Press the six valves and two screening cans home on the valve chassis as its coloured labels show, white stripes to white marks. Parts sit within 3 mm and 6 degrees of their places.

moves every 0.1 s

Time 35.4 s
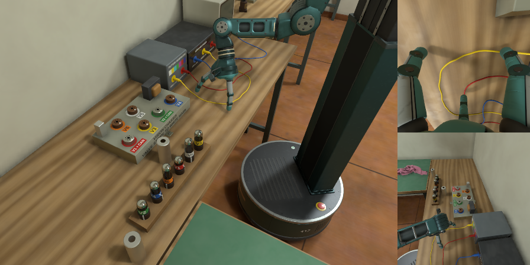C545 R522668473485599505458489590148t500416653i573542653m427542653e586595475

hold
R500498500t500506500i495497500m505497500
R500495500t500512500i490494500m510494500
R500489500500499500500i490494500m510494500
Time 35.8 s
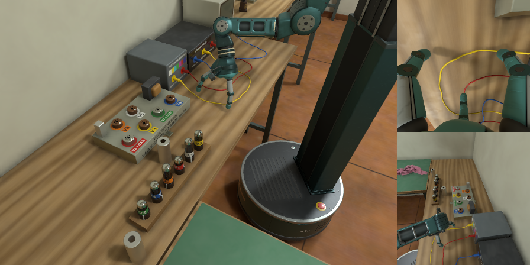C545 R522667473485599505458489590135t500424653i566538653m434538653e587595475

R500483501500498501500t500509500i491495500m509495500
R501479503502492505500t500506500i491495500m509495500
R502478506505484510500t500505500i491495500m509495500
R503478509510474514500t500505500i491495500m509495500
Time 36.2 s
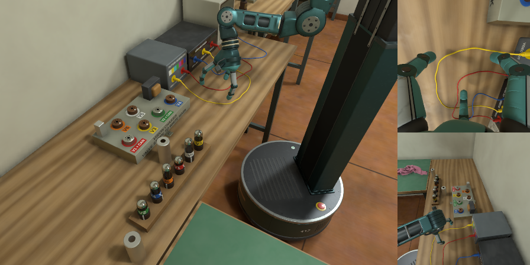C545 R522658474475597506445480581113t500432653i555532653m445532653e591596475

R503477513515466517500t500507500i491495500m509495500
R503477514520462516500t500508500i490495500m510495500
R503477515524462514500t500508500i490494500m510494500
R503476515526463511500t500508500i490494500m510494500
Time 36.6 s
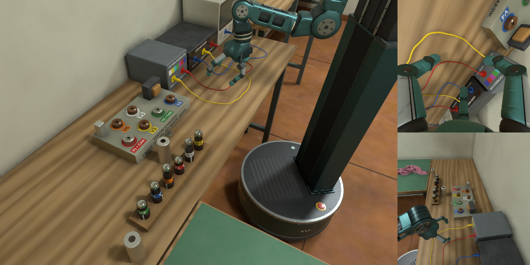C545 R522648481449585512421448534091t500441653i544526653m456526653e601597473

R502474515528464508500t500508500i490494500m510494500
R502474515530466505500t500508500i490494500m510494500
R502473515531467503500t500508500i489494500m511494500
R502473515532468501500t500511500i495497500m505497500
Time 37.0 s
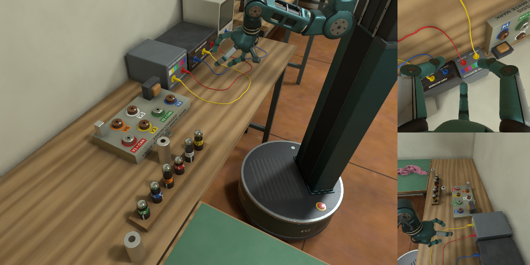C545 R523637487436575517424442470066t500451653i533519653m467519653e610597472

R502473516533469498500t500512500i495497500m505497500
R501474516533471496500t500512500
R501473515532471494500t500505498i491495497m509495497
R501473515531471491500t500519493i474485488m526485488
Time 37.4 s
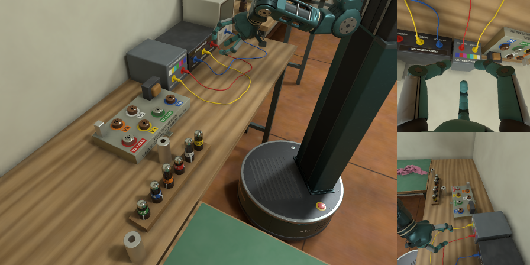C545 R523626493432570521446472421049t500463652i527515652m473515652e616596474

R501473516530471489500t500502499i498499499m502499499
R501474516528471487500t500512497i490494496m510494496
R502475515525473486500t500494504i514508506m486508506
R501480511519478487500
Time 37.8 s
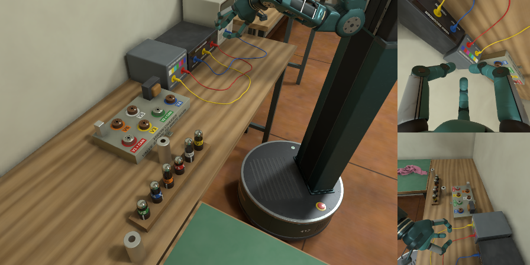C545 R524615500437574522481513403034t500471651i520512650m480512650e619596473

R500487508512485491500
R500493504507492495500
hold
hold
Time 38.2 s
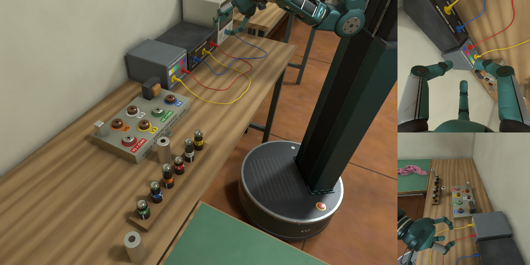C545 R524612501439576522492522403049t500467653i528516653m472516653e619596473

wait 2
B500500501
R500500500500499500500 B501500506
B502500516
B503500528
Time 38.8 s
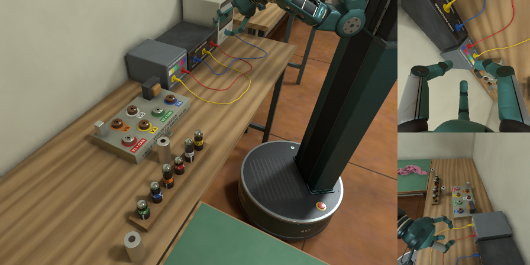C545 R523612500439576521495522403049t500467653i528516653m472516653e619596473

R499501499 B504500539
B505500548
B506500557
B507500565
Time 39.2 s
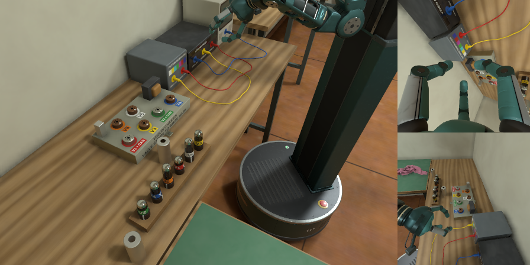C545 R519613486437576513507522403049t500467653i528516653m472516653e617596472

R500499499 B508501572
B509501577
R500500499 B509501580
B509501583
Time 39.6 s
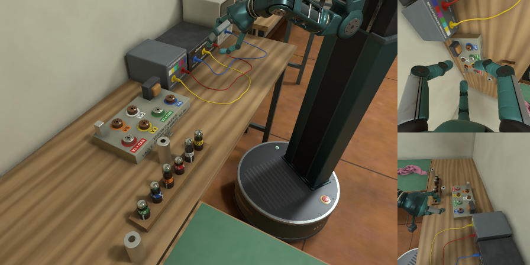C545 R515612462435576499528522407049t500467653i528516653m472516653e615596470

B509501584
B509501583
B509501581
B508501577
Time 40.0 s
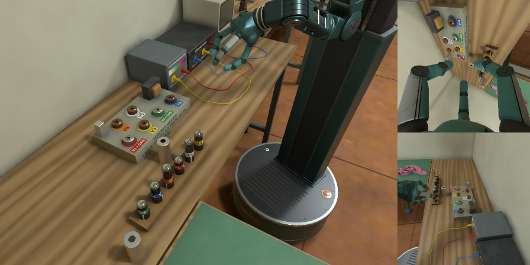C545 R518613435438576483549522416049t500467653i528516653m472516653e613596467

B508501572
B507501565
B506501557
B505500549
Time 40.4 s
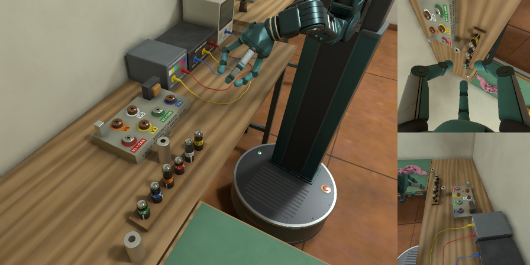C545 R525613415442576472565522427049t500467653i528516653m472516653e611596464

B504500539
R499500501 B503500528
R499500501 B502500517
B502500506
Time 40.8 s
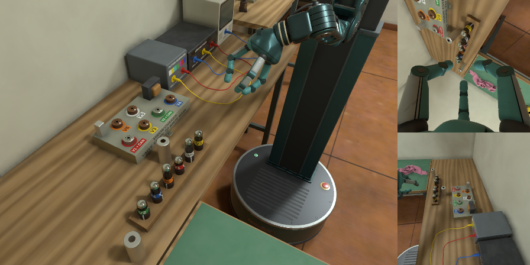C545 R529613406445576467571522433049t500467653i528516653m472516653e611596463

B509500495
B521500484
B535499473
R497502497 B548499463
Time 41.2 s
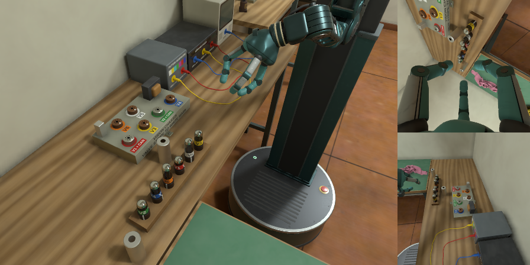C545 R524612404443576468569522431049t500467653i528516653m472516653e607596456

R496502496 B558498456
B563497453
B565497451
B563497454
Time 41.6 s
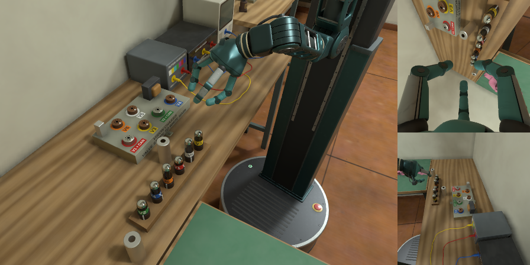C545 R500613395440576476559522422049t500467653i528516653m472516653e591596437

B558498458
B549498464
B537499473
B524499482
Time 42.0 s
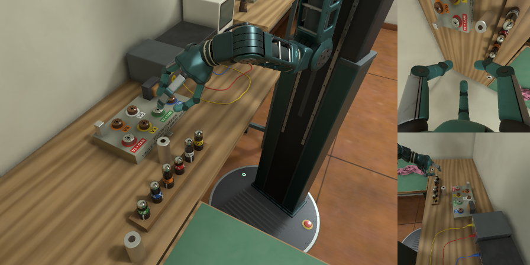C545 R481613390438577483550522417049t500467653i528516653m472516653e576596422

hold
hold
hold
R502499501
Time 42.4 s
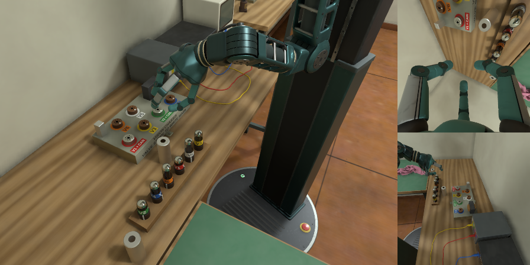C545 R480612390438576483549522416049t500467653i528516653m472516653e574596421

hold
hold
hold
hold
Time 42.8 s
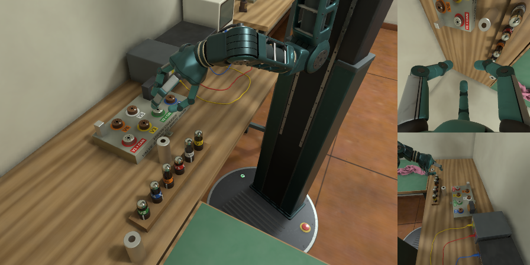C545 R479613389438576483550522416049t500467653i528516653m472516653e574596421

hold
hold
hold
R499504497502498501500
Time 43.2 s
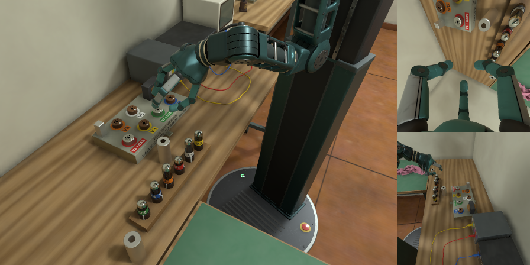C545 R480612390438576483549522416049t500467653i528516653m472516653e574596421

R500508494504495503500
R502516488507490504500
R502523483510485503500
R501531478514481497500
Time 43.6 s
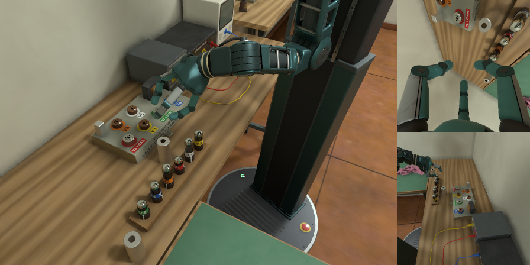C545 R480619385437575482559532426049t500467653i528516653m472516653e576595424

R500536475517478490500
R499539473518476483500
R498538473518475476500
R498534476518477471500
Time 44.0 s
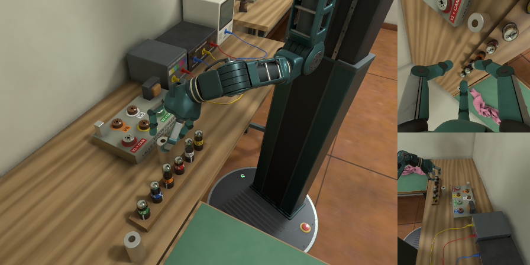C545 R480635375461591486586530458049t500467653i528516653m472516653e568597417

R498529479517479470500
R499521484513484475500
R499513490508489482500
R500508496504495490500
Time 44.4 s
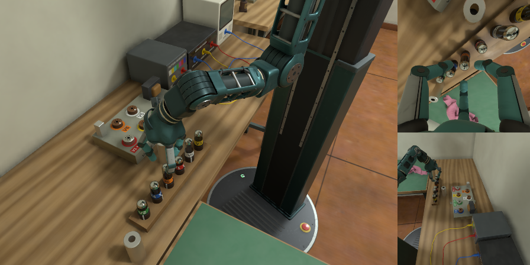C545 R481644368497600499599503483049t500467653i528516653m472516653e552596405

R500505500
R501502501
hold
hold
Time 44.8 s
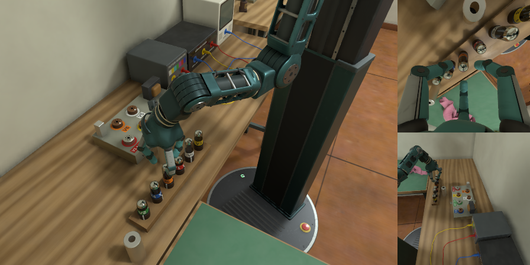C545 R481646368500600500599500484049t500467653i528516653m472516653e551596404

hold
R499505500t500506500i495497500m505497500
R499511500499500500500
R499515501t500506500
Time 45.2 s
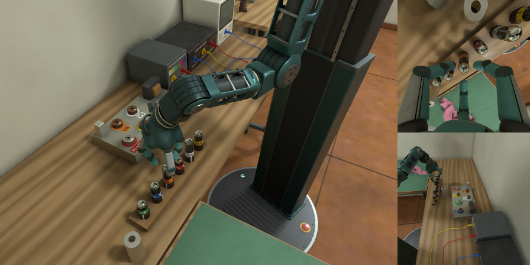C545 R481648368500600500599500484042t500471653i525515653m475515653e551596404

R499516501t500506500i495497500m505497500
R499513500500500501500t500506500i495497500m505497500
R500509500t500506500i495497500m505497500
R501505500t500506500i495497500m505497500
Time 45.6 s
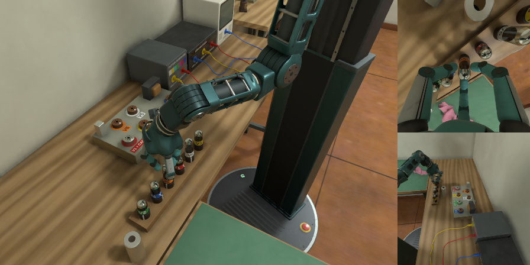C545 R481653368500600500599500485029t500478653i520512653m480512653e552596404

Rt500506500i495497500m505497500
Rt500506500i495497500m505497500
Rt500508496i489494495m511494495
Rt500524485i470483478m530483478
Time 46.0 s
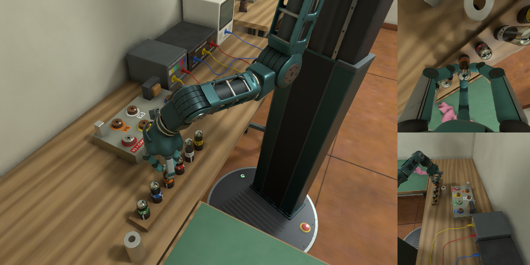C545 R481654368499600500599501484023t500481654i518510654m482510654e552596404

Rt500536473i457475458m543475458
R499499499t500539470i455474452m545474452
R500492500m544475454
R500482500500501500500
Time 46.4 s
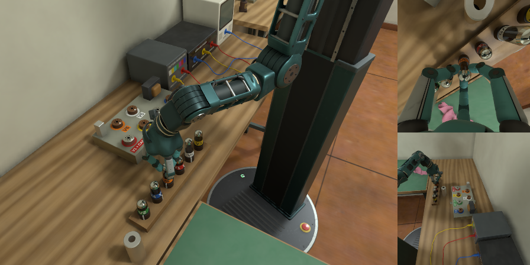C545 R481653368500600500599500484019t500484651i516509652m484509652e552596404

R498466503498506504500t500537472
R496454506495513508500
R493452511489526515500
R490459516484538519500
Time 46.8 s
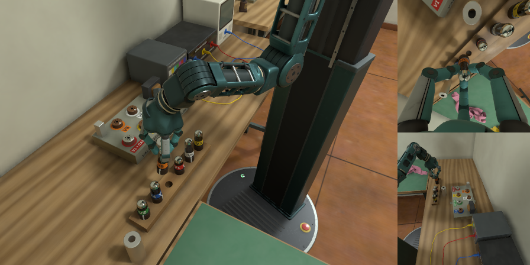C545 R479636370487599493593509465019t500484651i516509652m484509652e554597406

R488474520479545520500
R486488521476547519500
R485498521473548516500
R483500520471546513500
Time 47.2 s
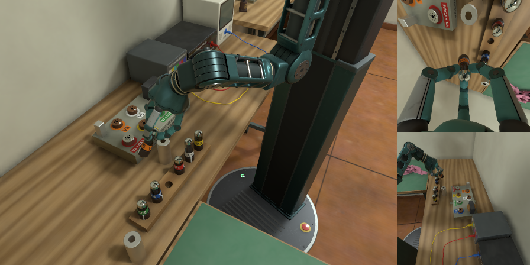C545 R472629378453586481549507413019t500484651i516509652m484509652e560597410

R483501520470544510500
R483501520469543507500
R483501520468541504500
R483500520467539502500
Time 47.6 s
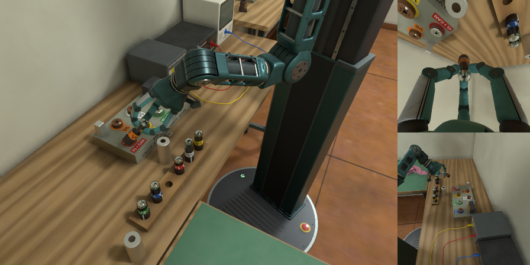C545 R465629387433572482491468406019t500484651i516509652m484509652e559597410

R484500520467538499500
R483500520466538498500
R483500520466537496500
R483499520466537495500
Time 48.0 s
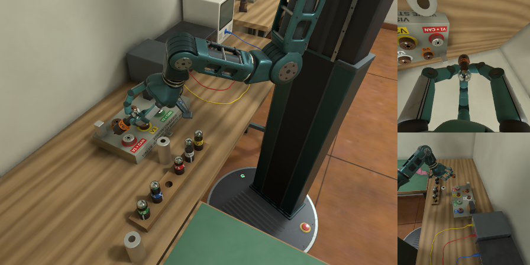C545 R458629395426566488448432448019t500484651i516509652m484509652e553597409

R483499520467537494500
R482499520467537493500
R482500520467537491500
R482499520467538489500
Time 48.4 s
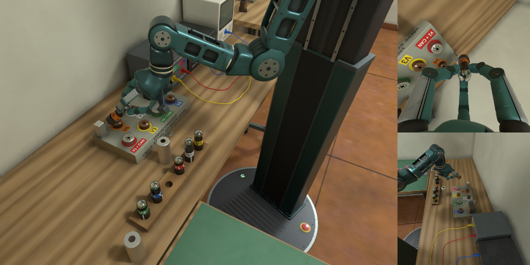C545 R450629403428569495431430516019t500484651i516509652m484509652e543595411

R483499520469539487500
R482499520470540485500
R482501520472542483500
R481503520474544481500
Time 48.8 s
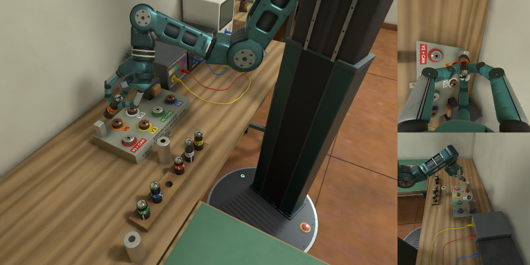C545 R443629412443582500448464577019t500484651i516509652m484509652e530591416

R481508520477546477500
R481512520480547475500
R482513519485547473500
R484513517489544474500m544476455
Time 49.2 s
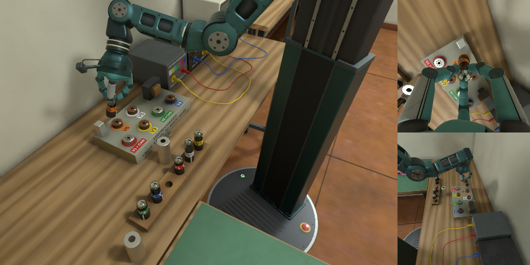C545 R436634420477597502504499600019t500484651i516509652m484509652e514582422

R488510512494533479500i455475452m544476455
R493507507497521486500i455475452m544476455
R498504503499510493500t500536473i455475452m544476455
R500504501m544476455
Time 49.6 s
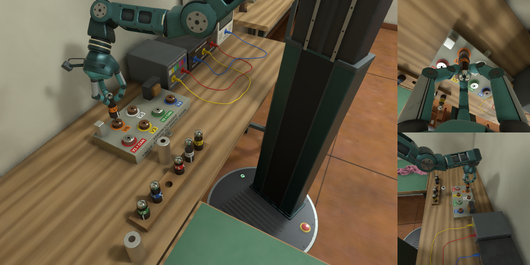C545 R433637424500600500538500593019t500484651i516509652m484509652e504573425

Rm544476455
Ri455475452m544476455
Ri455475452m544476455
Ri455475452m544476455
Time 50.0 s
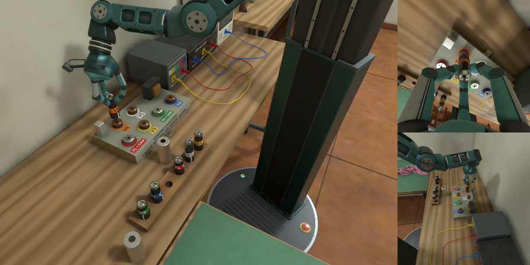C545 R433638424500600500538500593019t500484651i516509652m484509652e504573425

R500500500i455475452m544476455
R500502500501500501500i455475452m544476455
R500504500i455475452m545476455
R500506500i455475452m545476455
R500508500501501500500i455475452m545476455
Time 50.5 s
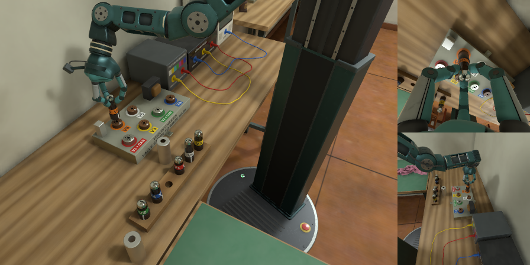C545 R433639424499600501538499593019t500483651i516509652m484509652e504573425

R500510500i455475452m545476455
R500511499500500500500i455475452m545476455
R500509500i455475452m545476455
R499506500i455475452m545476455
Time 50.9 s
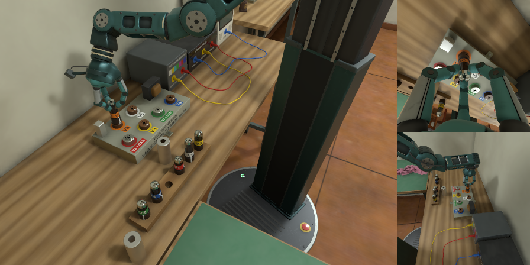C545 R433644424499600501538499592019t500484651i516509652m484509652e503572425

R500503500i455475452m545476455
R500502500i455475452m545476455
Ri455475452m545477455
Ri455475452m545477455
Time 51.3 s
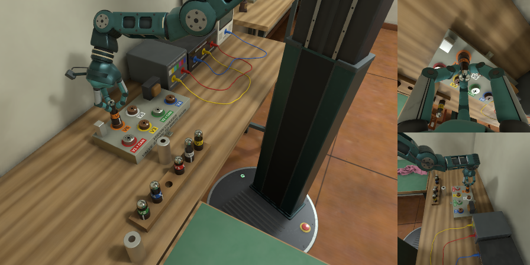C545 R433644424499600501538499592019t500484651i516509652m484509652e503572425

R500503500i455475452m545477455
R500508500i455475452m545477455
R500514500i455475452m545477455
R501518500i455475452m545477456
R502521500t500537472i456474455
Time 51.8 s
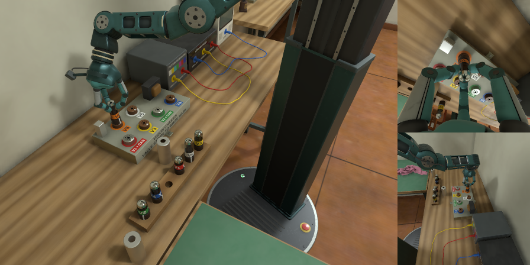C545 R433645424498600501538500592019t500484651i516509651m484509651e501571425

R500521500
R500520501
R500514501
R500507501
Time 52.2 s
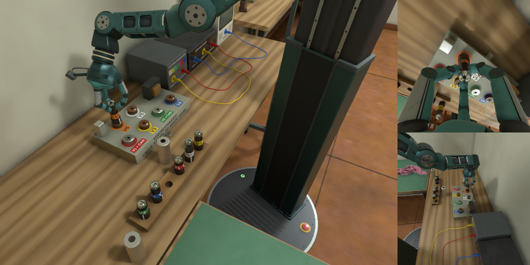C545 R433645424498600501538500592019t500484651i516509651m484509650e501570425

R500502500
R500498501
R500497501
hold
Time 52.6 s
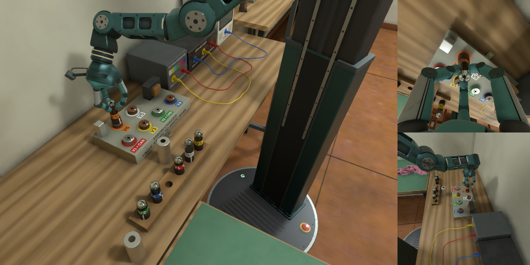C545 R433644424500600501538499592019t500484651i516509652m484509651e503572425

hold
hold
R499499501t500530481i463479469m536479470
Rt500511495i485491493m514492493
R500500500t500499500i500500501m500500501
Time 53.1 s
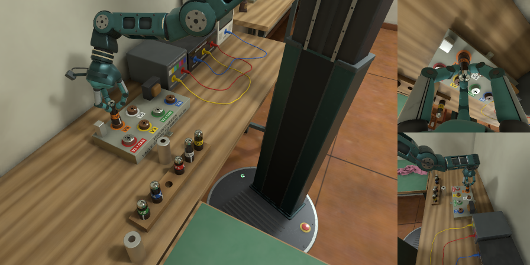C545 R433644424499600501538499592020t500483651i517510652m484509651e503572425

Rt500499500i501500500m499500500
Rt500499499i501501499m499500499
Rt500499499i501501499m499500499
Rt500495499i504502499m497502499
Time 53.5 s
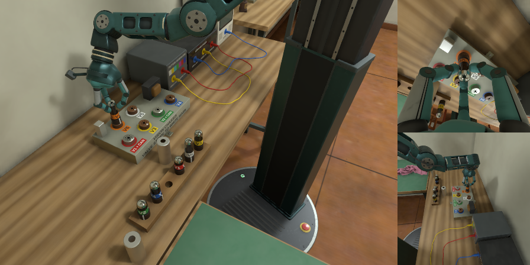C545 R433644424499600501538499592025t500480651i519511652m481511652e503572425

Rt500493501i505503500m496503500
R500500500m495503500
R500499500t500496502m496502501
R500494500t500492501i506504501m493504501
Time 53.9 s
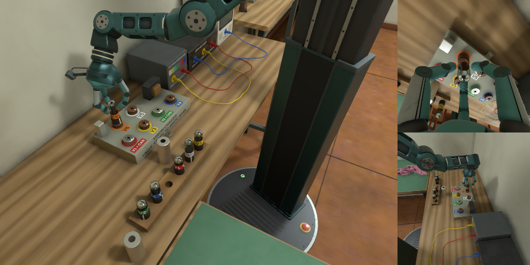C545 R433644424499600501538499592037t500474652i523513652m477513652e503572425

R500487500
R503479498500501504500i505503500
R508473497501501509500
R513471495501502512500
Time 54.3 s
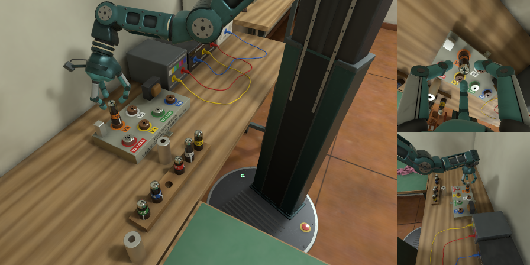C545 R434637423493600502539501592050t500467653i528516652m471517653e509578424

R518474492501502517500
R525482488500503522500
R530487486499504526500
R534490484498505527500
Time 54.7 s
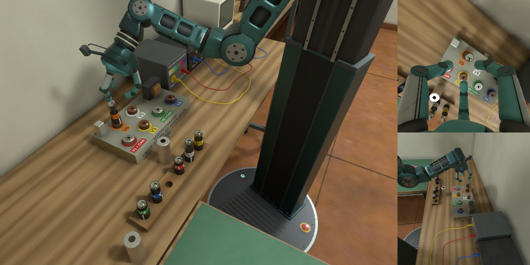C545 R442628419465594503541513590050t500467653i529517652m471517653e532591419

R545495479495506528500
R556502473492507525500
R561509471489508515500
R560516471488507502500
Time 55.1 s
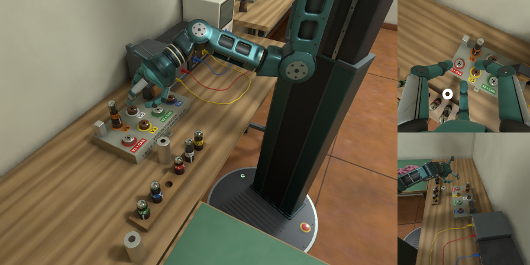C545 R462627409437578499542535584050t500467653i529517652m471517653e569597410

R558526471489507487500
R553531472491507475500
R546530474496507466500
R540527477500507462500
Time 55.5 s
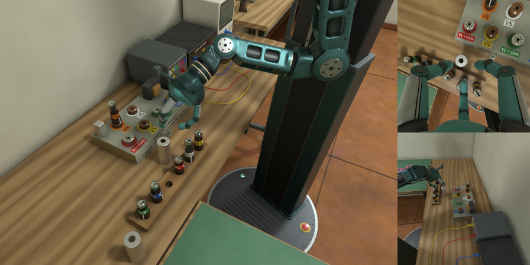C545 R485639397463593494560529575050t500467653i529517652m471517653e583595411

R529519483503506466500
R519513489504505473500
R510508494503503485500
R504506498501501494500
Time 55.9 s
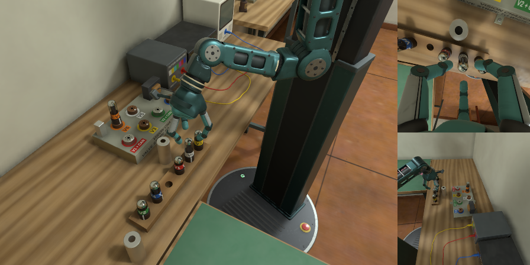C545 R495645393499600501571500571050t500467653i529517652m471517653e573596413

hold
hold
hold
hold
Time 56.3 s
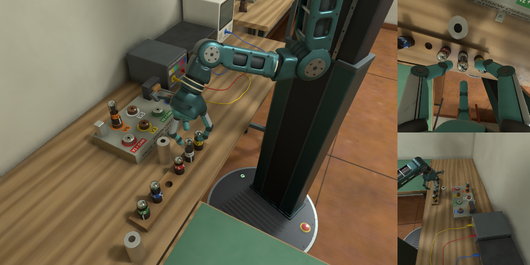C545 R495646393500600500570500571050t500467653i529517652m471517653e573596413

R499506499t500505500i496498500m504497500
R499511498
R500514498499500500500t500505500
R500515499t500505500i496498500m505497500
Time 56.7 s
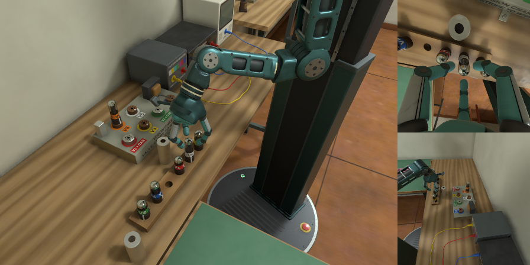C545 R495650392500600500571500571041t500472653i525515652m475514653e573596413

R500513500t500505500i496498500
R499509500t500505500i496498500m505497500
R500505500t500505500i496498500m505497500
Rt500505500i496498500m505497500
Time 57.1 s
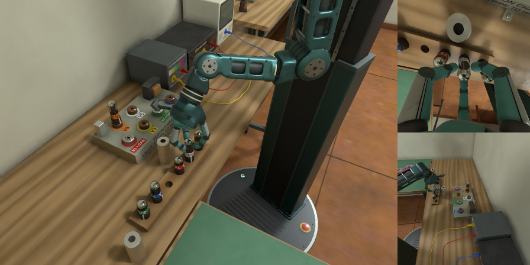C545 R495654392500600499571500571030t500478653i521512652m480511653e573596413

Rt500505500i496498500m505497500
Rt500505500i496498500m505497500
Rt500501500i496498500m502499500
Rt500508496i490494495m511494494
R500499500t500524486i471483480m530483478
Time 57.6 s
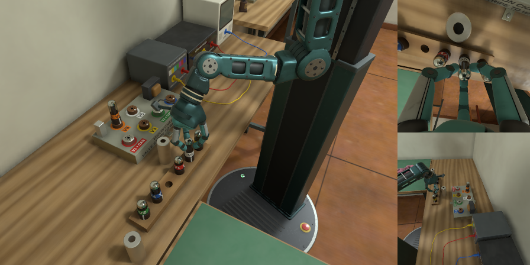C545 R495654392500600499571500571023t500481653i518511653m483510653e573596413

R500493500t500537474i458476461m543475459
R499484500500500501500t500533478i462478467m539478465
R496470504499498507500t500528482i466480473m534480472
R491458510497496515500
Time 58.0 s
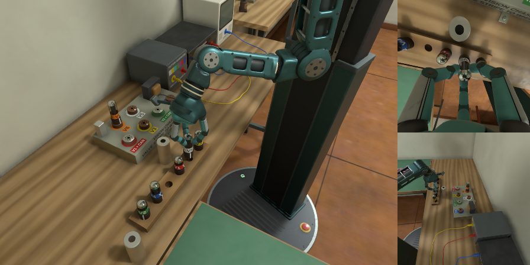C545 R494647392496600499570503572020t500483651i517510651m485509652e574596413

R483455521497493528500
R474460530499490537500t500533477i460477464m540477463
R466471537506489538500t500536474i457475459m542476458
R458483542512489533500t500538472i456475456m544475455
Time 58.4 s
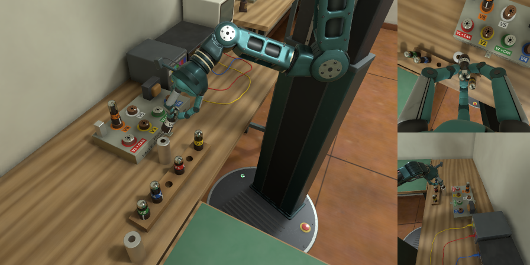C545 R483631403453588495551532580019t500483651i517510651m485509652e583594408

R454494544517489522500
R452499545519489509500t500537472
R451502545517489495500
R452503544514489483500
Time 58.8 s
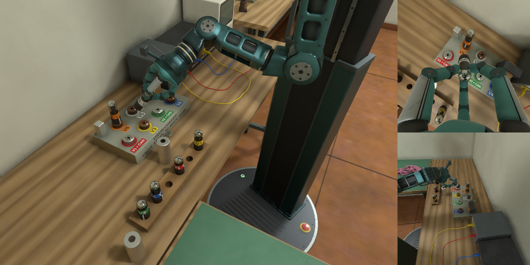C545 R463629422439579505533519593019t500483651i517510651m485509651e565597411

R458505538509489475500
R465506532503491471500
R470507527500492471500
R475507522499493474500
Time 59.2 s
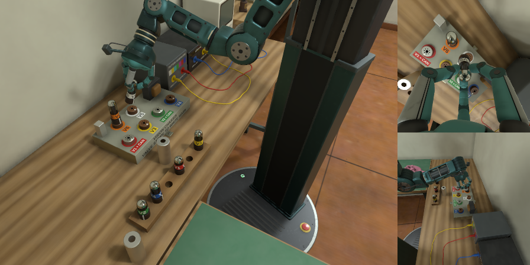C545 R449633436472596505522501597019t500483651i517510651m485509651e529589425

R482508515498494478500
R486509512497496481500
R492507507497497487500
R497505503
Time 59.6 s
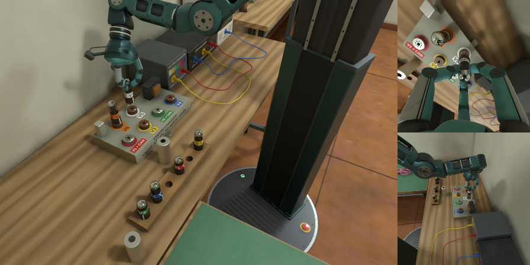C545 R443636441499600501516500599019t500483651i517510651m485509651e508574433

R501505500t500536473i457475457m543476456
R501504500500500500500t500532479i461478466m539478465
R501503500t500527484i466480473m534481473
Rm534481472
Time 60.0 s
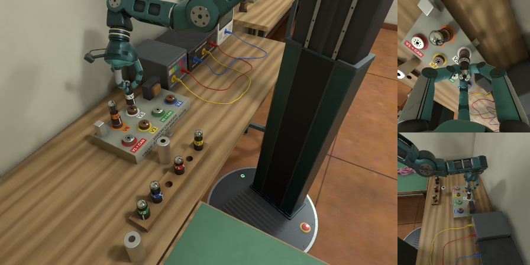C545 R444638441500600500515500599020t500483651i517510651m485509652e507573434

Rm535481472
hold
hold
R500501499
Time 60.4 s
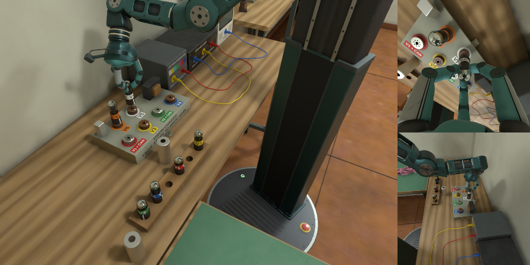C545 R443638441500600500515500599020t500483651i517510651m485509652e507573434

R499504500501500500500
R499506500
R499508500
R500510500
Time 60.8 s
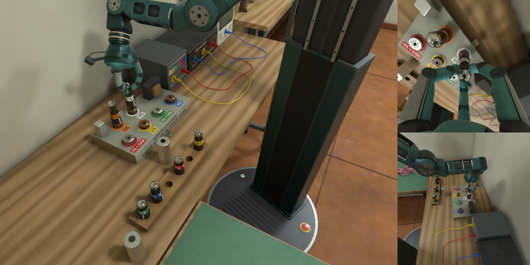C545 R443640441500600501515499599020t500483651i517510651m485509652e506573434

R500511500
R500509500
R500507500
R500505500
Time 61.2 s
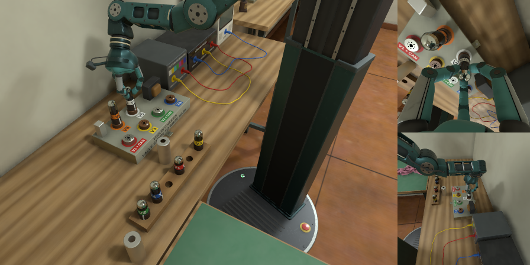C545 R443644441500600501515499599020t500483651i517510651m485509652e506572434

Rt500529481i463479469m536480469
Rt500533478i460477464m540478464
Rt500536475i457475458m543476458
Rt500537473i456475455m544475455
R500507500m544475455
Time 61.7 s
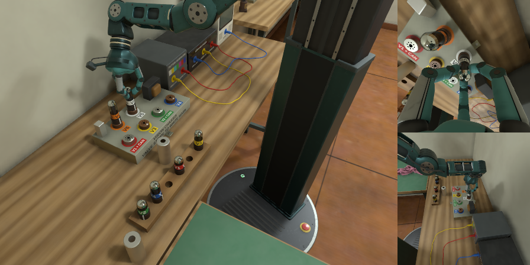C545 R443644441500600501515499599019t500483651i517510651m485509651e505572434

R500513500m544475455
R501517500
R502520500t500537472i456475457
R500521500
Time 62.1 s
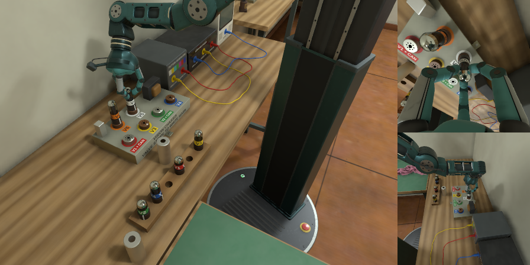C545 R443645441499600501515499599019t500484651i517510651m485509651e504570435

hold
R501515500
R501508500
R500503500
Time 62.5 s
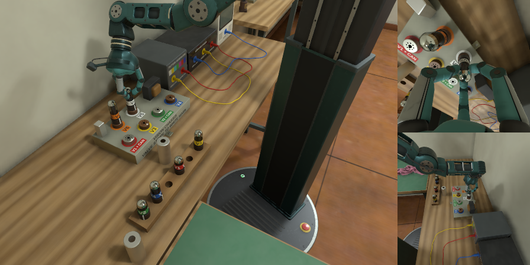C545 R443645441499600501515499599019t500484650i517510651m485508651e505571435

R501498500
R501497500
Rt500536474i457475459m543475457
Ri458476460m542476458
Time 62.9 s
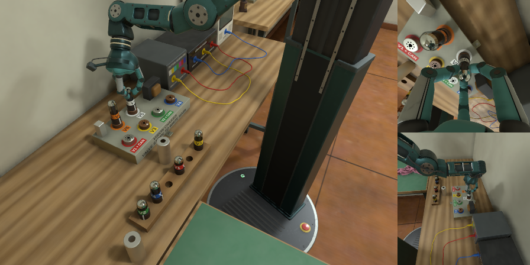C545 R443645441500600501515499599019t500483651i517510651m485509651e506573434

Rt500537473i456475457m543475455
Rt500533477i461477465m539477463
R500499500t500515492i481489489m520489488
R499500500t500499500i500500501m500500501
Rt500499500i501500500m499500500
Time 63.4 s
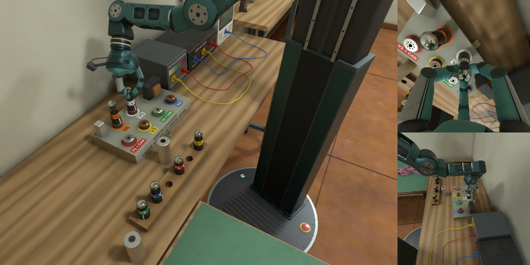C545 R443644441500600501515499599021t500482651i518510651m484509652e506572434

Rt500499500i501501500m499500500
Rt500499499i501501499m499500499
Rt500496499i503502499m497502499
R500501500t500494500i504502500m495503499
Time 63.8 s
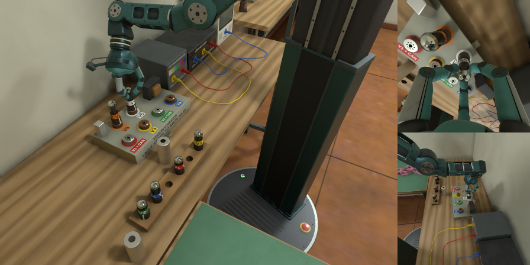C545 R443644441500600501515499599027t500480651i520511651m481511652e505572434

Rt500495501i503502501m495503500
R501495500t500492502i506504501m492504501
R501488500t500492501i506504501m493504501
R504483498501499504500t500493501
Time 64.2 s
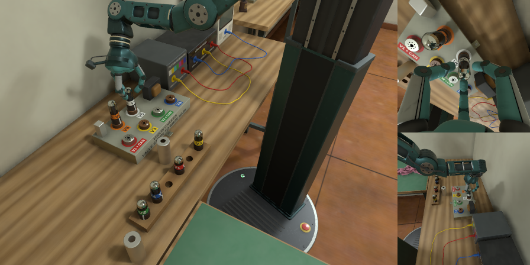C545 R443642441500600501515499599042t500471652i526515652m474515652e506573434

R508481495502499510500
R514482492503499514500
R521488488504499519500t500499500
R527495485505499524500
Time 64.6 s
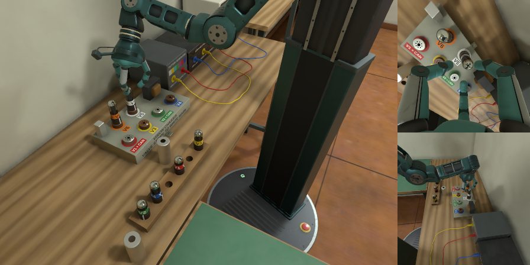C545 R447635438481598505514498599049t500467652i528516652m472516652e522585428

R530499483505499527500
R537501478505498527500
R548503471504497527500
R557505466501497521500
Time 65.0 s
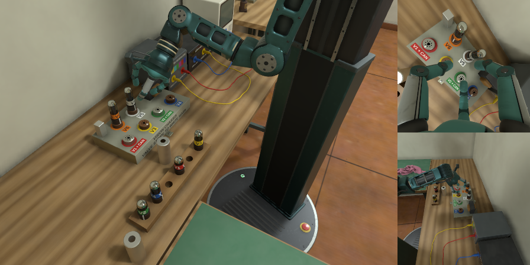C545 R461635430446584510512497599049t500467652i528516652m472516652e554597415

R558508466498496511500
R556514466496496497500
R554521466494496484500
R549523467494496471500
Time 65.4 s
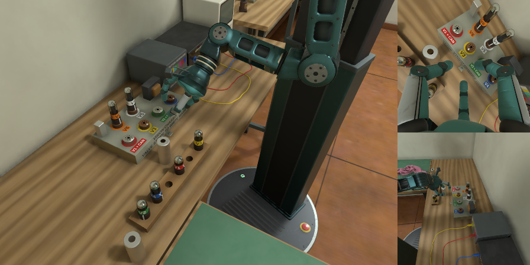C545 R485640415445584503507502600049t500467652i528516652m472516652e578595405

R544522470496497460500
R535517477499498460500
R523511485501499468500
R512507491501499480500
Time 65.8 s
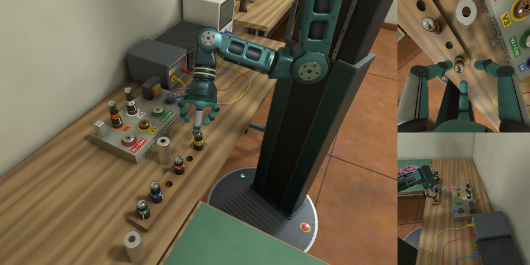C545 R501648405492600500505501600049t500467652i528516652m472516652e571597410

R505505496500499491500
R502503499
hold
hold
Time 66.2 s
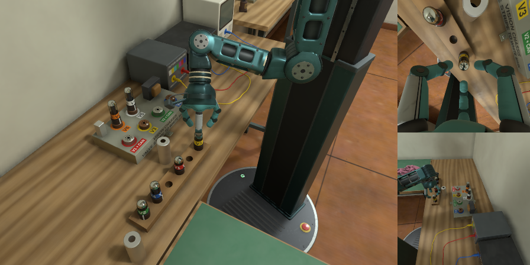C545 R503649404500600500504500600049t500467652i528516652m472516652e568597411

R499506499t500503500i497498500m503498500
R498512499t500505500i496498500m504498500
R499516499i496498500m504498500
R499516499t500505500i496498500m504498500
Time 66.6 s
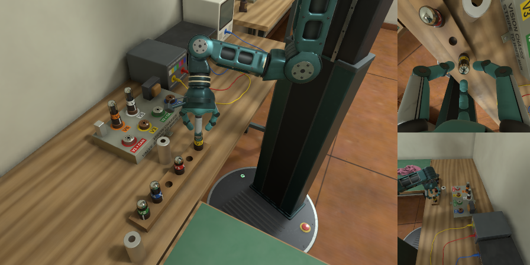C545 R502653404500600500504500600042t500471652i525515652m475515652e568597411

R500514499t500505500i496498500m504498500
R500510500t500505500i496498500m504498500
Rt500505500i496498500m504498500
Rt500505500i496498500m504498500
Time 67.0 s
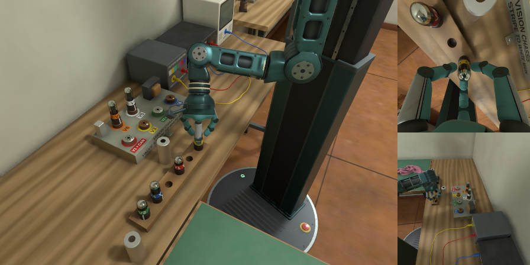C545 R502658404500600500504500600032t500477652i521512652m479512652e568597411

R500500500t500505500i496498500m504498500
Rt500505500i496497500m504498500
Rt500501500i498499500m504497500
Rt500499500i500500499m502499500
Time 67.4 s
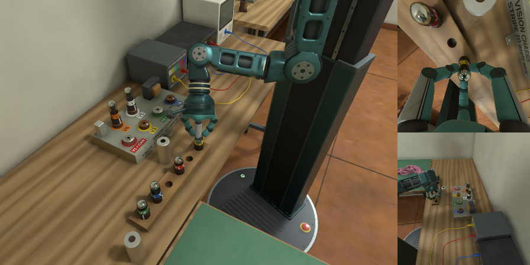C545 R502658404500600500504500600025t500480653i519511653m482510653e568597411

R500499500t500516492i480488488m519489489
R500494500t500531481i464479471m534480472
R499486500500501501500t500531481i464479472m535480471
R497472502500503505500
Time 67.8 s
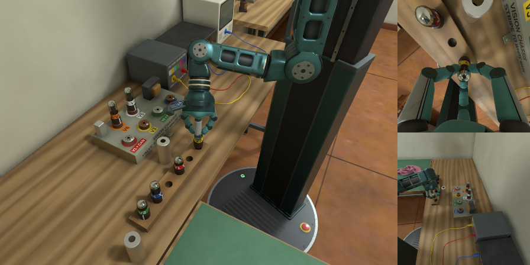C545 R502654404499600500505500600020t500482652i517510651m484509651e568597411

R493461504499507511500t500529482m533481473
R484460507497514520500
R475465511495521527500t500532479i462478468m537478468
R466477515493526527500t500536475i459476462m540477462
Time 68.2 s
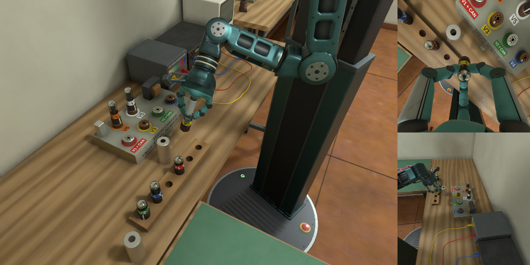C545 R494638408469595498526510596020t500482651i517510651m484509651e577596408

R460489517491530523500t500538471i456474456m543475456
R455497518489531515500
R455501519488531505500
R453504519489531494500
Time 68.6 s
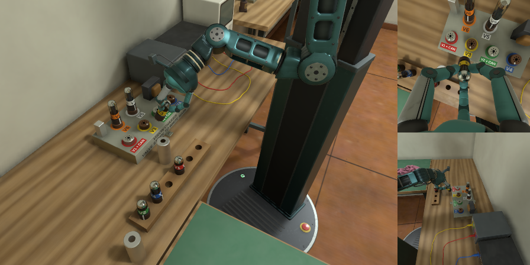C545 R475637415455589502561530573020t500483651i516509651m484509651e576596407

R453506518489531485500
R455507516490529477500
R461508514492526473500
R471506510495520476500
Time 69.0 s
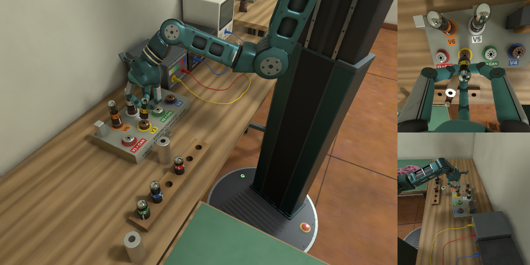C545 R459640422488599502591511540020t500483651i516509651m484509651e549596414

R482503506497513482500
R493502502498506490500
R500502500t500536474i458475460m542476459
R502502500t500531479i462478468m537478467
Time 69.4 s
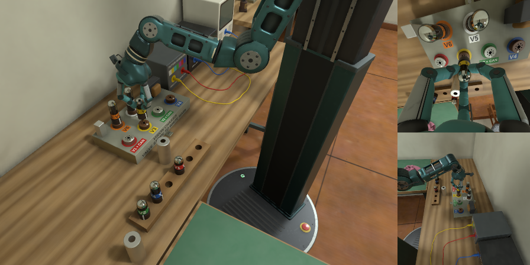C545 R456642423500600500595500532020t500483651i516509651m484509651e537593416

Rt500528483i466480474m534480473
Ri466480474
Ri466479474m534480473
R500500500501500501500
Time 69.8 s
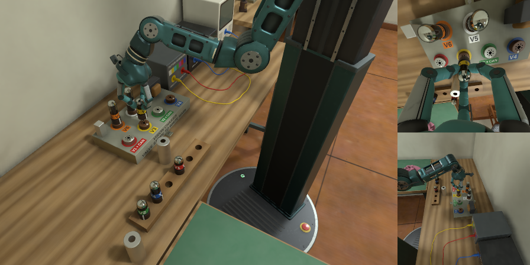C545 R456642423500600500595500532020t500483651i517510651m484509651e537593416

R501500499501498507500
R502500499502494513500
R503499499504488517500
R502499500505482516500
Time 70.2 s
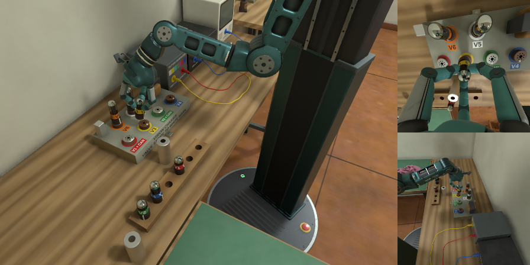C545 R456641422481598503589515544020t500483651i517510651m484509651e545595415

R501499500504480504500
R498500500502480491500
R496499500500485484500t500530481i464478471m536479470
R497500501499490484500i464478471
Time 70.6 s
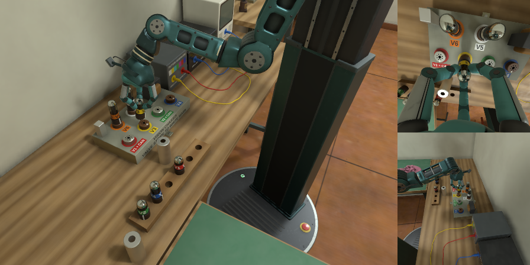C545 R456641422492600501576505565020t500483651i517510651m484509651e539594417

R499500500500495489500t500534477i461476465m539477464
R501501500t500533477i461476465
Rt500528483i466479474m534480473
Ri466479474
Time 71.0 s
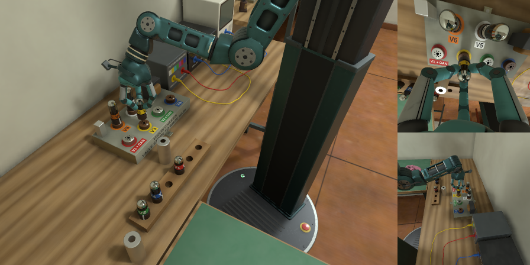C545 R456642422498600501574500567020t500483651i517510651m484509651e534592418

Ri466479474
Ri466479473
Ri466479473
Ri466479473m534480472
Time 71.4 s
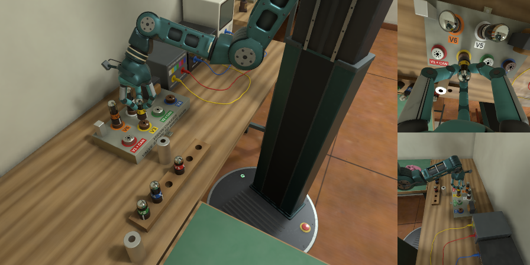C545 R456642423498600501574500567020t500483651i517510651m484509651e534592418

R501497499499502500500i466479473
R500492499499505500500i466479473
R500490500500510500500i466479474
R499490500500516500500i466479474
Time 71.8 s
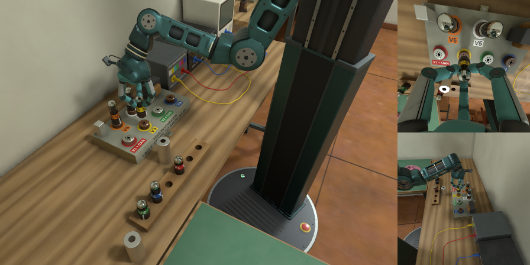C545 R456639422499600501581501559020t500483651i517510651m484509651e534592418

R500495500500520500500i466479473
R500502499500522500500i466479473
R500507500500519500500i466479473
R500508500500513500500i466479474
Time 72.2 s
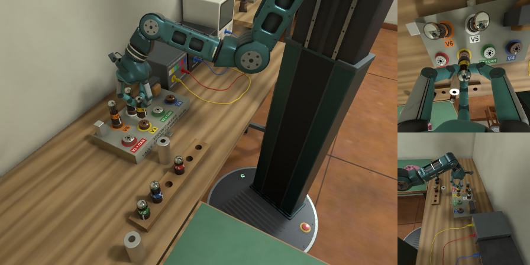C545 R456640422499600501594501534020t500483651i517510651m484509651e537593416

R500507500501507500500i466479474
R500505500i466479473
R500502500500501500500i466479473
R500501500i466479473
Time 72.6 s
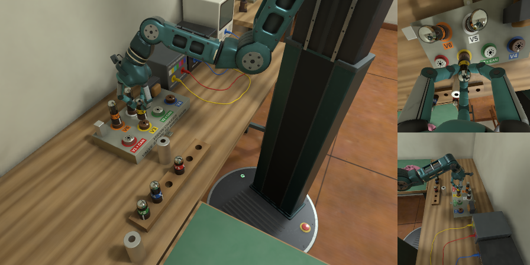C545 R456642422499600501595500530020t500483651i517510651m484509651e537593416

Ri467479474
Ri467479474
Ri467479473
R501501500i467479473
R501503500i467478474
R501505500i467478474
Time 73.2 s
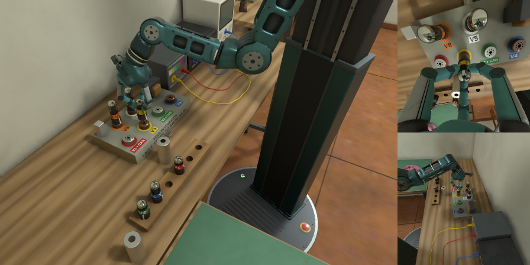C545 R456642422499600501595500530020t500483651i517510651m484509651e538594416

R501507500i467478474
R500509500i467478474
R500511500i467478474m534480472
R500510500i467478474m534480472
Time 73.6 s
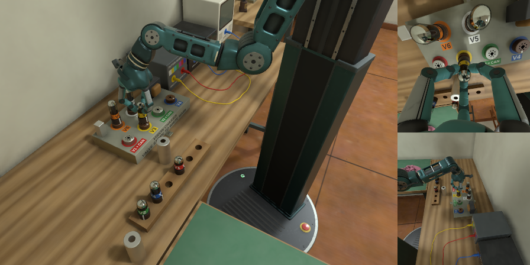C545 R456646422499600501595500530020t500483651i517510651m484509651e538594416

R500508500i467478474m534480472
R500505500i467478474m534480472
Ri467478474m534480472
Rt500530481i465477471m536479469
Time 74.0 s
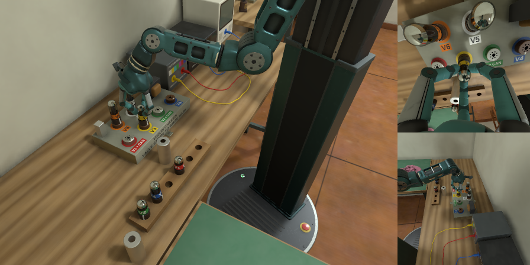C545 R456648422499600501595500530020t500483651i517510651m484509651e538594416

Rt500534477i461475465m539477463
R500502500t500537474i458474460m542475458
R500504500t500538472i457473457m543475455
R501509500i457473457
R501513500i457473457
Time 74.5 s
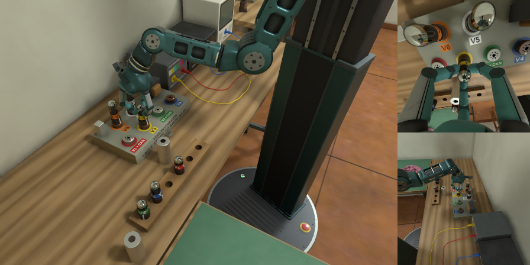C545 R456648422498600501595501530019t500483651i516509651m485509651e538594416

R501517500i457473457m543475456
R501519500
hold
R501514500
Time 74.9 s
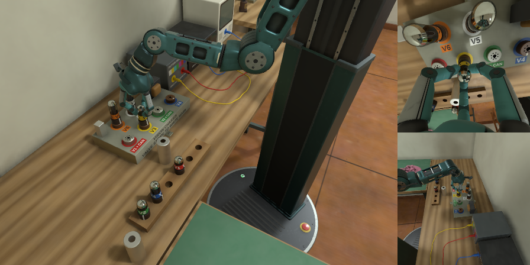C545 R456649422497600501595502530019t500483651i516509651m484509650e538593416

R501508500
R501503500
R501499500
R501497500
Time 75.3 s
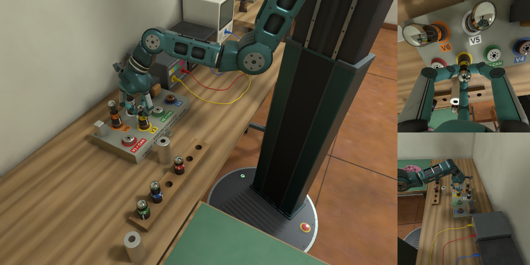C545 R456648422499600501595500530019t500483651i516509651m484509651e538594416

hold
R500497500t500535476i459476462m540477463
Rt500537472i456475456m543475457
Rm543475456
R500498500t500521488i473485482m526485482
R500499500t500500501i499500500m501500500
Rt500499500i501500500m499500500
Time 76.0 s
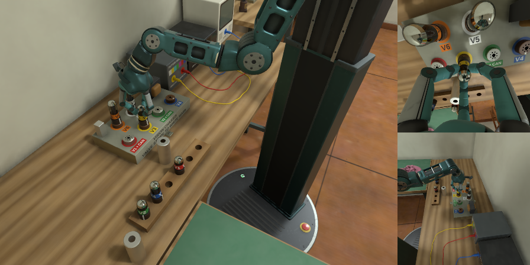C545 R456648423499600501595501530022t500482652i518510652m483510652e538594416

R500500500t500499500i501501500m499500500
Rt500499499i501500499m499500499
Rt500498499i501501499m499501499
Rt500494500i504502500m496502500
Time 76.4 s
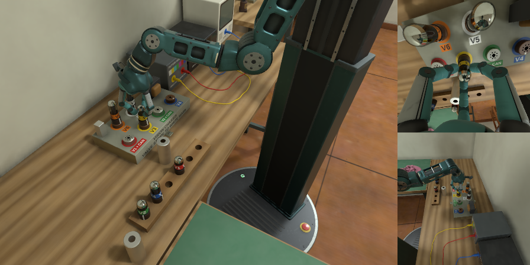C545 R456648423499600501595500530027t500479651i519511651m481511651e538594416

Rt500497501i502501501m497502501
R501496500t500493501i506503501m494504501
R501489500499499500500t500491501i507504501m492505501
R502476496500498505500i507504500
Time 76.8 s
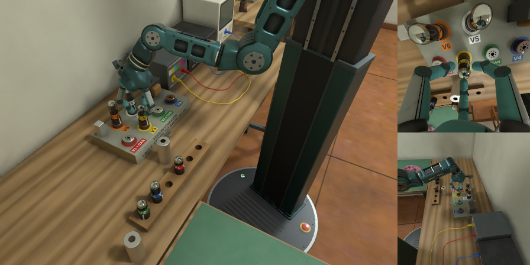C545 R456645422499600501595501531043t500470652i526515653m474515652e538594416

R504463490501495512500
R509462476502488524500t500498500
R514469461503481536500
R519481449504476540500
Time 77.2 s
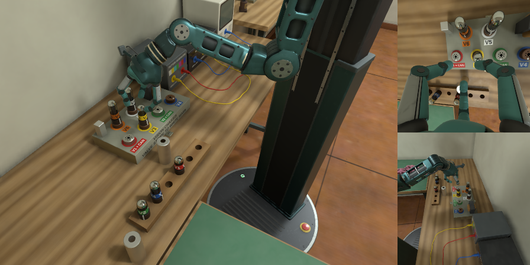C545 R459631411461592500580534549050t500467653i529517652m471517653e556597413

R520492444504473535500
R519503442504472524500
R516511440505471513500
R514520438507470500500
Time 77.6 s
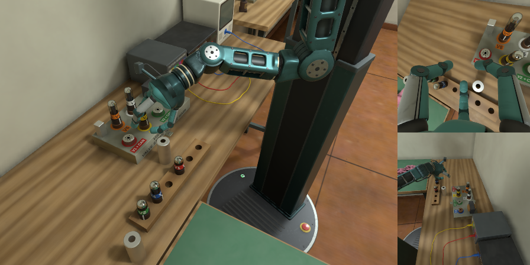C545 R466632386439578485542548577050t500467653i529517652m471517653e575596412

R514528436510470487500
R513531437515470475500
R512532440520471465500
R508525452521477465500
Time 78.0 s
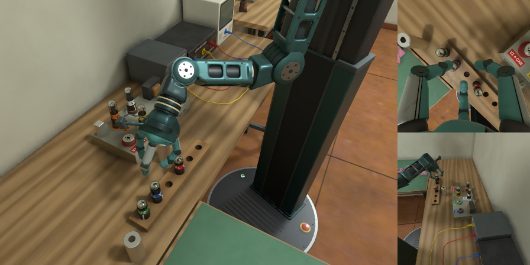C545 R472645362478597488519517597050t500467653i529517652m471517653e555597410

R505517467517485472500
R504510482510491482500
R503505493504496491500
R502502499
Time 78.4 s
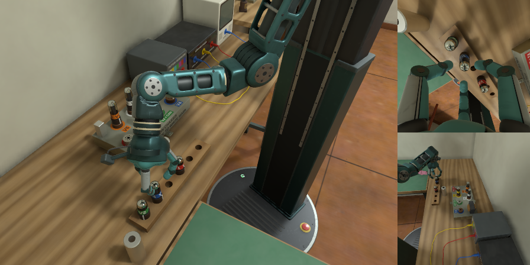C545 R474649356500600500510500600050t500467653i529517652m471517653e536592400

hold
hold
hold
hold
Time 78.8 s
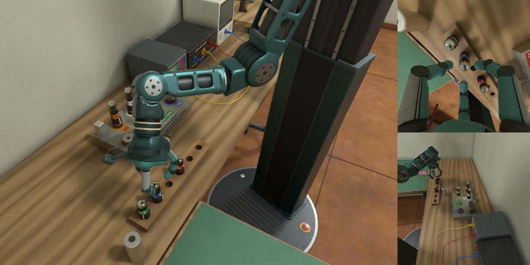C545 R474649356500600499510501600050t500467653i529517652m471517653e536592400

hold
R500506500t500505500i496498500m505497500
R499512499501500501500
R498516499t500505500
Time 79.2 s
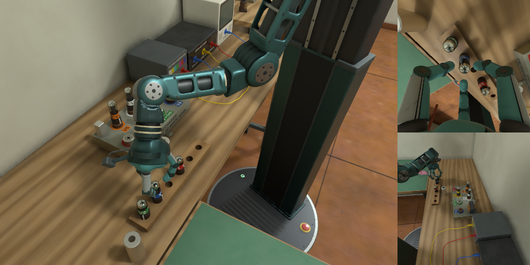C545 R474652356500600500510500600042t500471653i526515652m475514653e536592400

R498516499t500505500i496498500m505497500
R499514499t500505500i496498500m505497500
R500510500t500505500i496498500
R500505500t500505500i496498500m505497500
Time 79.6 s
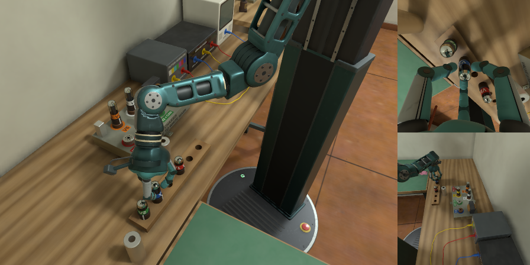C545 R474657355500600500510500600032t500477652i522513652m480512653e535592400

Rt500505500i496498500m505497500
Rt500505500i496498500m505497500
Rt500505500i496498500m505497500
Rt500501500i499500500m501499499
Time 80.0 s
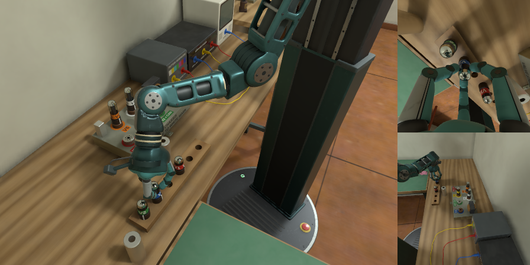C545 R474657355499600500510500600024t500481653i520511653m483510654e535592400

Rt500515492i480489489m521488487
R500499500t500530480i463479471m537479468
R500493500t500539470i454474454m545474452
R500483501
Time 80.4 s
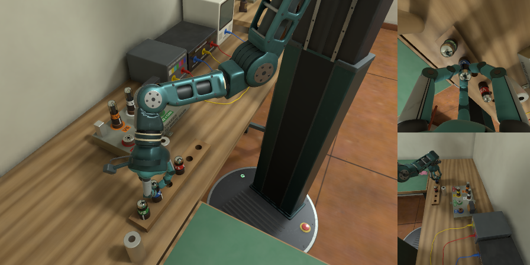C545 R474655355499600500510500600019t500484651i518510651m485508651e535592400

R501469508497501505500t500536472m544475454
R502458517494502511500i456474456m544475455
R504459534489504520500t500536473
R505467548487505528500
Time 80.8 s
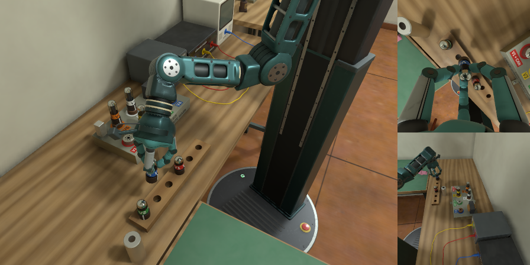C545 R474640364479597489512514598019t500484651i518510651m485508651e546595406

R506480560488507532500
R505492565493508530500
R504499567498510525500
R502501566503511519500
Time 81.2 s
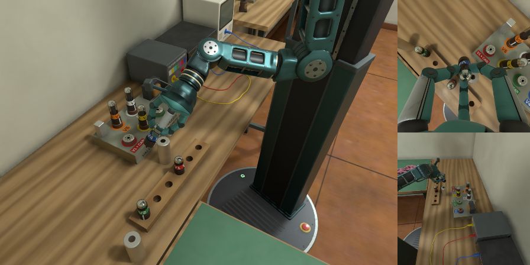C545 R475636391443581485515528595019t500484651i518510651m485508651e574596412

R501501566507511511500
R502502566509511504500
R501501566509511498500
R501500567509511491500
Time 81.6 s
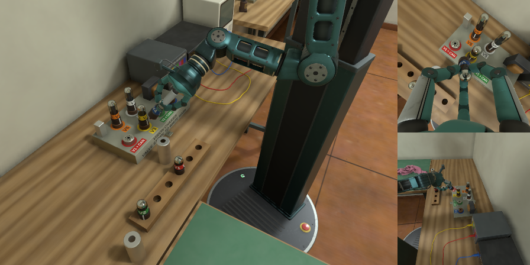C545 R475636418439579503528518594019t500484651i518510651m485508651e577596406

R499500567506511483500
R498501567503510476500
R498504566498509469500
R498506562493508465500
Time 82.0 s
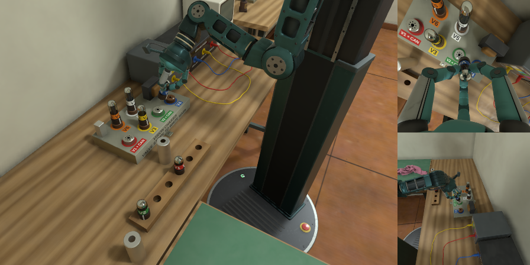C545 R476638444471595510544504590019t500484651i518510651m485508651e557597415

R498507551491507469500i455475455m544476455
R499506537491505476500
R500505518494502486500
R500503506
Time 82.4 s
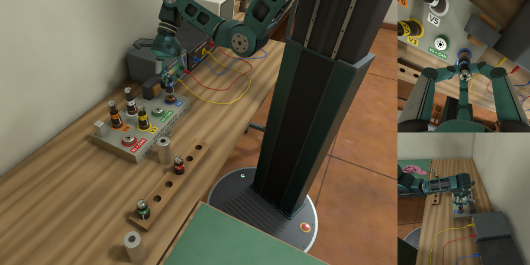C545 R476640457500600500549500587019t500484651i518510651m485508651e536591432

R501503500
R501503499m544476455
R500502500m544476455
Rm544476455
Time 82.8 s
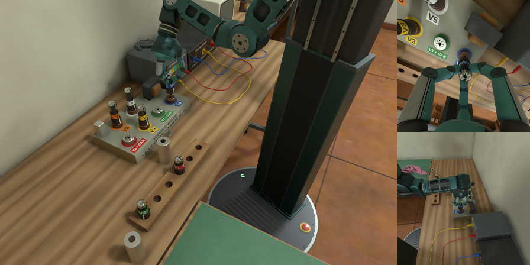C545 R476641457500600500549500587019t500484651i518510651m485508651e536591432

Rm544476455
Rm544476455
R500500499m544476455
R499502499502500500500i455475454m544476455
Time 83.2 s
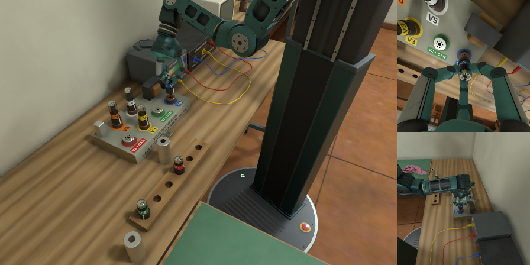C545 R476641457500600500549500587019t500484651i518510651m485508651e536591432

R499504500503499501500i455475454m544476455
R499506500i455475454m544477455
R500509500t500531478i458477462m541479463
R500511500t500527483i463480470m536482471
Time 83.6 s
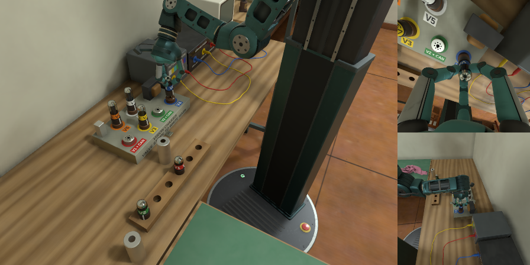C545 R475645457499600503548498588019t500484651i518510651m485508651e537591431

R500511500t500526485i464481472m535483473
R500509500i464481472m535483473
R500506500t500526484i464481471m535483473
R500504500i464481472m535483473
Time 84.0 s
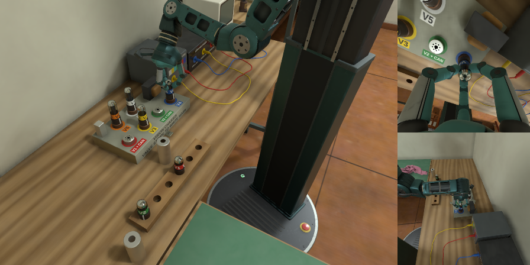C545 R475648457499600503548498588020t500484651i518510651m485509651e537591431

Ri464481472m535483473
Rt500530480i460479466m539481467
Rt500533477i457477460m542479462
Rt500536473i455475454m545477455
R500506500i455475454m545477455
R500511500i455475454m544477455
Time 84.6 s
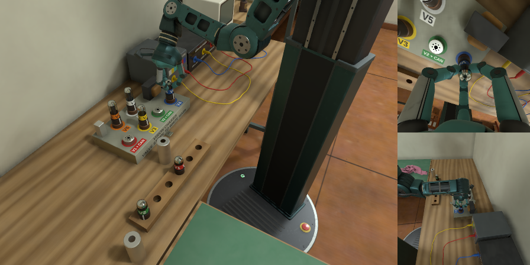C545 R475648457499600503548498588019t500484651i518510651m485508651e537591431

R500514500i455475455m544477456
R500517500t500536473i456475457m543475456
hold
hold
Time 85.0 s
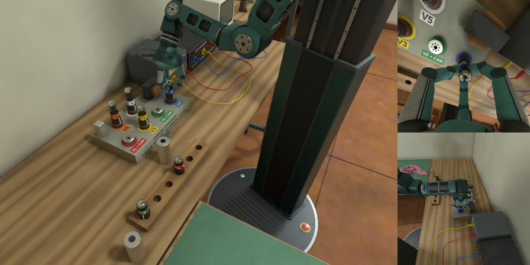C545 R476649457498600503548499588019t500484650i518510651m485508651e537591431

R498511500
R499505500
R499501501
R498497501
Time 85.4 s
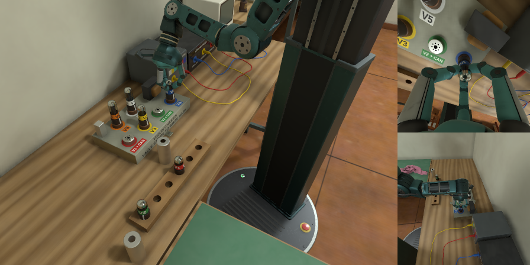C545 R476648457499600503548498588019t500484650i518510651m485508651e537591431

R499497500
R499497500
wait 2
R498498500t500520489i473485483m527485482
R498499500t500500499i499500500m501500500
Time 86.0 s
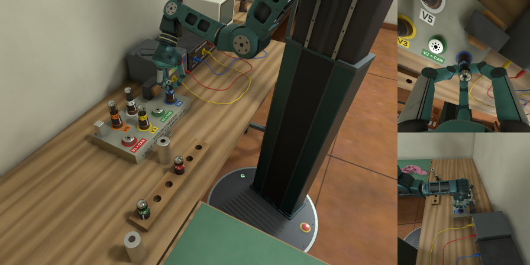C545 R476648457499600503548498588019t500484650i518510651m485509651e537591431

R499500500t500499500i501500500m499500500
Rt500499500
Rt500499499i501500499m500500499
Rt500498499i501501499m499500499
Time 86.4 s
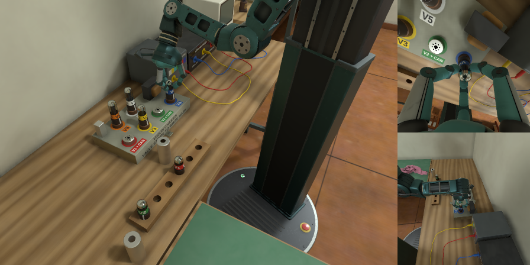C545 R476648457499600503548498588025t500481651i520511652m482510652e537591431

Rt500494500i504502500m495503499
R500500500t500495502i503502501m496503500
R500495500t500490502i507504501m490506500
R500489500t500490502i507504501m492505501
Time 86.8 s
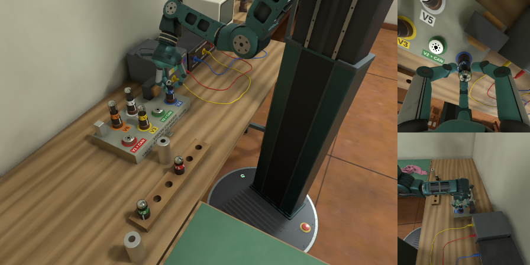C545 R475647457499600503548498588036t500475652i523513652m477513652e537591431

R501481495502498504500
R503476489505496510500
R507482475510492520500
R510491461514487529500
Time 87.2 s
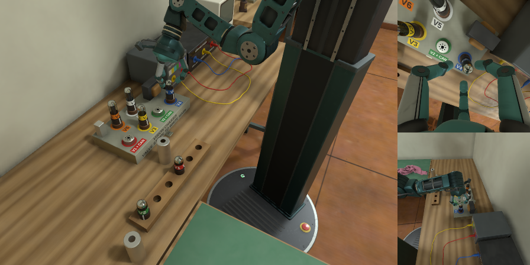C545 R476639453484598509543498590050t500467653i529517652m471517652e545594424

R513497447514483533500
R513499440512480532500
R513502439508479524500
R511505440504479515500
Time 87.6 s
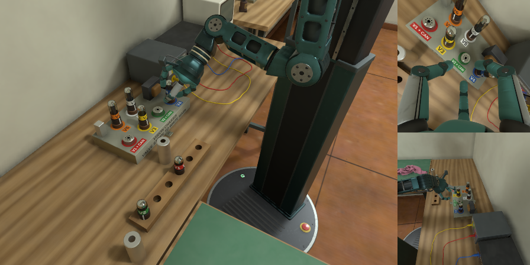C545 R480638430442580514519496598050t500467653i529517652m471517652e573596405

R509510441501478504500
R508514441499478496500
R508517440499478485500
R508519439500478475500
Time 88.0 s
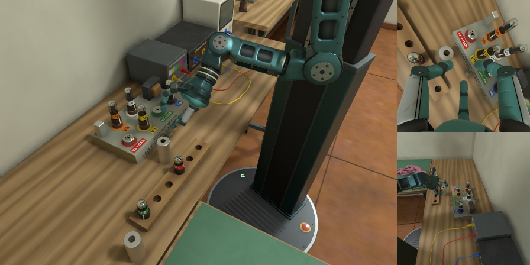C545 R484643405443582497489496599050t500467653i529517652m471517652e579595407

R506519442504480466500
R503518448507482462500
R501513460509486466500
R501508474508491474500
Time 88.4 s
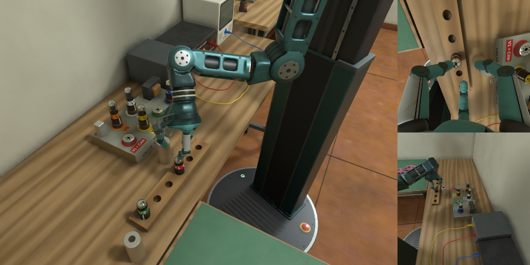C545 R487651383487599496462499593050t500467653i529517652m471517652e553597411

R501504487505496485500
R501502496
hold
R501501501
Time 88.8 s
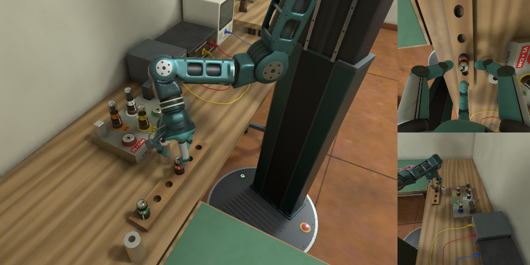C545 R488652380500600500459500591050t500467653i529517652m471517652e545595409

hold
R499501500
Rt500502500i499499500m501499500
R500504500t500506500i496498500m504498500
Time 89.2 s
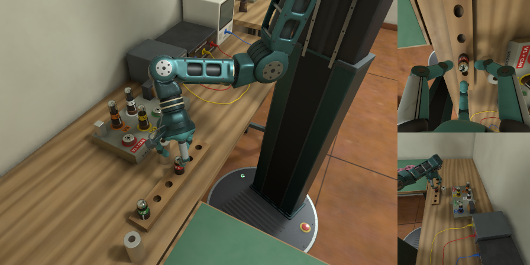C545 R488653380500600500459500591050t500467653i529517652m471517652e545595409

R501509499
R501514499t500506500i496498500m504498500
R500516499t500506500i496498500m504498500
R500514499t500506500i496498500m504498500
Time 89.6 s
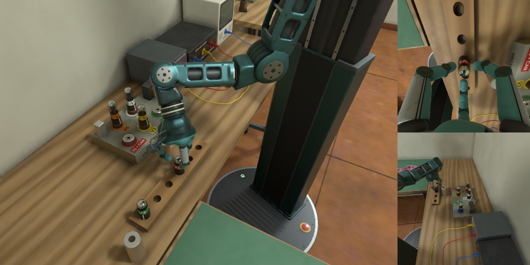C545 R488658380501600500459500591038t500475653i525514652m476514652e545595408

R500510499t500506500i496498500m504498500
R500505500t500506500i496498500m504498500
Rt500506500i496498500m504498500
Rt500506500i496498500m504498500
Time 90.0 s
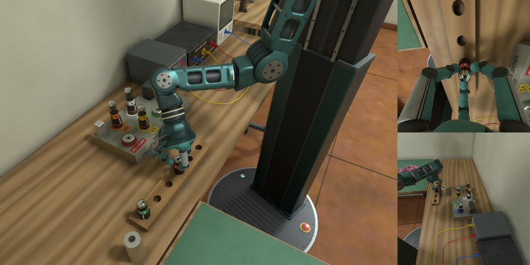C545 R488660380500600500459500591027t500482653i520512652m480512652e545595408

R500500500t500506500i496498500m504498500
Rt500505498i495497498m505497498
Rt500521488i475486484m525486484
Rt500534475i460477465m540477465
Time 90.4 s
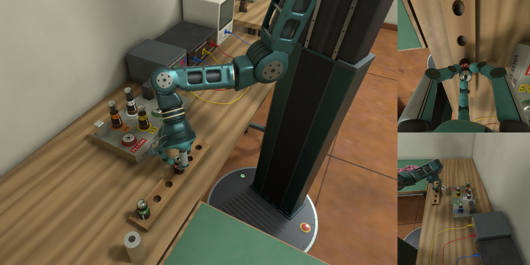C545 R488660380500600500459500591021t500486653i518511652m482511652e545595408

R500494500t500538468i455474454m545474454
R499485500500500501500t500537470i456474456m544475456
R495471504496502510500t500536471
R490459509491506521500
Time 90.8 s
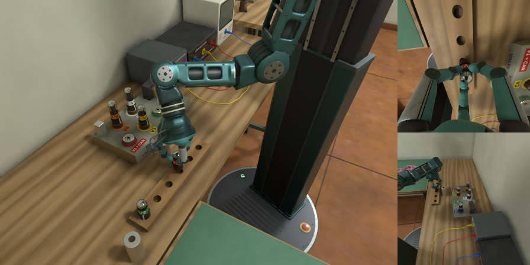C545 R487654380495600498460500592019t500488651i518510651m483510651e548596409

R480458517486512535500
R467465524482517545500
R455478531485522537500
R446490535489525519500
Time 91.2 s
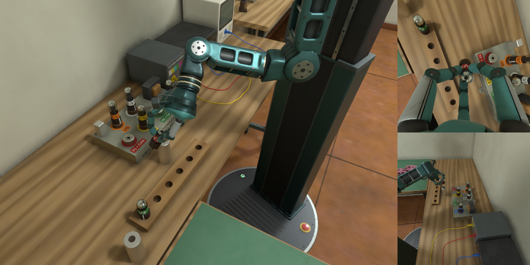C545 R474640388445582485480505598019t500488651i518510651m483510651e567597412

R442499533495524493500
R442503530498523472500
R451504525500519462500
R466505518501514463500
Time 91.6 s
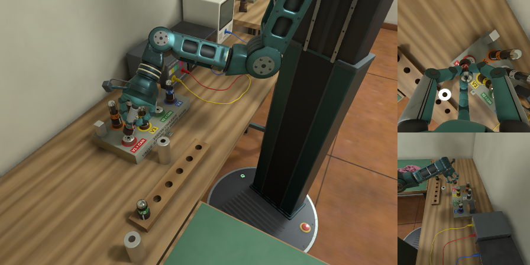C545 R451641401467594496514509599019t500488651i518510651m483510651e539594414

R479506512502510467500
R489505506502506478500
R496504502501502490500
R500504500
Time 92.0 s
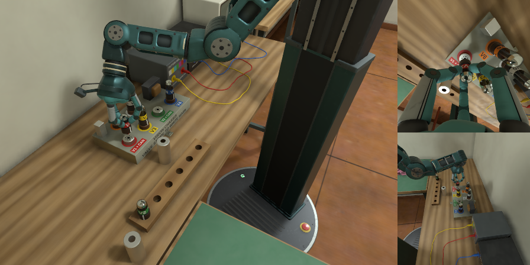C545 R446643404500600500525500597019t500488651i518510651m483510651e517584416

R500503500
Rt500535472i455476456m545476456
Ri455476456m545476456
R500501500i455476456m545476456
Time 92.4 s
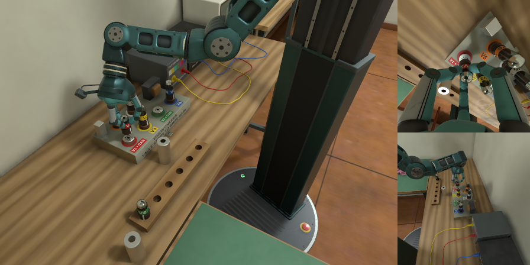C545 R446644404499600500525500597019t500488651i518510651m483510651e517584416

Ri455476456m545476456
R500500500500501500500i455476456m545476456
R500501499502504500500i455476456m545476456
R499503498503508501500i455476456m545476456
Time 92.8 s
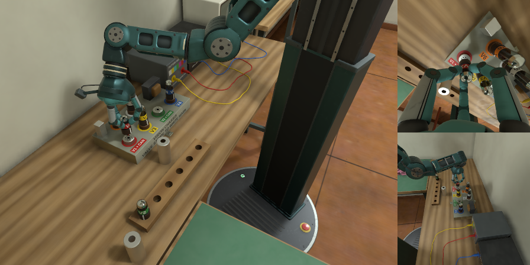C545 R446645404499600501527499596019t500488651i518510651m483510651e517584415

R499507498503507501500i455476455m545476456
R500509499i455476455m545476456
R501511500i455476455m545476456
R500511500i455476455m545476456
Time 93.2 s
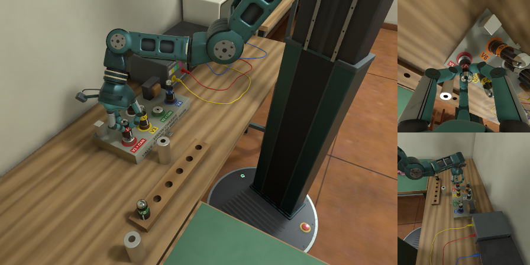C545 R446648404499600504533497594019t500488651i518510651m483510651e518585414

R500509500i455476455m545476456
R499507500i455476456m545476456
R500504500i455476456m545476456
Ri455476455m545476456
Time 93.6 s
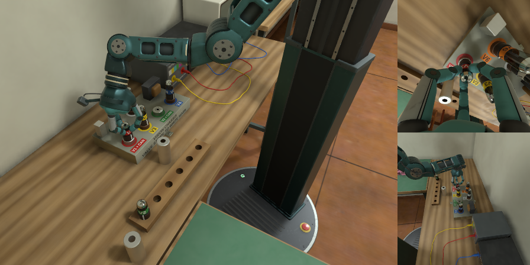C545 R446651404499600503533497594019t500488651i518510651m483510651e518585414

Rt500535473i455476456m545477457
Ri455476456m545477457
R500502500i455476456m545477457
R500507500i455477456m545477457
R500513500i455477456m545477457
R501517500i455477456m545477457
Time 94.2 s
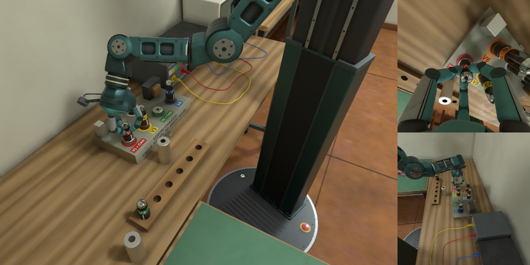C545 R446651404498600503533498594018t500488651i518510651m483510650e517584414

R501520500t500536471i456475457m543475458
R500520501
hold
R501514501
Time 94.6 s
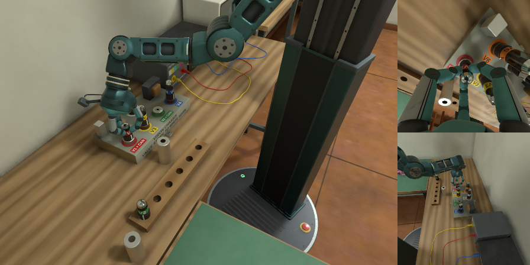C545 R446652404497600503533498594018t500489650i517510650m482510650e517584414

R501507501
R501502501
R501498501
R501497501
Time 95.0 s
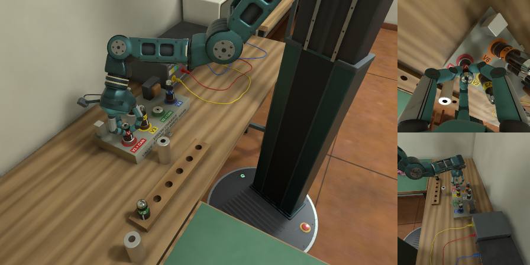C545 R446651404499600504533497595018t500489650i517510651m482510650e518585414

hold
hold
R500499501t500529479i462478468m538478469
R500500501t500512493i483490491m517490491
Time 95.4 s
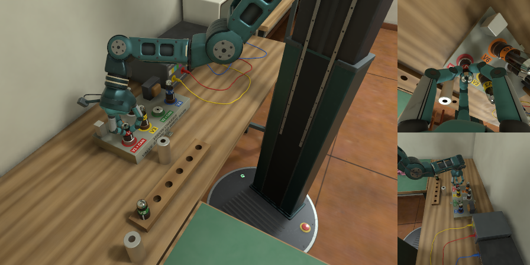C545 R446651404499600503533497594018t500489650i518510651m482510650e518585414

Rt500499500i500500501m500500501
Rt500499500i501500500m499500500
Rt500499500i501501500m499501500
Rt500499499i501501499m499501499
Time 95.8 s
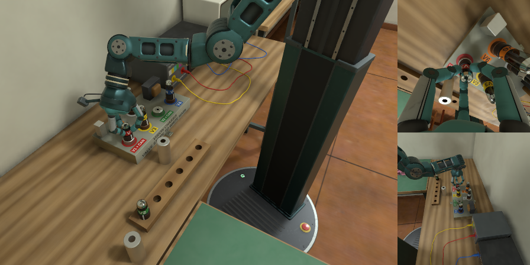C545 R446651404499600504533497594024t500485651i520511652m480512651e518585414

Rt500495500i504502500m496502500
R500498500t500493500i504502500
R500492500t500485501i509505501m491505501
R501484499500498501500t500486501m492505501
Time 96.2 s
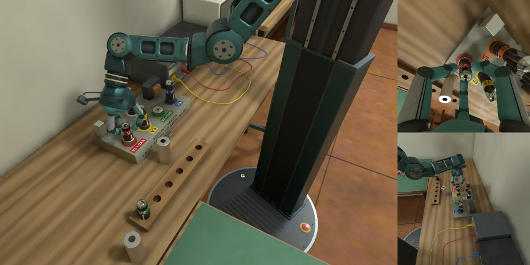C545 R446649404499600503533497594040t500475651i525515652m474515652e518585415

R502476496500493504500i505503501m494503501
R504477492500484510500t500495501m499501500
R507486487501473517500
R510495482504463521500
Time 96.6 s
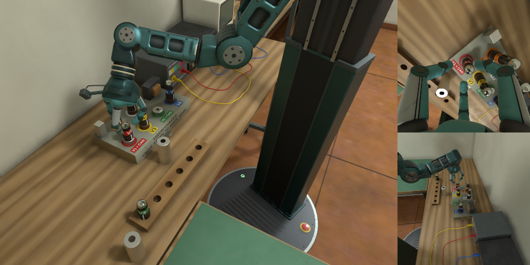C545 R447642400480598502505499600050t500467652i529517653m471517652e524588414

R510499478507457523500
R509501477510454523500
R509502476514454522500
R509501476516455520500
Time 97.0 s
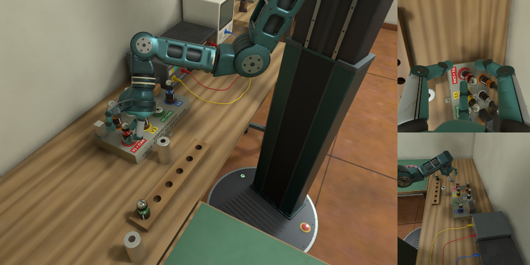C545 R451641390451587494448476582050t500467652i529517653m471517652e534593411

R509500476518457517500
R509500477520458515500
R508500477522459514500
R508501476524459512500
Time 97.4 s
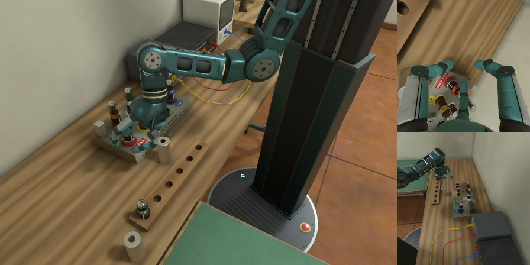C545 R454641381439578484422445529050t500467652i529517653m471517652e539594408

R508500475524460510500
R508500476525460509500
R508500476525461508500
R507500476526461507500
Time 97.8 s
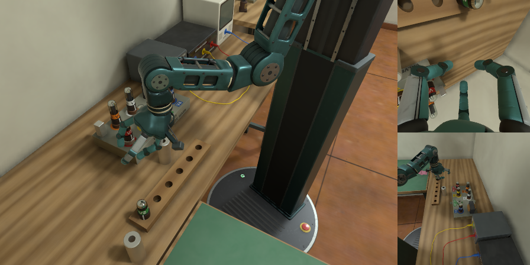C545 R458641370440577477432437464050t500467652i529517653m471517652e540594403

R507499476526460505500
R507499476526459503500
R508500476526459502500
R507502475527458499500
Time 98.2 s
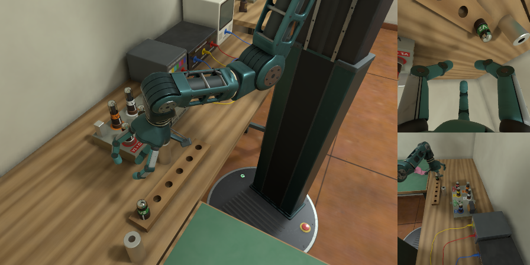C545 R461641360451584475472458413050t500467652i529517653m471517652e539593397

R507506476526457496500
R506510475525456493500
R507514475525454490500
R506515476523455487500
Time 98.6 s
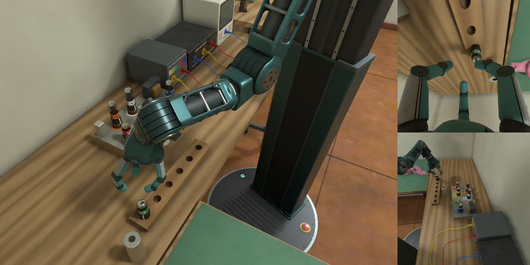C545 R464646350475596484531492405050t500467652i529517653m471517652e534589388

R505516478521457484500
R504513481516464485500
R503509487511475488500
R503506493506486492500
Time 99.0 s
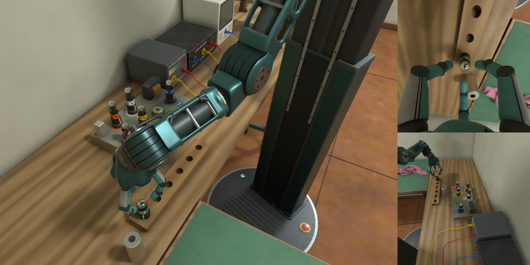C545 R466651344499600499569500428050t500467652i529517653m471517652e527582378

R502504498502494497500
R501503500
hold
hold
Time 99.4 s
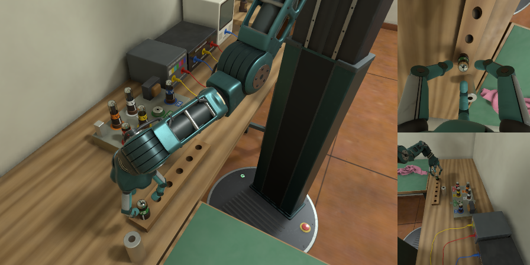C545 R467652344500600500571500430050t500467652i529517653m471517652e526581376

hold
R499506500t500502500i498499500m501499501
R498511500t500505500i495497500m503498501
R498515501t500505500m504498500
R499515501t500505500i495497500m505497500
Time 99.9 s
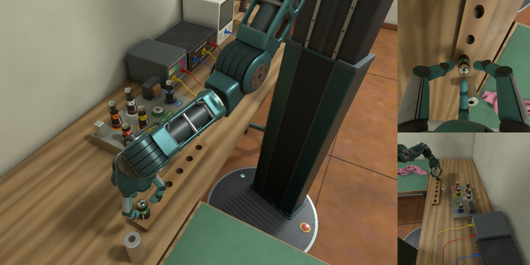C545 R466656344500600500571500430043t500471652i526515653m473515653e524579375

R500513500t500505500i495497500m505497500
R500509499500500500500t500505500i495497500m504497500
R500505500t500505500i495497500m505497500
Rt500505500i495497500m505497500
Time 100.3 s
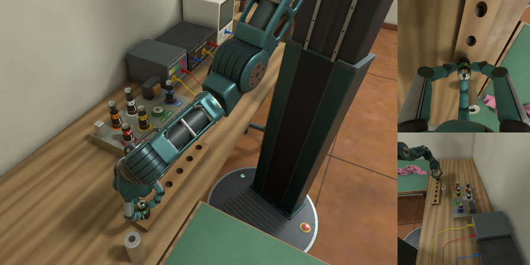C545 R466660344500600500571500430031t500477652i520512653m479512653e523578374

Rt500505500i495497500m505497500
Rt500505500i495497500m505497500
Rt500501499i498499499m501499499
Rt500516492i479488487m520488488
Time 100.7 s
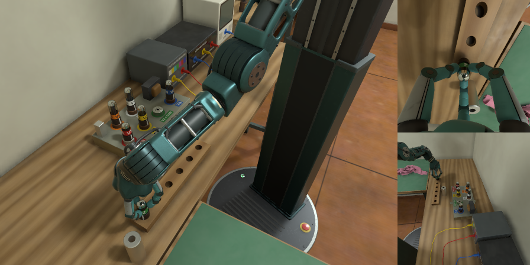C545 R466660344500600500571500430024t500480653i517510653m482510653e523578374

R500499500t500530481i463478469m537479470
R500492500t500539471i455474452m545474453
R500483500500501500500m544474455
R500469503497505503500
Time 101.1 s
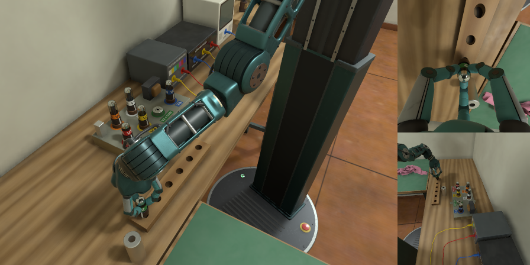C545 R466656344500600500570500429019t500483651i516509652m484509651e524579375

R500458507495511507500t500537473i456474454
R502454514490519511500
R502454519486527514500
R503457524481533516500
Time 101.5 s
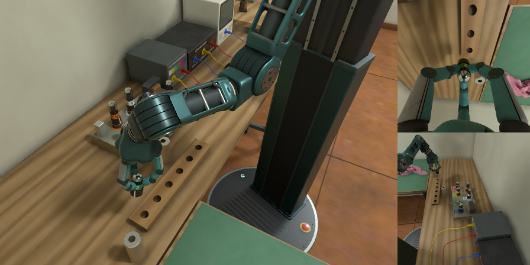C545 R466637349481597486546497411019t500483651i516509652m484509651e533587385

R502461528476540517500
R502469533471545516500
R502482534468546513500
R502493534467544510500
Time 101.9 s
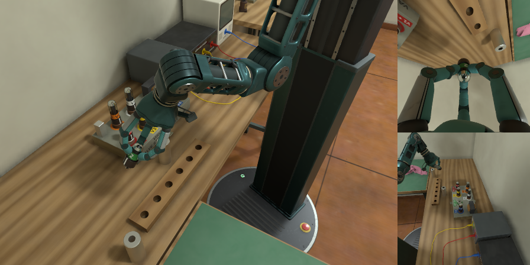C545 R466626362447580471491461408019t500483651i516509652m484509651e543594398

R501499533467542507500
R501501532466540504500
R501502532465538502500
R501501532465536500500
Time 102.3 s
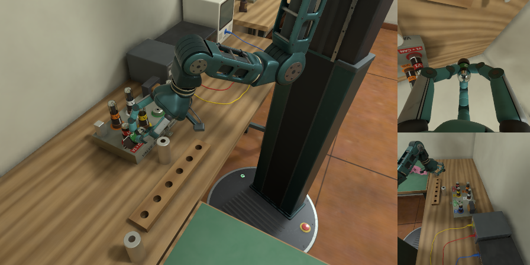C545 R466626375427562472453425454019t500483651i516509652m484509651e555597408

R501500532465534498500
R500500532465533496500
R500501532466532495500
R500500531466532494500
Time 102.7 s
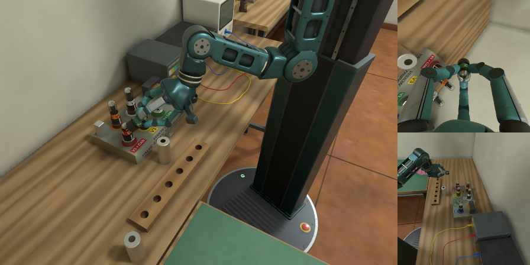C545 R466626389419555480442421519019t500483651i516509652m484509651e564597412

R500500530466532494500
R500500530466532493500
R500500531467532492500
R500499531467533491500
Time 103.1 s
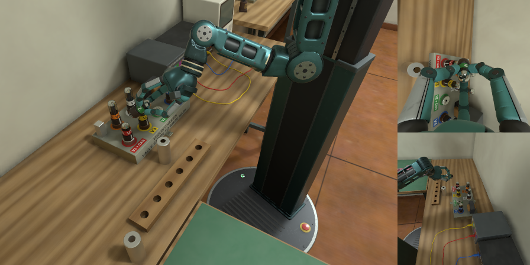C545 R466625402419557492458451576019t500483651i516509652m484509651e569597411

R500500531467534490500
R499500531468535489500
R499499531469537487500
R499500531470538485500
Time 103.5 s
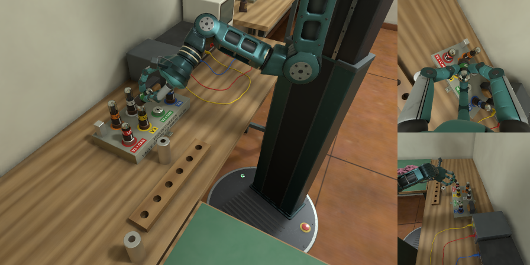C545 R466626415429570503500497600019t500483651i516509652m484509651e568597410

R498503531471540482500
R498508531473542480500
R498515531475545477500
R498520532477546475500
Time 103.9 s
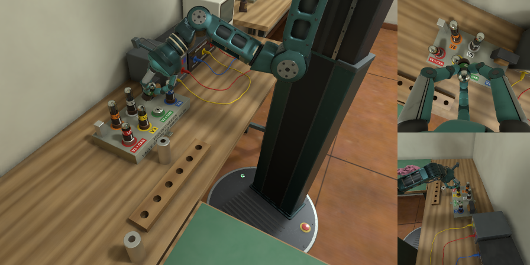C545 R465631429457590508560522577019t500483651i516509652m484509651e562597412

R497523531480547473500
R497524528483544473500
R497523521488535477500
R499520515493525483500
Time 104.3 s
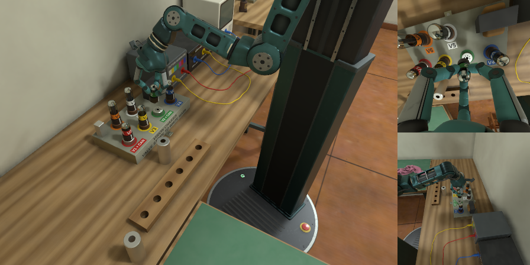C545 R465641439495600501596505528019t500483651i516509652m484509651e547596418

R500514507497513490500
R501509502
R501505500t500536473i455474453m544476456
R501503500
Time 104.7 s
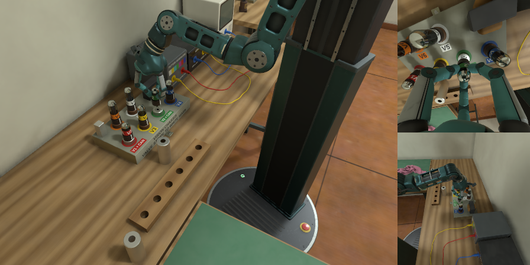C545 R466644440500600500598500521019t500483651i516509652m484509651e543595419

R500502500
hold
R500500499500501500500
hold
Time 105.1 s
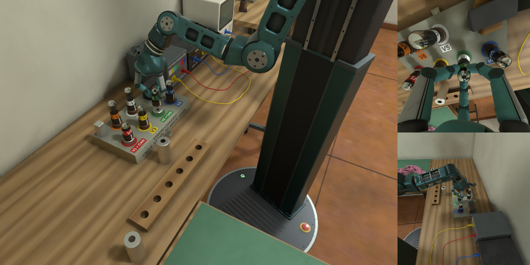C545 R466645440500600500598500520019t500483651i516509652m484509651e543595419

hold
R500502500501500500500m544476457
R501504500502500500500m544476457
R501507500m544476457
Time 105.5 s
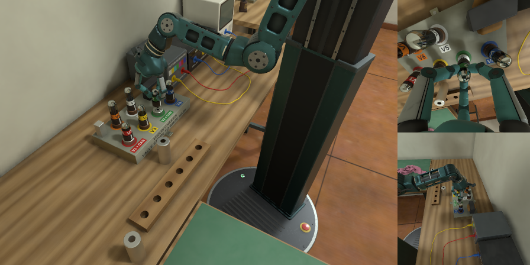C545 R466646440500600502598499520019t500483651i516509652m484509651e544595419

R500508499m544476456
R500510499m544476456
R500510500m544476456
R500509500t500536474m544476457
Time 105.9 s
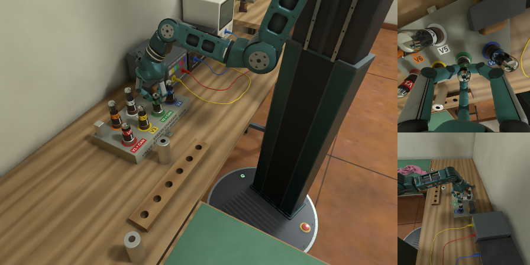C545 R466650440500600502598499520019t500483651i516509652m484509651e544595419

R500507500500500501500m544476457
Rm544476456
Rm544476456
Rm544476457
Rm544476457
R500502500m544476457
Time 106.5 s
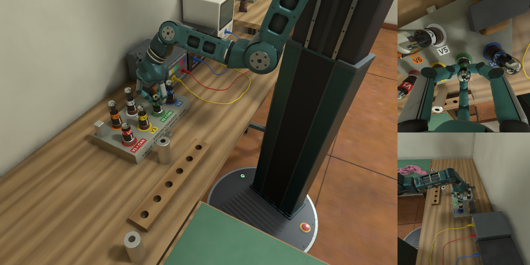C545 R466651440499600502598500520019t500483651i516509652m484509651e545595419

R500506500m544476457
R500511500m544476457
R501515500m544476457
R501518500t500537473i456474455m543475457
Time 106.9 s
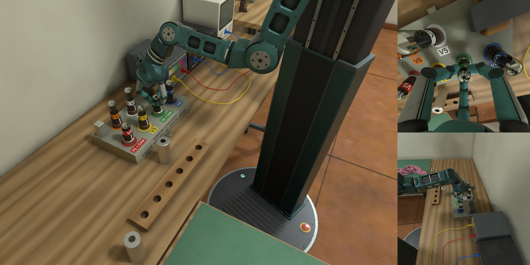C545 R466651440498600502598501520019t500483651i516509651m484509651e544595419

hold
hold
R500511500
R500505500
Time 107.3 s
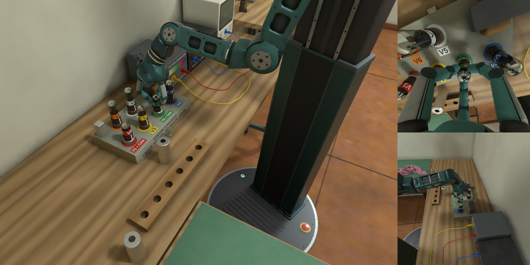C545 R466652440498600502598501520019t500483651i516509651m484509650e544595419

R500501500
R500497500
hold
hold
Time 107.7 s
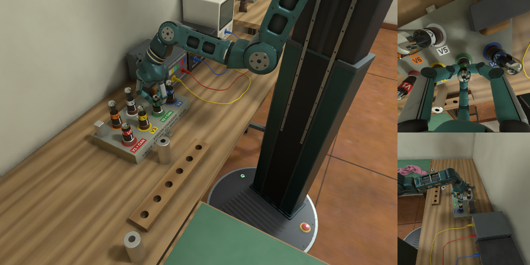C545 R466651440500600502598500520019t500483651i516509651m484509651e545595419

Rt500529481i463479469m536479470
R500499500t500511495i485491493m514492493
Rt500499500i500500501m500500501
R500500500t500499500i501500500m499500500
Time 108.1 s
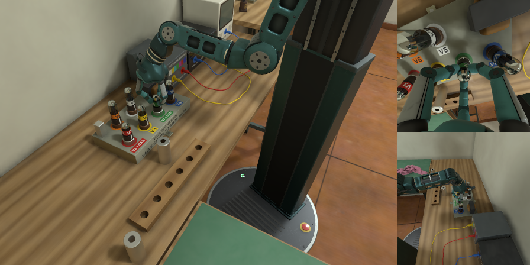C545 R466651440500600502598500520022t500481651i517510653m483510652e545595419

Rt500499499i501501499m499500499
Rt500499499i501501499m499501499
Rt500496500i504503500m497502500
Rt500494501i505503500m496503500
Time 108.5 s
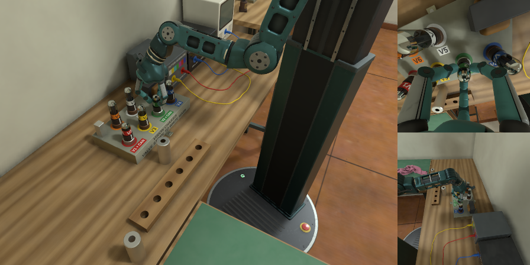C545 R466651440500600502598500520029t500478651i520511652m480511652e545595419

hold
R500496500t500494501i505503500m495503501
R500488500t500490501i509505500m491505501
R501478496501499505500t500487501i511506501m488507501
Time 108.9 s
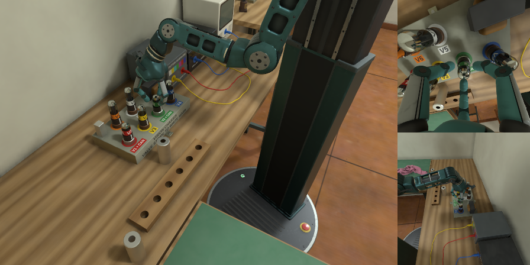C545 R466648440499600502598501520046t500468652i527516652m473515652e545595419

R504469488504498514500i509505500
R509471473505495524500t500494500
R513481456506492533500
R516495443503491529500
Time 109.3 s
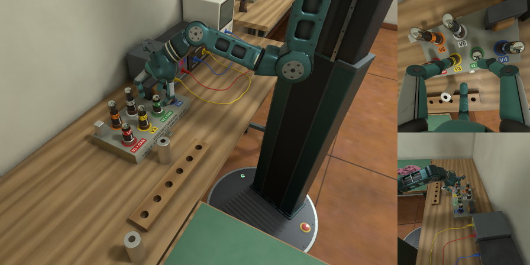C545 R468638427464593507590533529063t500460653i534520652m466520653e564597411

R516507437498490516500
R512517437496489497500
R509527439496489476500
R505526450499491467500
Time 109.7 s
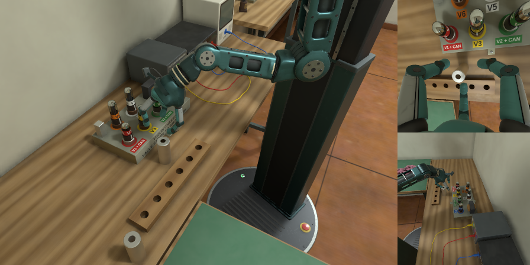C545 R474646402475597498588524541063t500460653i534520652m465520653e572596412

R503519466501495469500
R502511480502497478500
R502506491501499489500
R502503498
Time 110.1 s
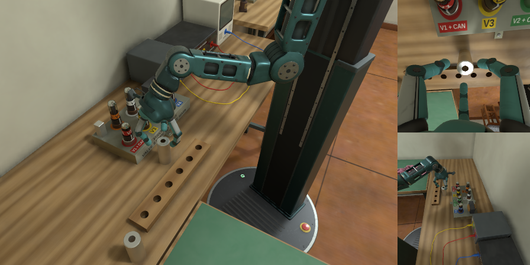C545 R475650394501600500590499544063t500460653i534520652m465520653e556597411

hold
hold
hold
hold
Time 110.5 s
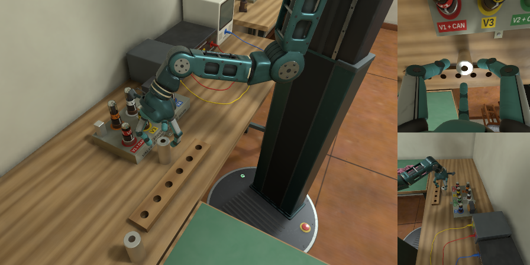C545 R475650395500600500590500544063t500460653i534520652m465520653e556597411

hold
R500505501t500503500i498499500m503498500
R500511502t500505500i496498500m505497500
R499515501500500501500t500505500
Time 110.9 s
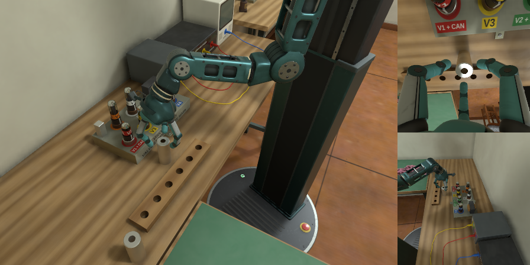C545 R475653395500600500590500544057t500464653i532518652m468518653e556597411

R499515501t500505500i496498500m505497500
R500513500t500505500i496498500m505497500
R500509500t500505500i496498500m505497500
Rt500505500i496498500m505497500
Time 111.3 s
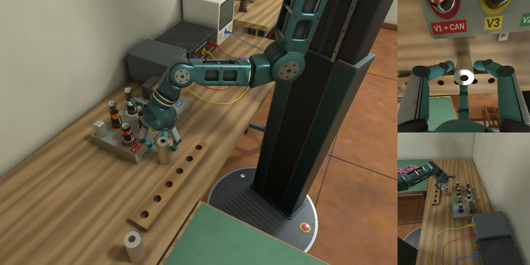C545 R475658395500600500590500544045t500469653i528516652m474515653e557597411

Rt500505500i496498500m505497500
Rt500505500i496498500m505497500
Rt500505500i496498500m505497500
Rt500507497i491495497m510494496
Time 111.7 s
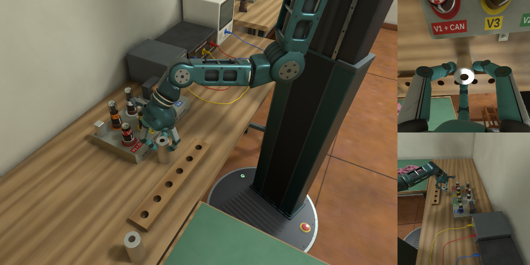C545 R475658395500600500590500544038t500474653i525515653m477513654e557597411

Rt500523488i471483483m529483481
R500499500t500537477i457475465m543475462
R500493500t500540473i454473458m546473456
R500485500i455474459
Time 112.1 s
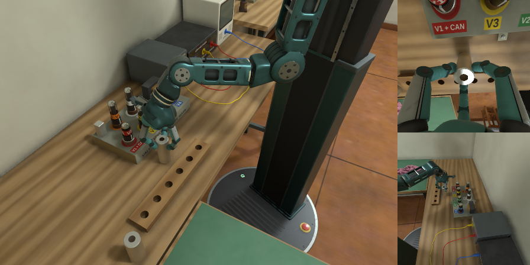C545 R475656395500600500590500544034t500475652i523513651m479512651e557597411

R500471500i455474460m545474458
R499458500500500501500i455474461
R492449503499500507500
R483448506498500514500
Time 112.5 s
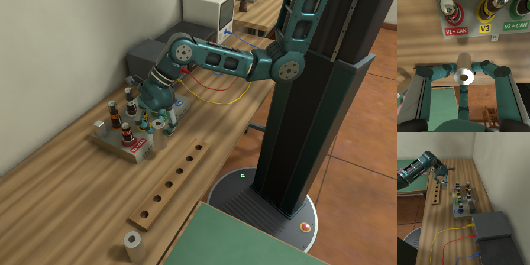C545 R473639396493600499589507544034t500475651i523513651m479512651e557597411

R469454512498500516500
R456462516499500514500
R449477517501500501500
R450489516502500489500
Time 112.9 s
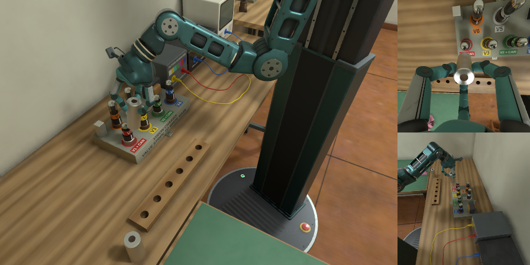C545 R455625402483598498588516544034t500475651i523513651m479512651e546596411

R460496512502500484500
R475499508502500485500
R490501503501500490500
R499501501
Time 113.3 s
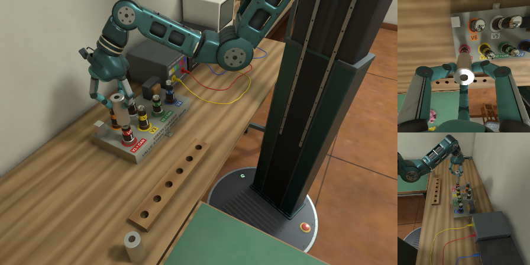C545 R446625405501600500590499544034t500475651i523513651m479512651e524589412

hold
hold
hold
R499501500
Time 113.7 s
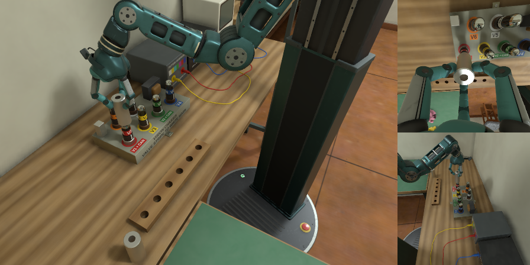C545 R446626405501600500590499544034t500475651i523513651m479512651e524589412

hold
R501504500
R501509500
R500517500
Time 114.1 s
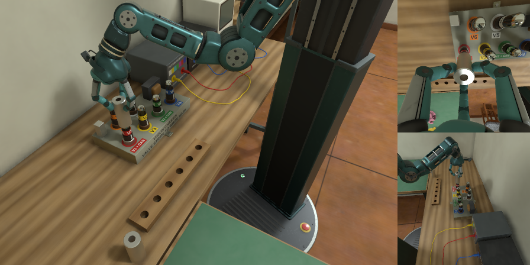C545 R446628405500600500590500544034t500475651i523513651m479512651e525589412

R500523500
R500527500
R500529500
R500528500
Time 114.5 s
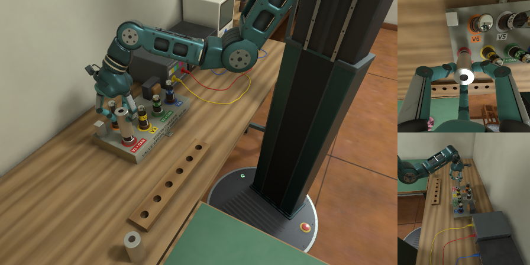C545 R446640405501600500590499544034t500475651i523513651m479512651e527590412

R500526500
R500521500
R500516500
R500509500
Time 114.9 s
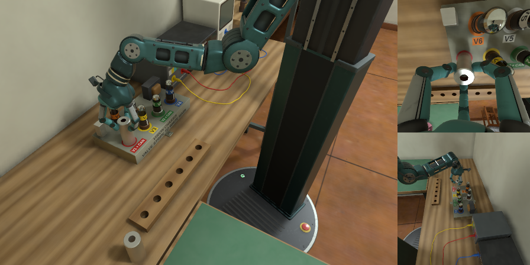C545 R446647405500600500590500544034t500475651i523513651m479512651e528590412

hold
R501503500
hold
R500504500
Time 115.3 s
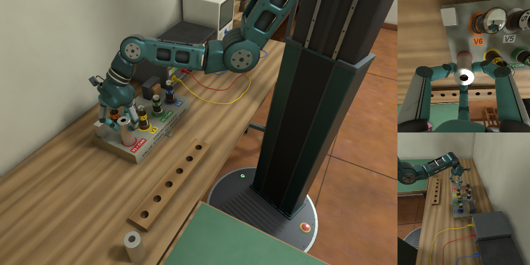C545 R446647405500600500590500544034t500475651i523513651m479512651e528590412

R501508500
R501513500
R502517500
R501520500
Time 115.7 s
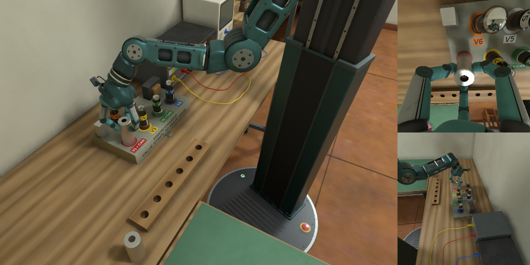C545 R446648405498600500590502544034t500476651i523513650m479512651e528590412

R500520500
hold
R499513500
R500507500
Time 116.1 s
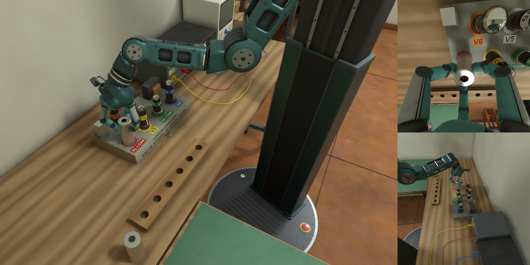C545 R446648405499600500590501544034t500476651i523513650m479512651e528590412

R500502500
R500498500
hold
R499498500
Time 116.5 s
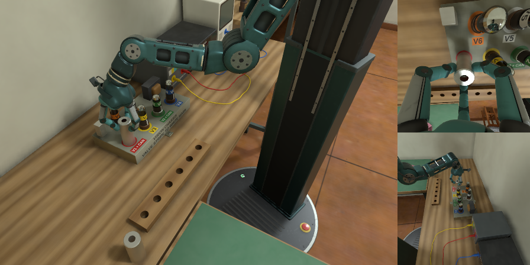C545 R447648405500600500590500544034t500476651i523513650m479512651e528590412

hold
hold
R499500500t500522490i473485485m527484484
Rt500499500i499500500m501500500
Ri500500501m499500500
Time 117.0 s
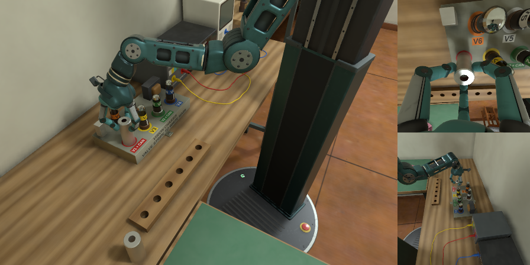C545 R447647405500600500590500544037t500474651i524514651m478513652e528590412

R499501499t500499500i501500500
Rt500499499i501500499m500500499
Rt500498499i501501499m499500499
R500501500t500494500i504502500m495503500
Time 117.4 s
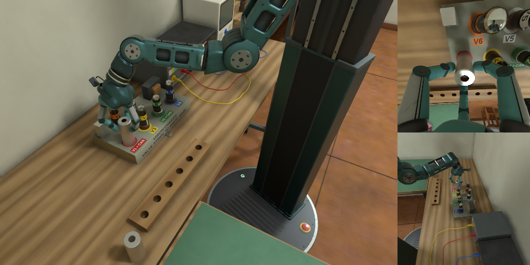C545 R446648405500600500590500544041t500472651i526515651m476514652e528590412

Rt500494501i505503501m493504500
R500498500t500494502i506503501m493504501
R501491500t500492502i507504501m493504501
R501482498500500502500i504502501
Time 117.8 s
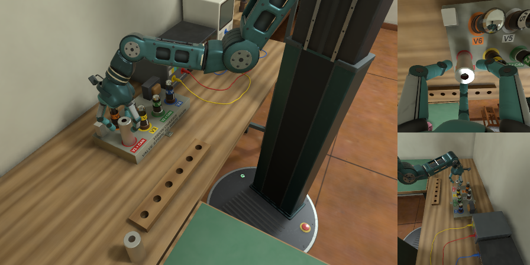C545 R446645405500600500590500544058t500463653i533519652m468519652e528590412

R503472491500499509500t500495500
R506469480498496518500
R512477463496493529500
R516488449493491536500
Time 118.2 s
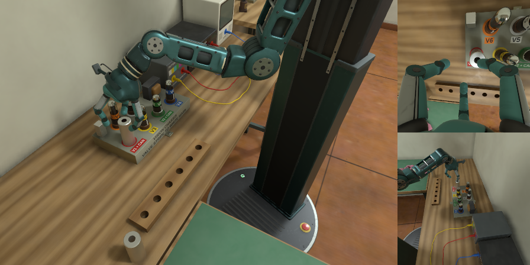C545 R448635394470595495582528550062t500460652i534520653m466520653e541595411

R518496439491489535500
R517500437490488528500
R515505436491488518500
R513509436493488509500
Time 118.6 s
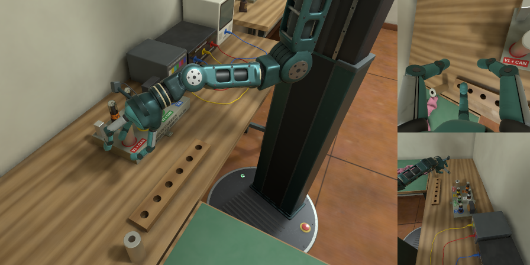C545 R454635368442578477558559556062t500460652i534520653m466520653e560597411

R513513434497487500500
R513517433501487493500
R513520432506487485500
R512521435511488478500
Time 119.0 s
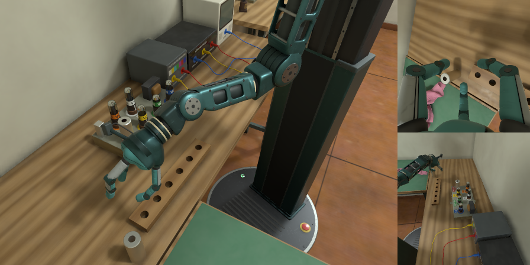C545 R460642340458586472554549568062t500460652i534520653m466520653e552596406

R509519443517491474500
R507518449520492473500
R505513459519494476500
R505508471515495481500
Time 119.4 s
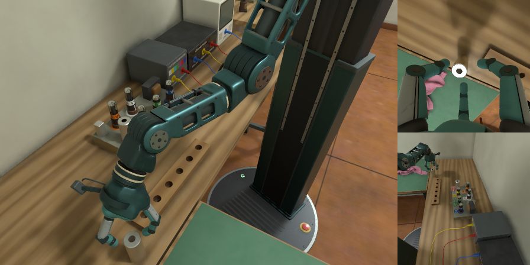C545 R464649322493600494557508582063t500460652i534520653m466520653e530586385

R504505485510497489500
R502504495
R501503500
R500501501499500500500
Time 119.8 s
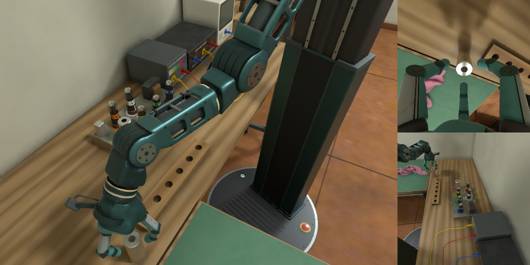C545 R465651319500600501556500583063t500460652i534520653m466520653e523579377

hold
hold
hold
hold
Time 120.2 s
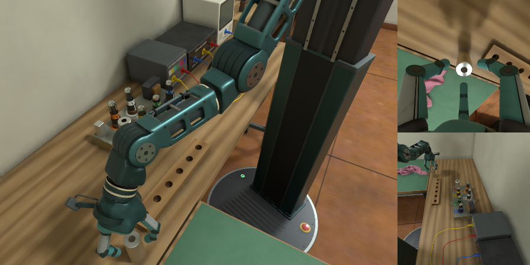C545 R465651319500600500556500583063t500460652i534520653m466520653e523579377

R500504500t500504500i496498500m504498500
R500509500t500505500i495497500m505497500
R500513499t500505500
R500515499t500505500i495497500m505497500
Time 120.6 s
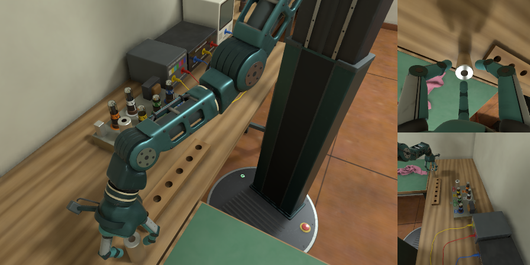C545 R465655319500600500556500583052t500465652i530517653m470517653e522579376

R500513499t500505500i495497500m505497500
R500508500t500505500i495497500m505497500
R500503500t500505500i495497500m505497500
Rt500505500i495497500m505497500
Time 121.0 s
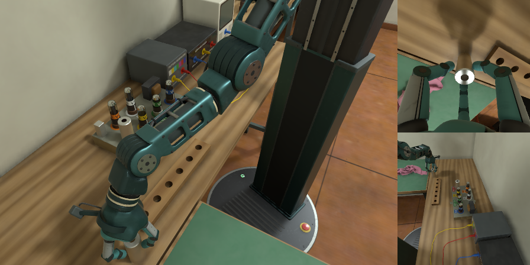C545 R465658319500600500556500583041t500471652i525514653m475514653e521577375

Rt500505500i499500500m501500500
Rt500505500
Rt500501500i498499499m502499499
Rt500515493i477487488m523487488
R500499500t500530483i460477471m540477471
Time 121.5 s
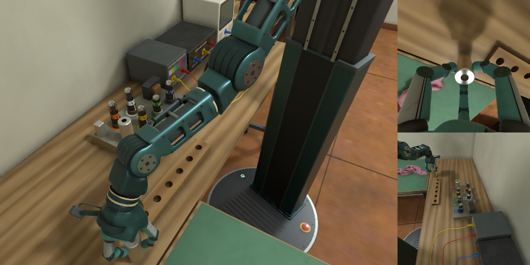C545 R465658319500600500556500583037t500475652i523514653m476514653e521577375

R500492500t500540473i452472455m549472455
R500484501i453473456
R500473506497500503500t500537474i453473457
R500464512495500506500t500537475
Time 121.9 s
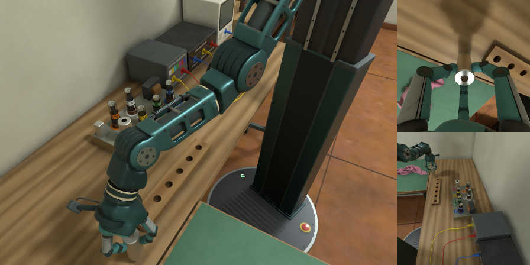C545 R465652320498600498556502583033t500477651i522513652m477513652e524581378

R502461520492500509500i453474457
R502461529490501513500
R502463537488501515500
R502462543487501518500
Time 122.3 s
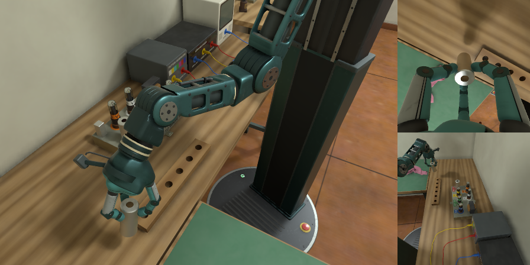C545 R465636330481597485554523581033t500477651i522513652m477513652e537591393

R502461554487501522500
R503465565489502524500
R503477569494503522500
R502490569499504518500
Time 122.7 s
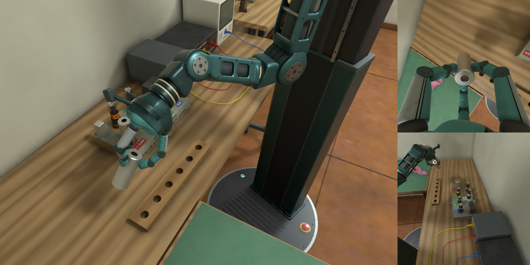C545 R465622354453584472545550574033t500477651i522513652m477513652e559597410

R501498569503505514500i453474457m549473455
R500500568507506510500i453475457m549473455
R500501568510506505500i453475457m549473455
R500501568512505500500i453475457m549473455
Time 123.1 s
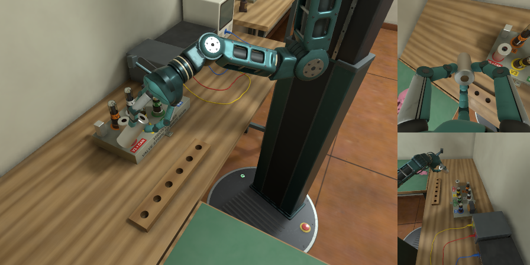C545 R465620382439577481542551575033t500477651i522513652m477513652e572596413

R500501568513505494500i453475457m549473455
R498500568513505489500i453475457m549473455
R497500568511505482500i453475457m549473455
R497502569509504475500i453475457m549473455
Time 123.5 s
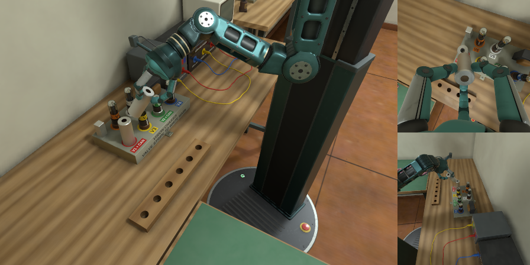C545 R465621410450586498552532579033t500477651i522513652m477513652e564597411

R497504568505503469500i453475457m549473455
R497505563502503467500i453475457m549473455
R497506551499502470500i452475457m549473455
R498506535497501478500i452475457m549473455
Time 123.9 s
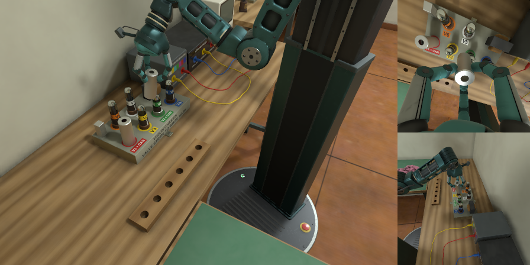C545 R465623435489599502562505578033t500477651i522513652m477513652e537593423

R500504517498501488500i452476457m549473455
R501502505i452476457m549473455
R501502500i452476457m549473455
R500502500i452476457m549473455
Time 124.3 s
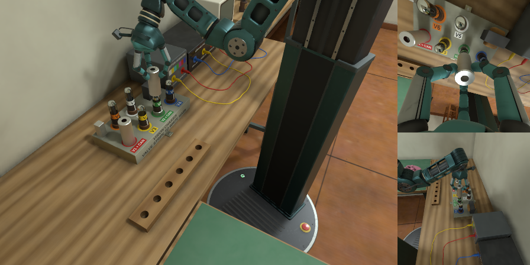C545 R466625440500600500563500578033t500477651i522513652m477513652e532590426

Ri452476457m549474455
Ri452476457m549474455
Ri452476457m549474455
Rt500536476i452476457m549474455
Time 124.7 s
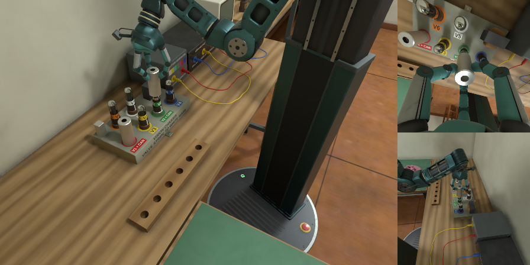C545 R465625440500600500563500578033t500477651i522513652m477513652e532590426

R500500499i452476457m549474455
Ri452476457m549474455
R500503500i452476457m549474454
R501507500i452476457m549474454
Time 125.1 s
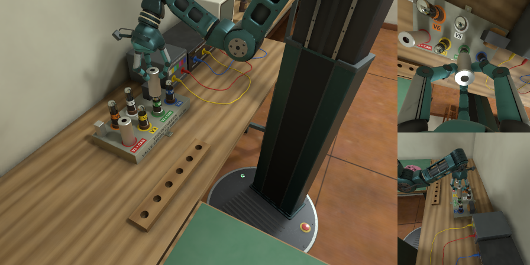C545 R465626440500600500563500578033t500477651i522513652m477513652e532590426

R501515500i452476457m549474454
R501521499i452476457m549474454
R501526499i452476457m549474454
R500528500i452476457m549474454
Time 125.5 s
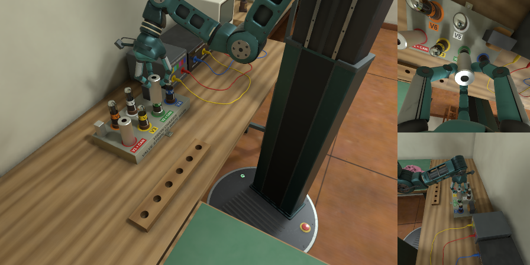C545 R466634440500600500563500578033t500477651i522513652m477513652e534591425

R500528500i452477457m550474454
R500527500500500500500i452477457m550474454
R500523500i452477458m550474454
R500518500i452477457m550474453
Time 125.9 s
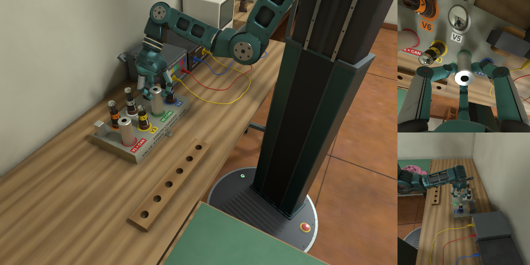C545 R466645440500600500563500578033t500477651i522513652m477513652e536592425

R501511500i452477457m550474453
Rt500536477i452477458m550474454
Ri452477458m549474456
Ri452477457m549474455
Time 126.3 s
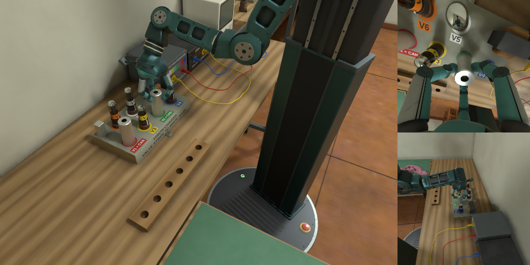C545 R466647440500600500563500578033t500477651i522513651m477513652e536592424

Ri452477458m549474455
R501506500i452477458m549474455
R501511500i452477457m549474455
R501514499i451477457m549474456
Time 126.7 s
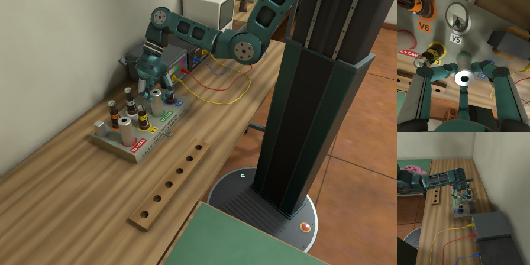C545 R465647440499600500563500578033t500477651i522513651m477513651e536592425

R501517499t500537475m548473458
R501518499
hold
R501513499
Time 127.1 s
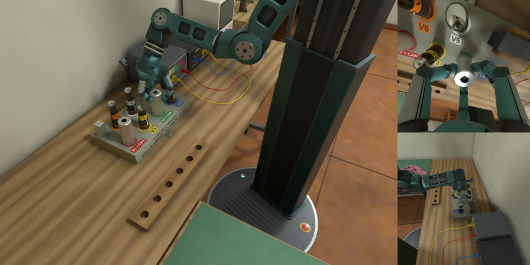C545 R465648440499600500563501578033t500478650i521512651m477514651e535592425

R502507499
R502502499
R501498499
R501497499
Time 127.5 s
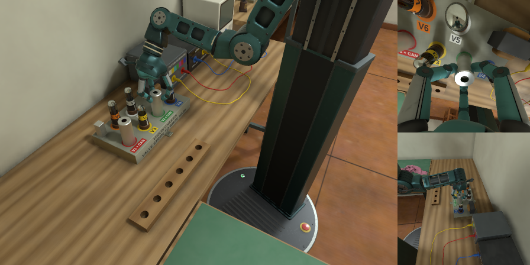C545 R465647440500600500563500578033t500478650i521512651m477514652e536592424

hold
hold
R501499499t500526486i466480477m536479476
R501500499t500506498i491495497m510494497
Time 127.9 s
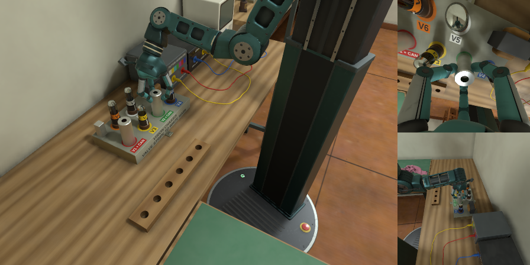C545 R465647440500600500563499578033t500477650i522512651m476514652e536592424

Rt500499500i500500501m500500501
Rt500499500i501500500m499500500
Rt500499499i501500499m499501499
R501501500t500499499i501500499m499501499
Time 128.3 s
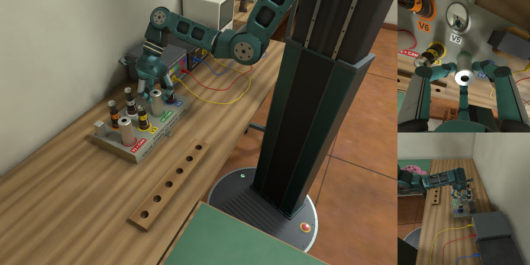C545 R465647440500600500563500578039t500475651i524514652m475515653e536592424

Rt500494500i504503499m496503499
Rt500495501i503502500m498501500
R500494500t500490501i508504500m494503500
R500487500t500487502i510506501m491505501
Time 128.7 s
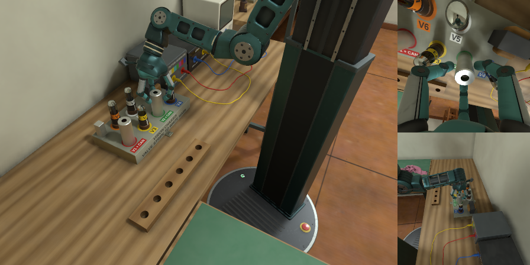C545 R466647440500600500563500578048t500469651i528516652m472516652e536592424

R502473499501497502500t500483501i514508501m487508500
R506461498502493505500t500485500i513507500m487508500
R515453496505485511500t500491500i509505500
R523453493508477518500
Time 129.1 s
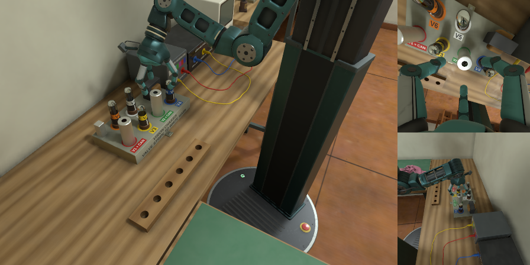C545 R468632439492600503554502584081t500451652i542524652m458524652e539593423

R532463491513470522500
R536476490518466525500t500499500
R534489489521467523500
R531497490522471521500
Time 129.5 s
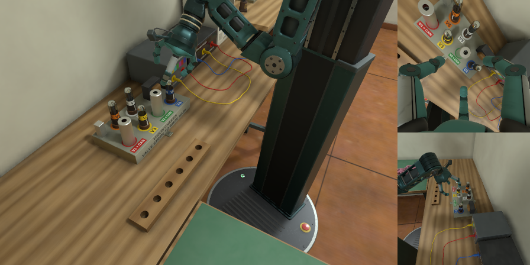C545 R481620436456589514513491599085t500449652i544525652m456525652e558597414

R523501493518479515500
R515501495512486510500
R506500498507493505500
hold
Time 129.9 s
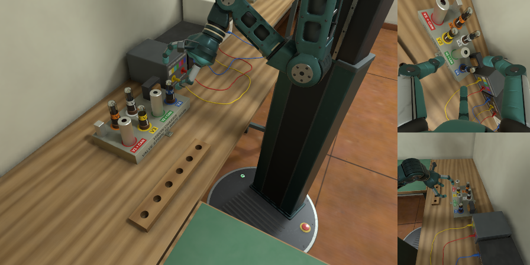C545 R487620433438577518494473596085t500449652i544525652m456525652e571596405

hold
R500501500
hold
hold
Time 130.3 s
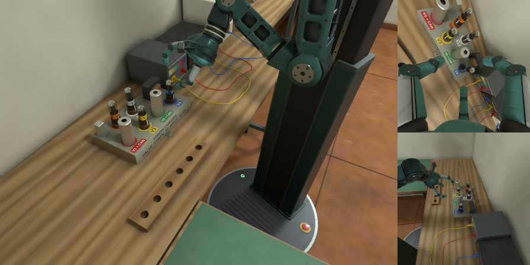C545 R487620433438577518494473596085t500449652i544525652m456525652e572596405

hold
hold
hold
hold
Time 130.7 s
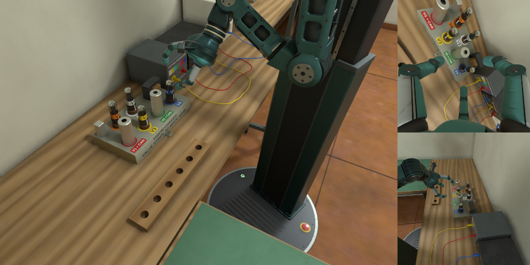C545 R487620433438577518494473596085t500449652i544525652m456525652e572596405

hold
hold
hold
hold
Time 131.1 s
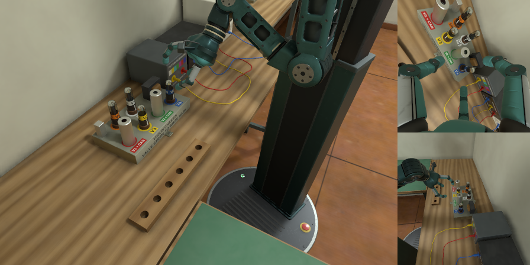C545 R487620433438577518494473596085t500449652i544525652m456525652e572596405

done
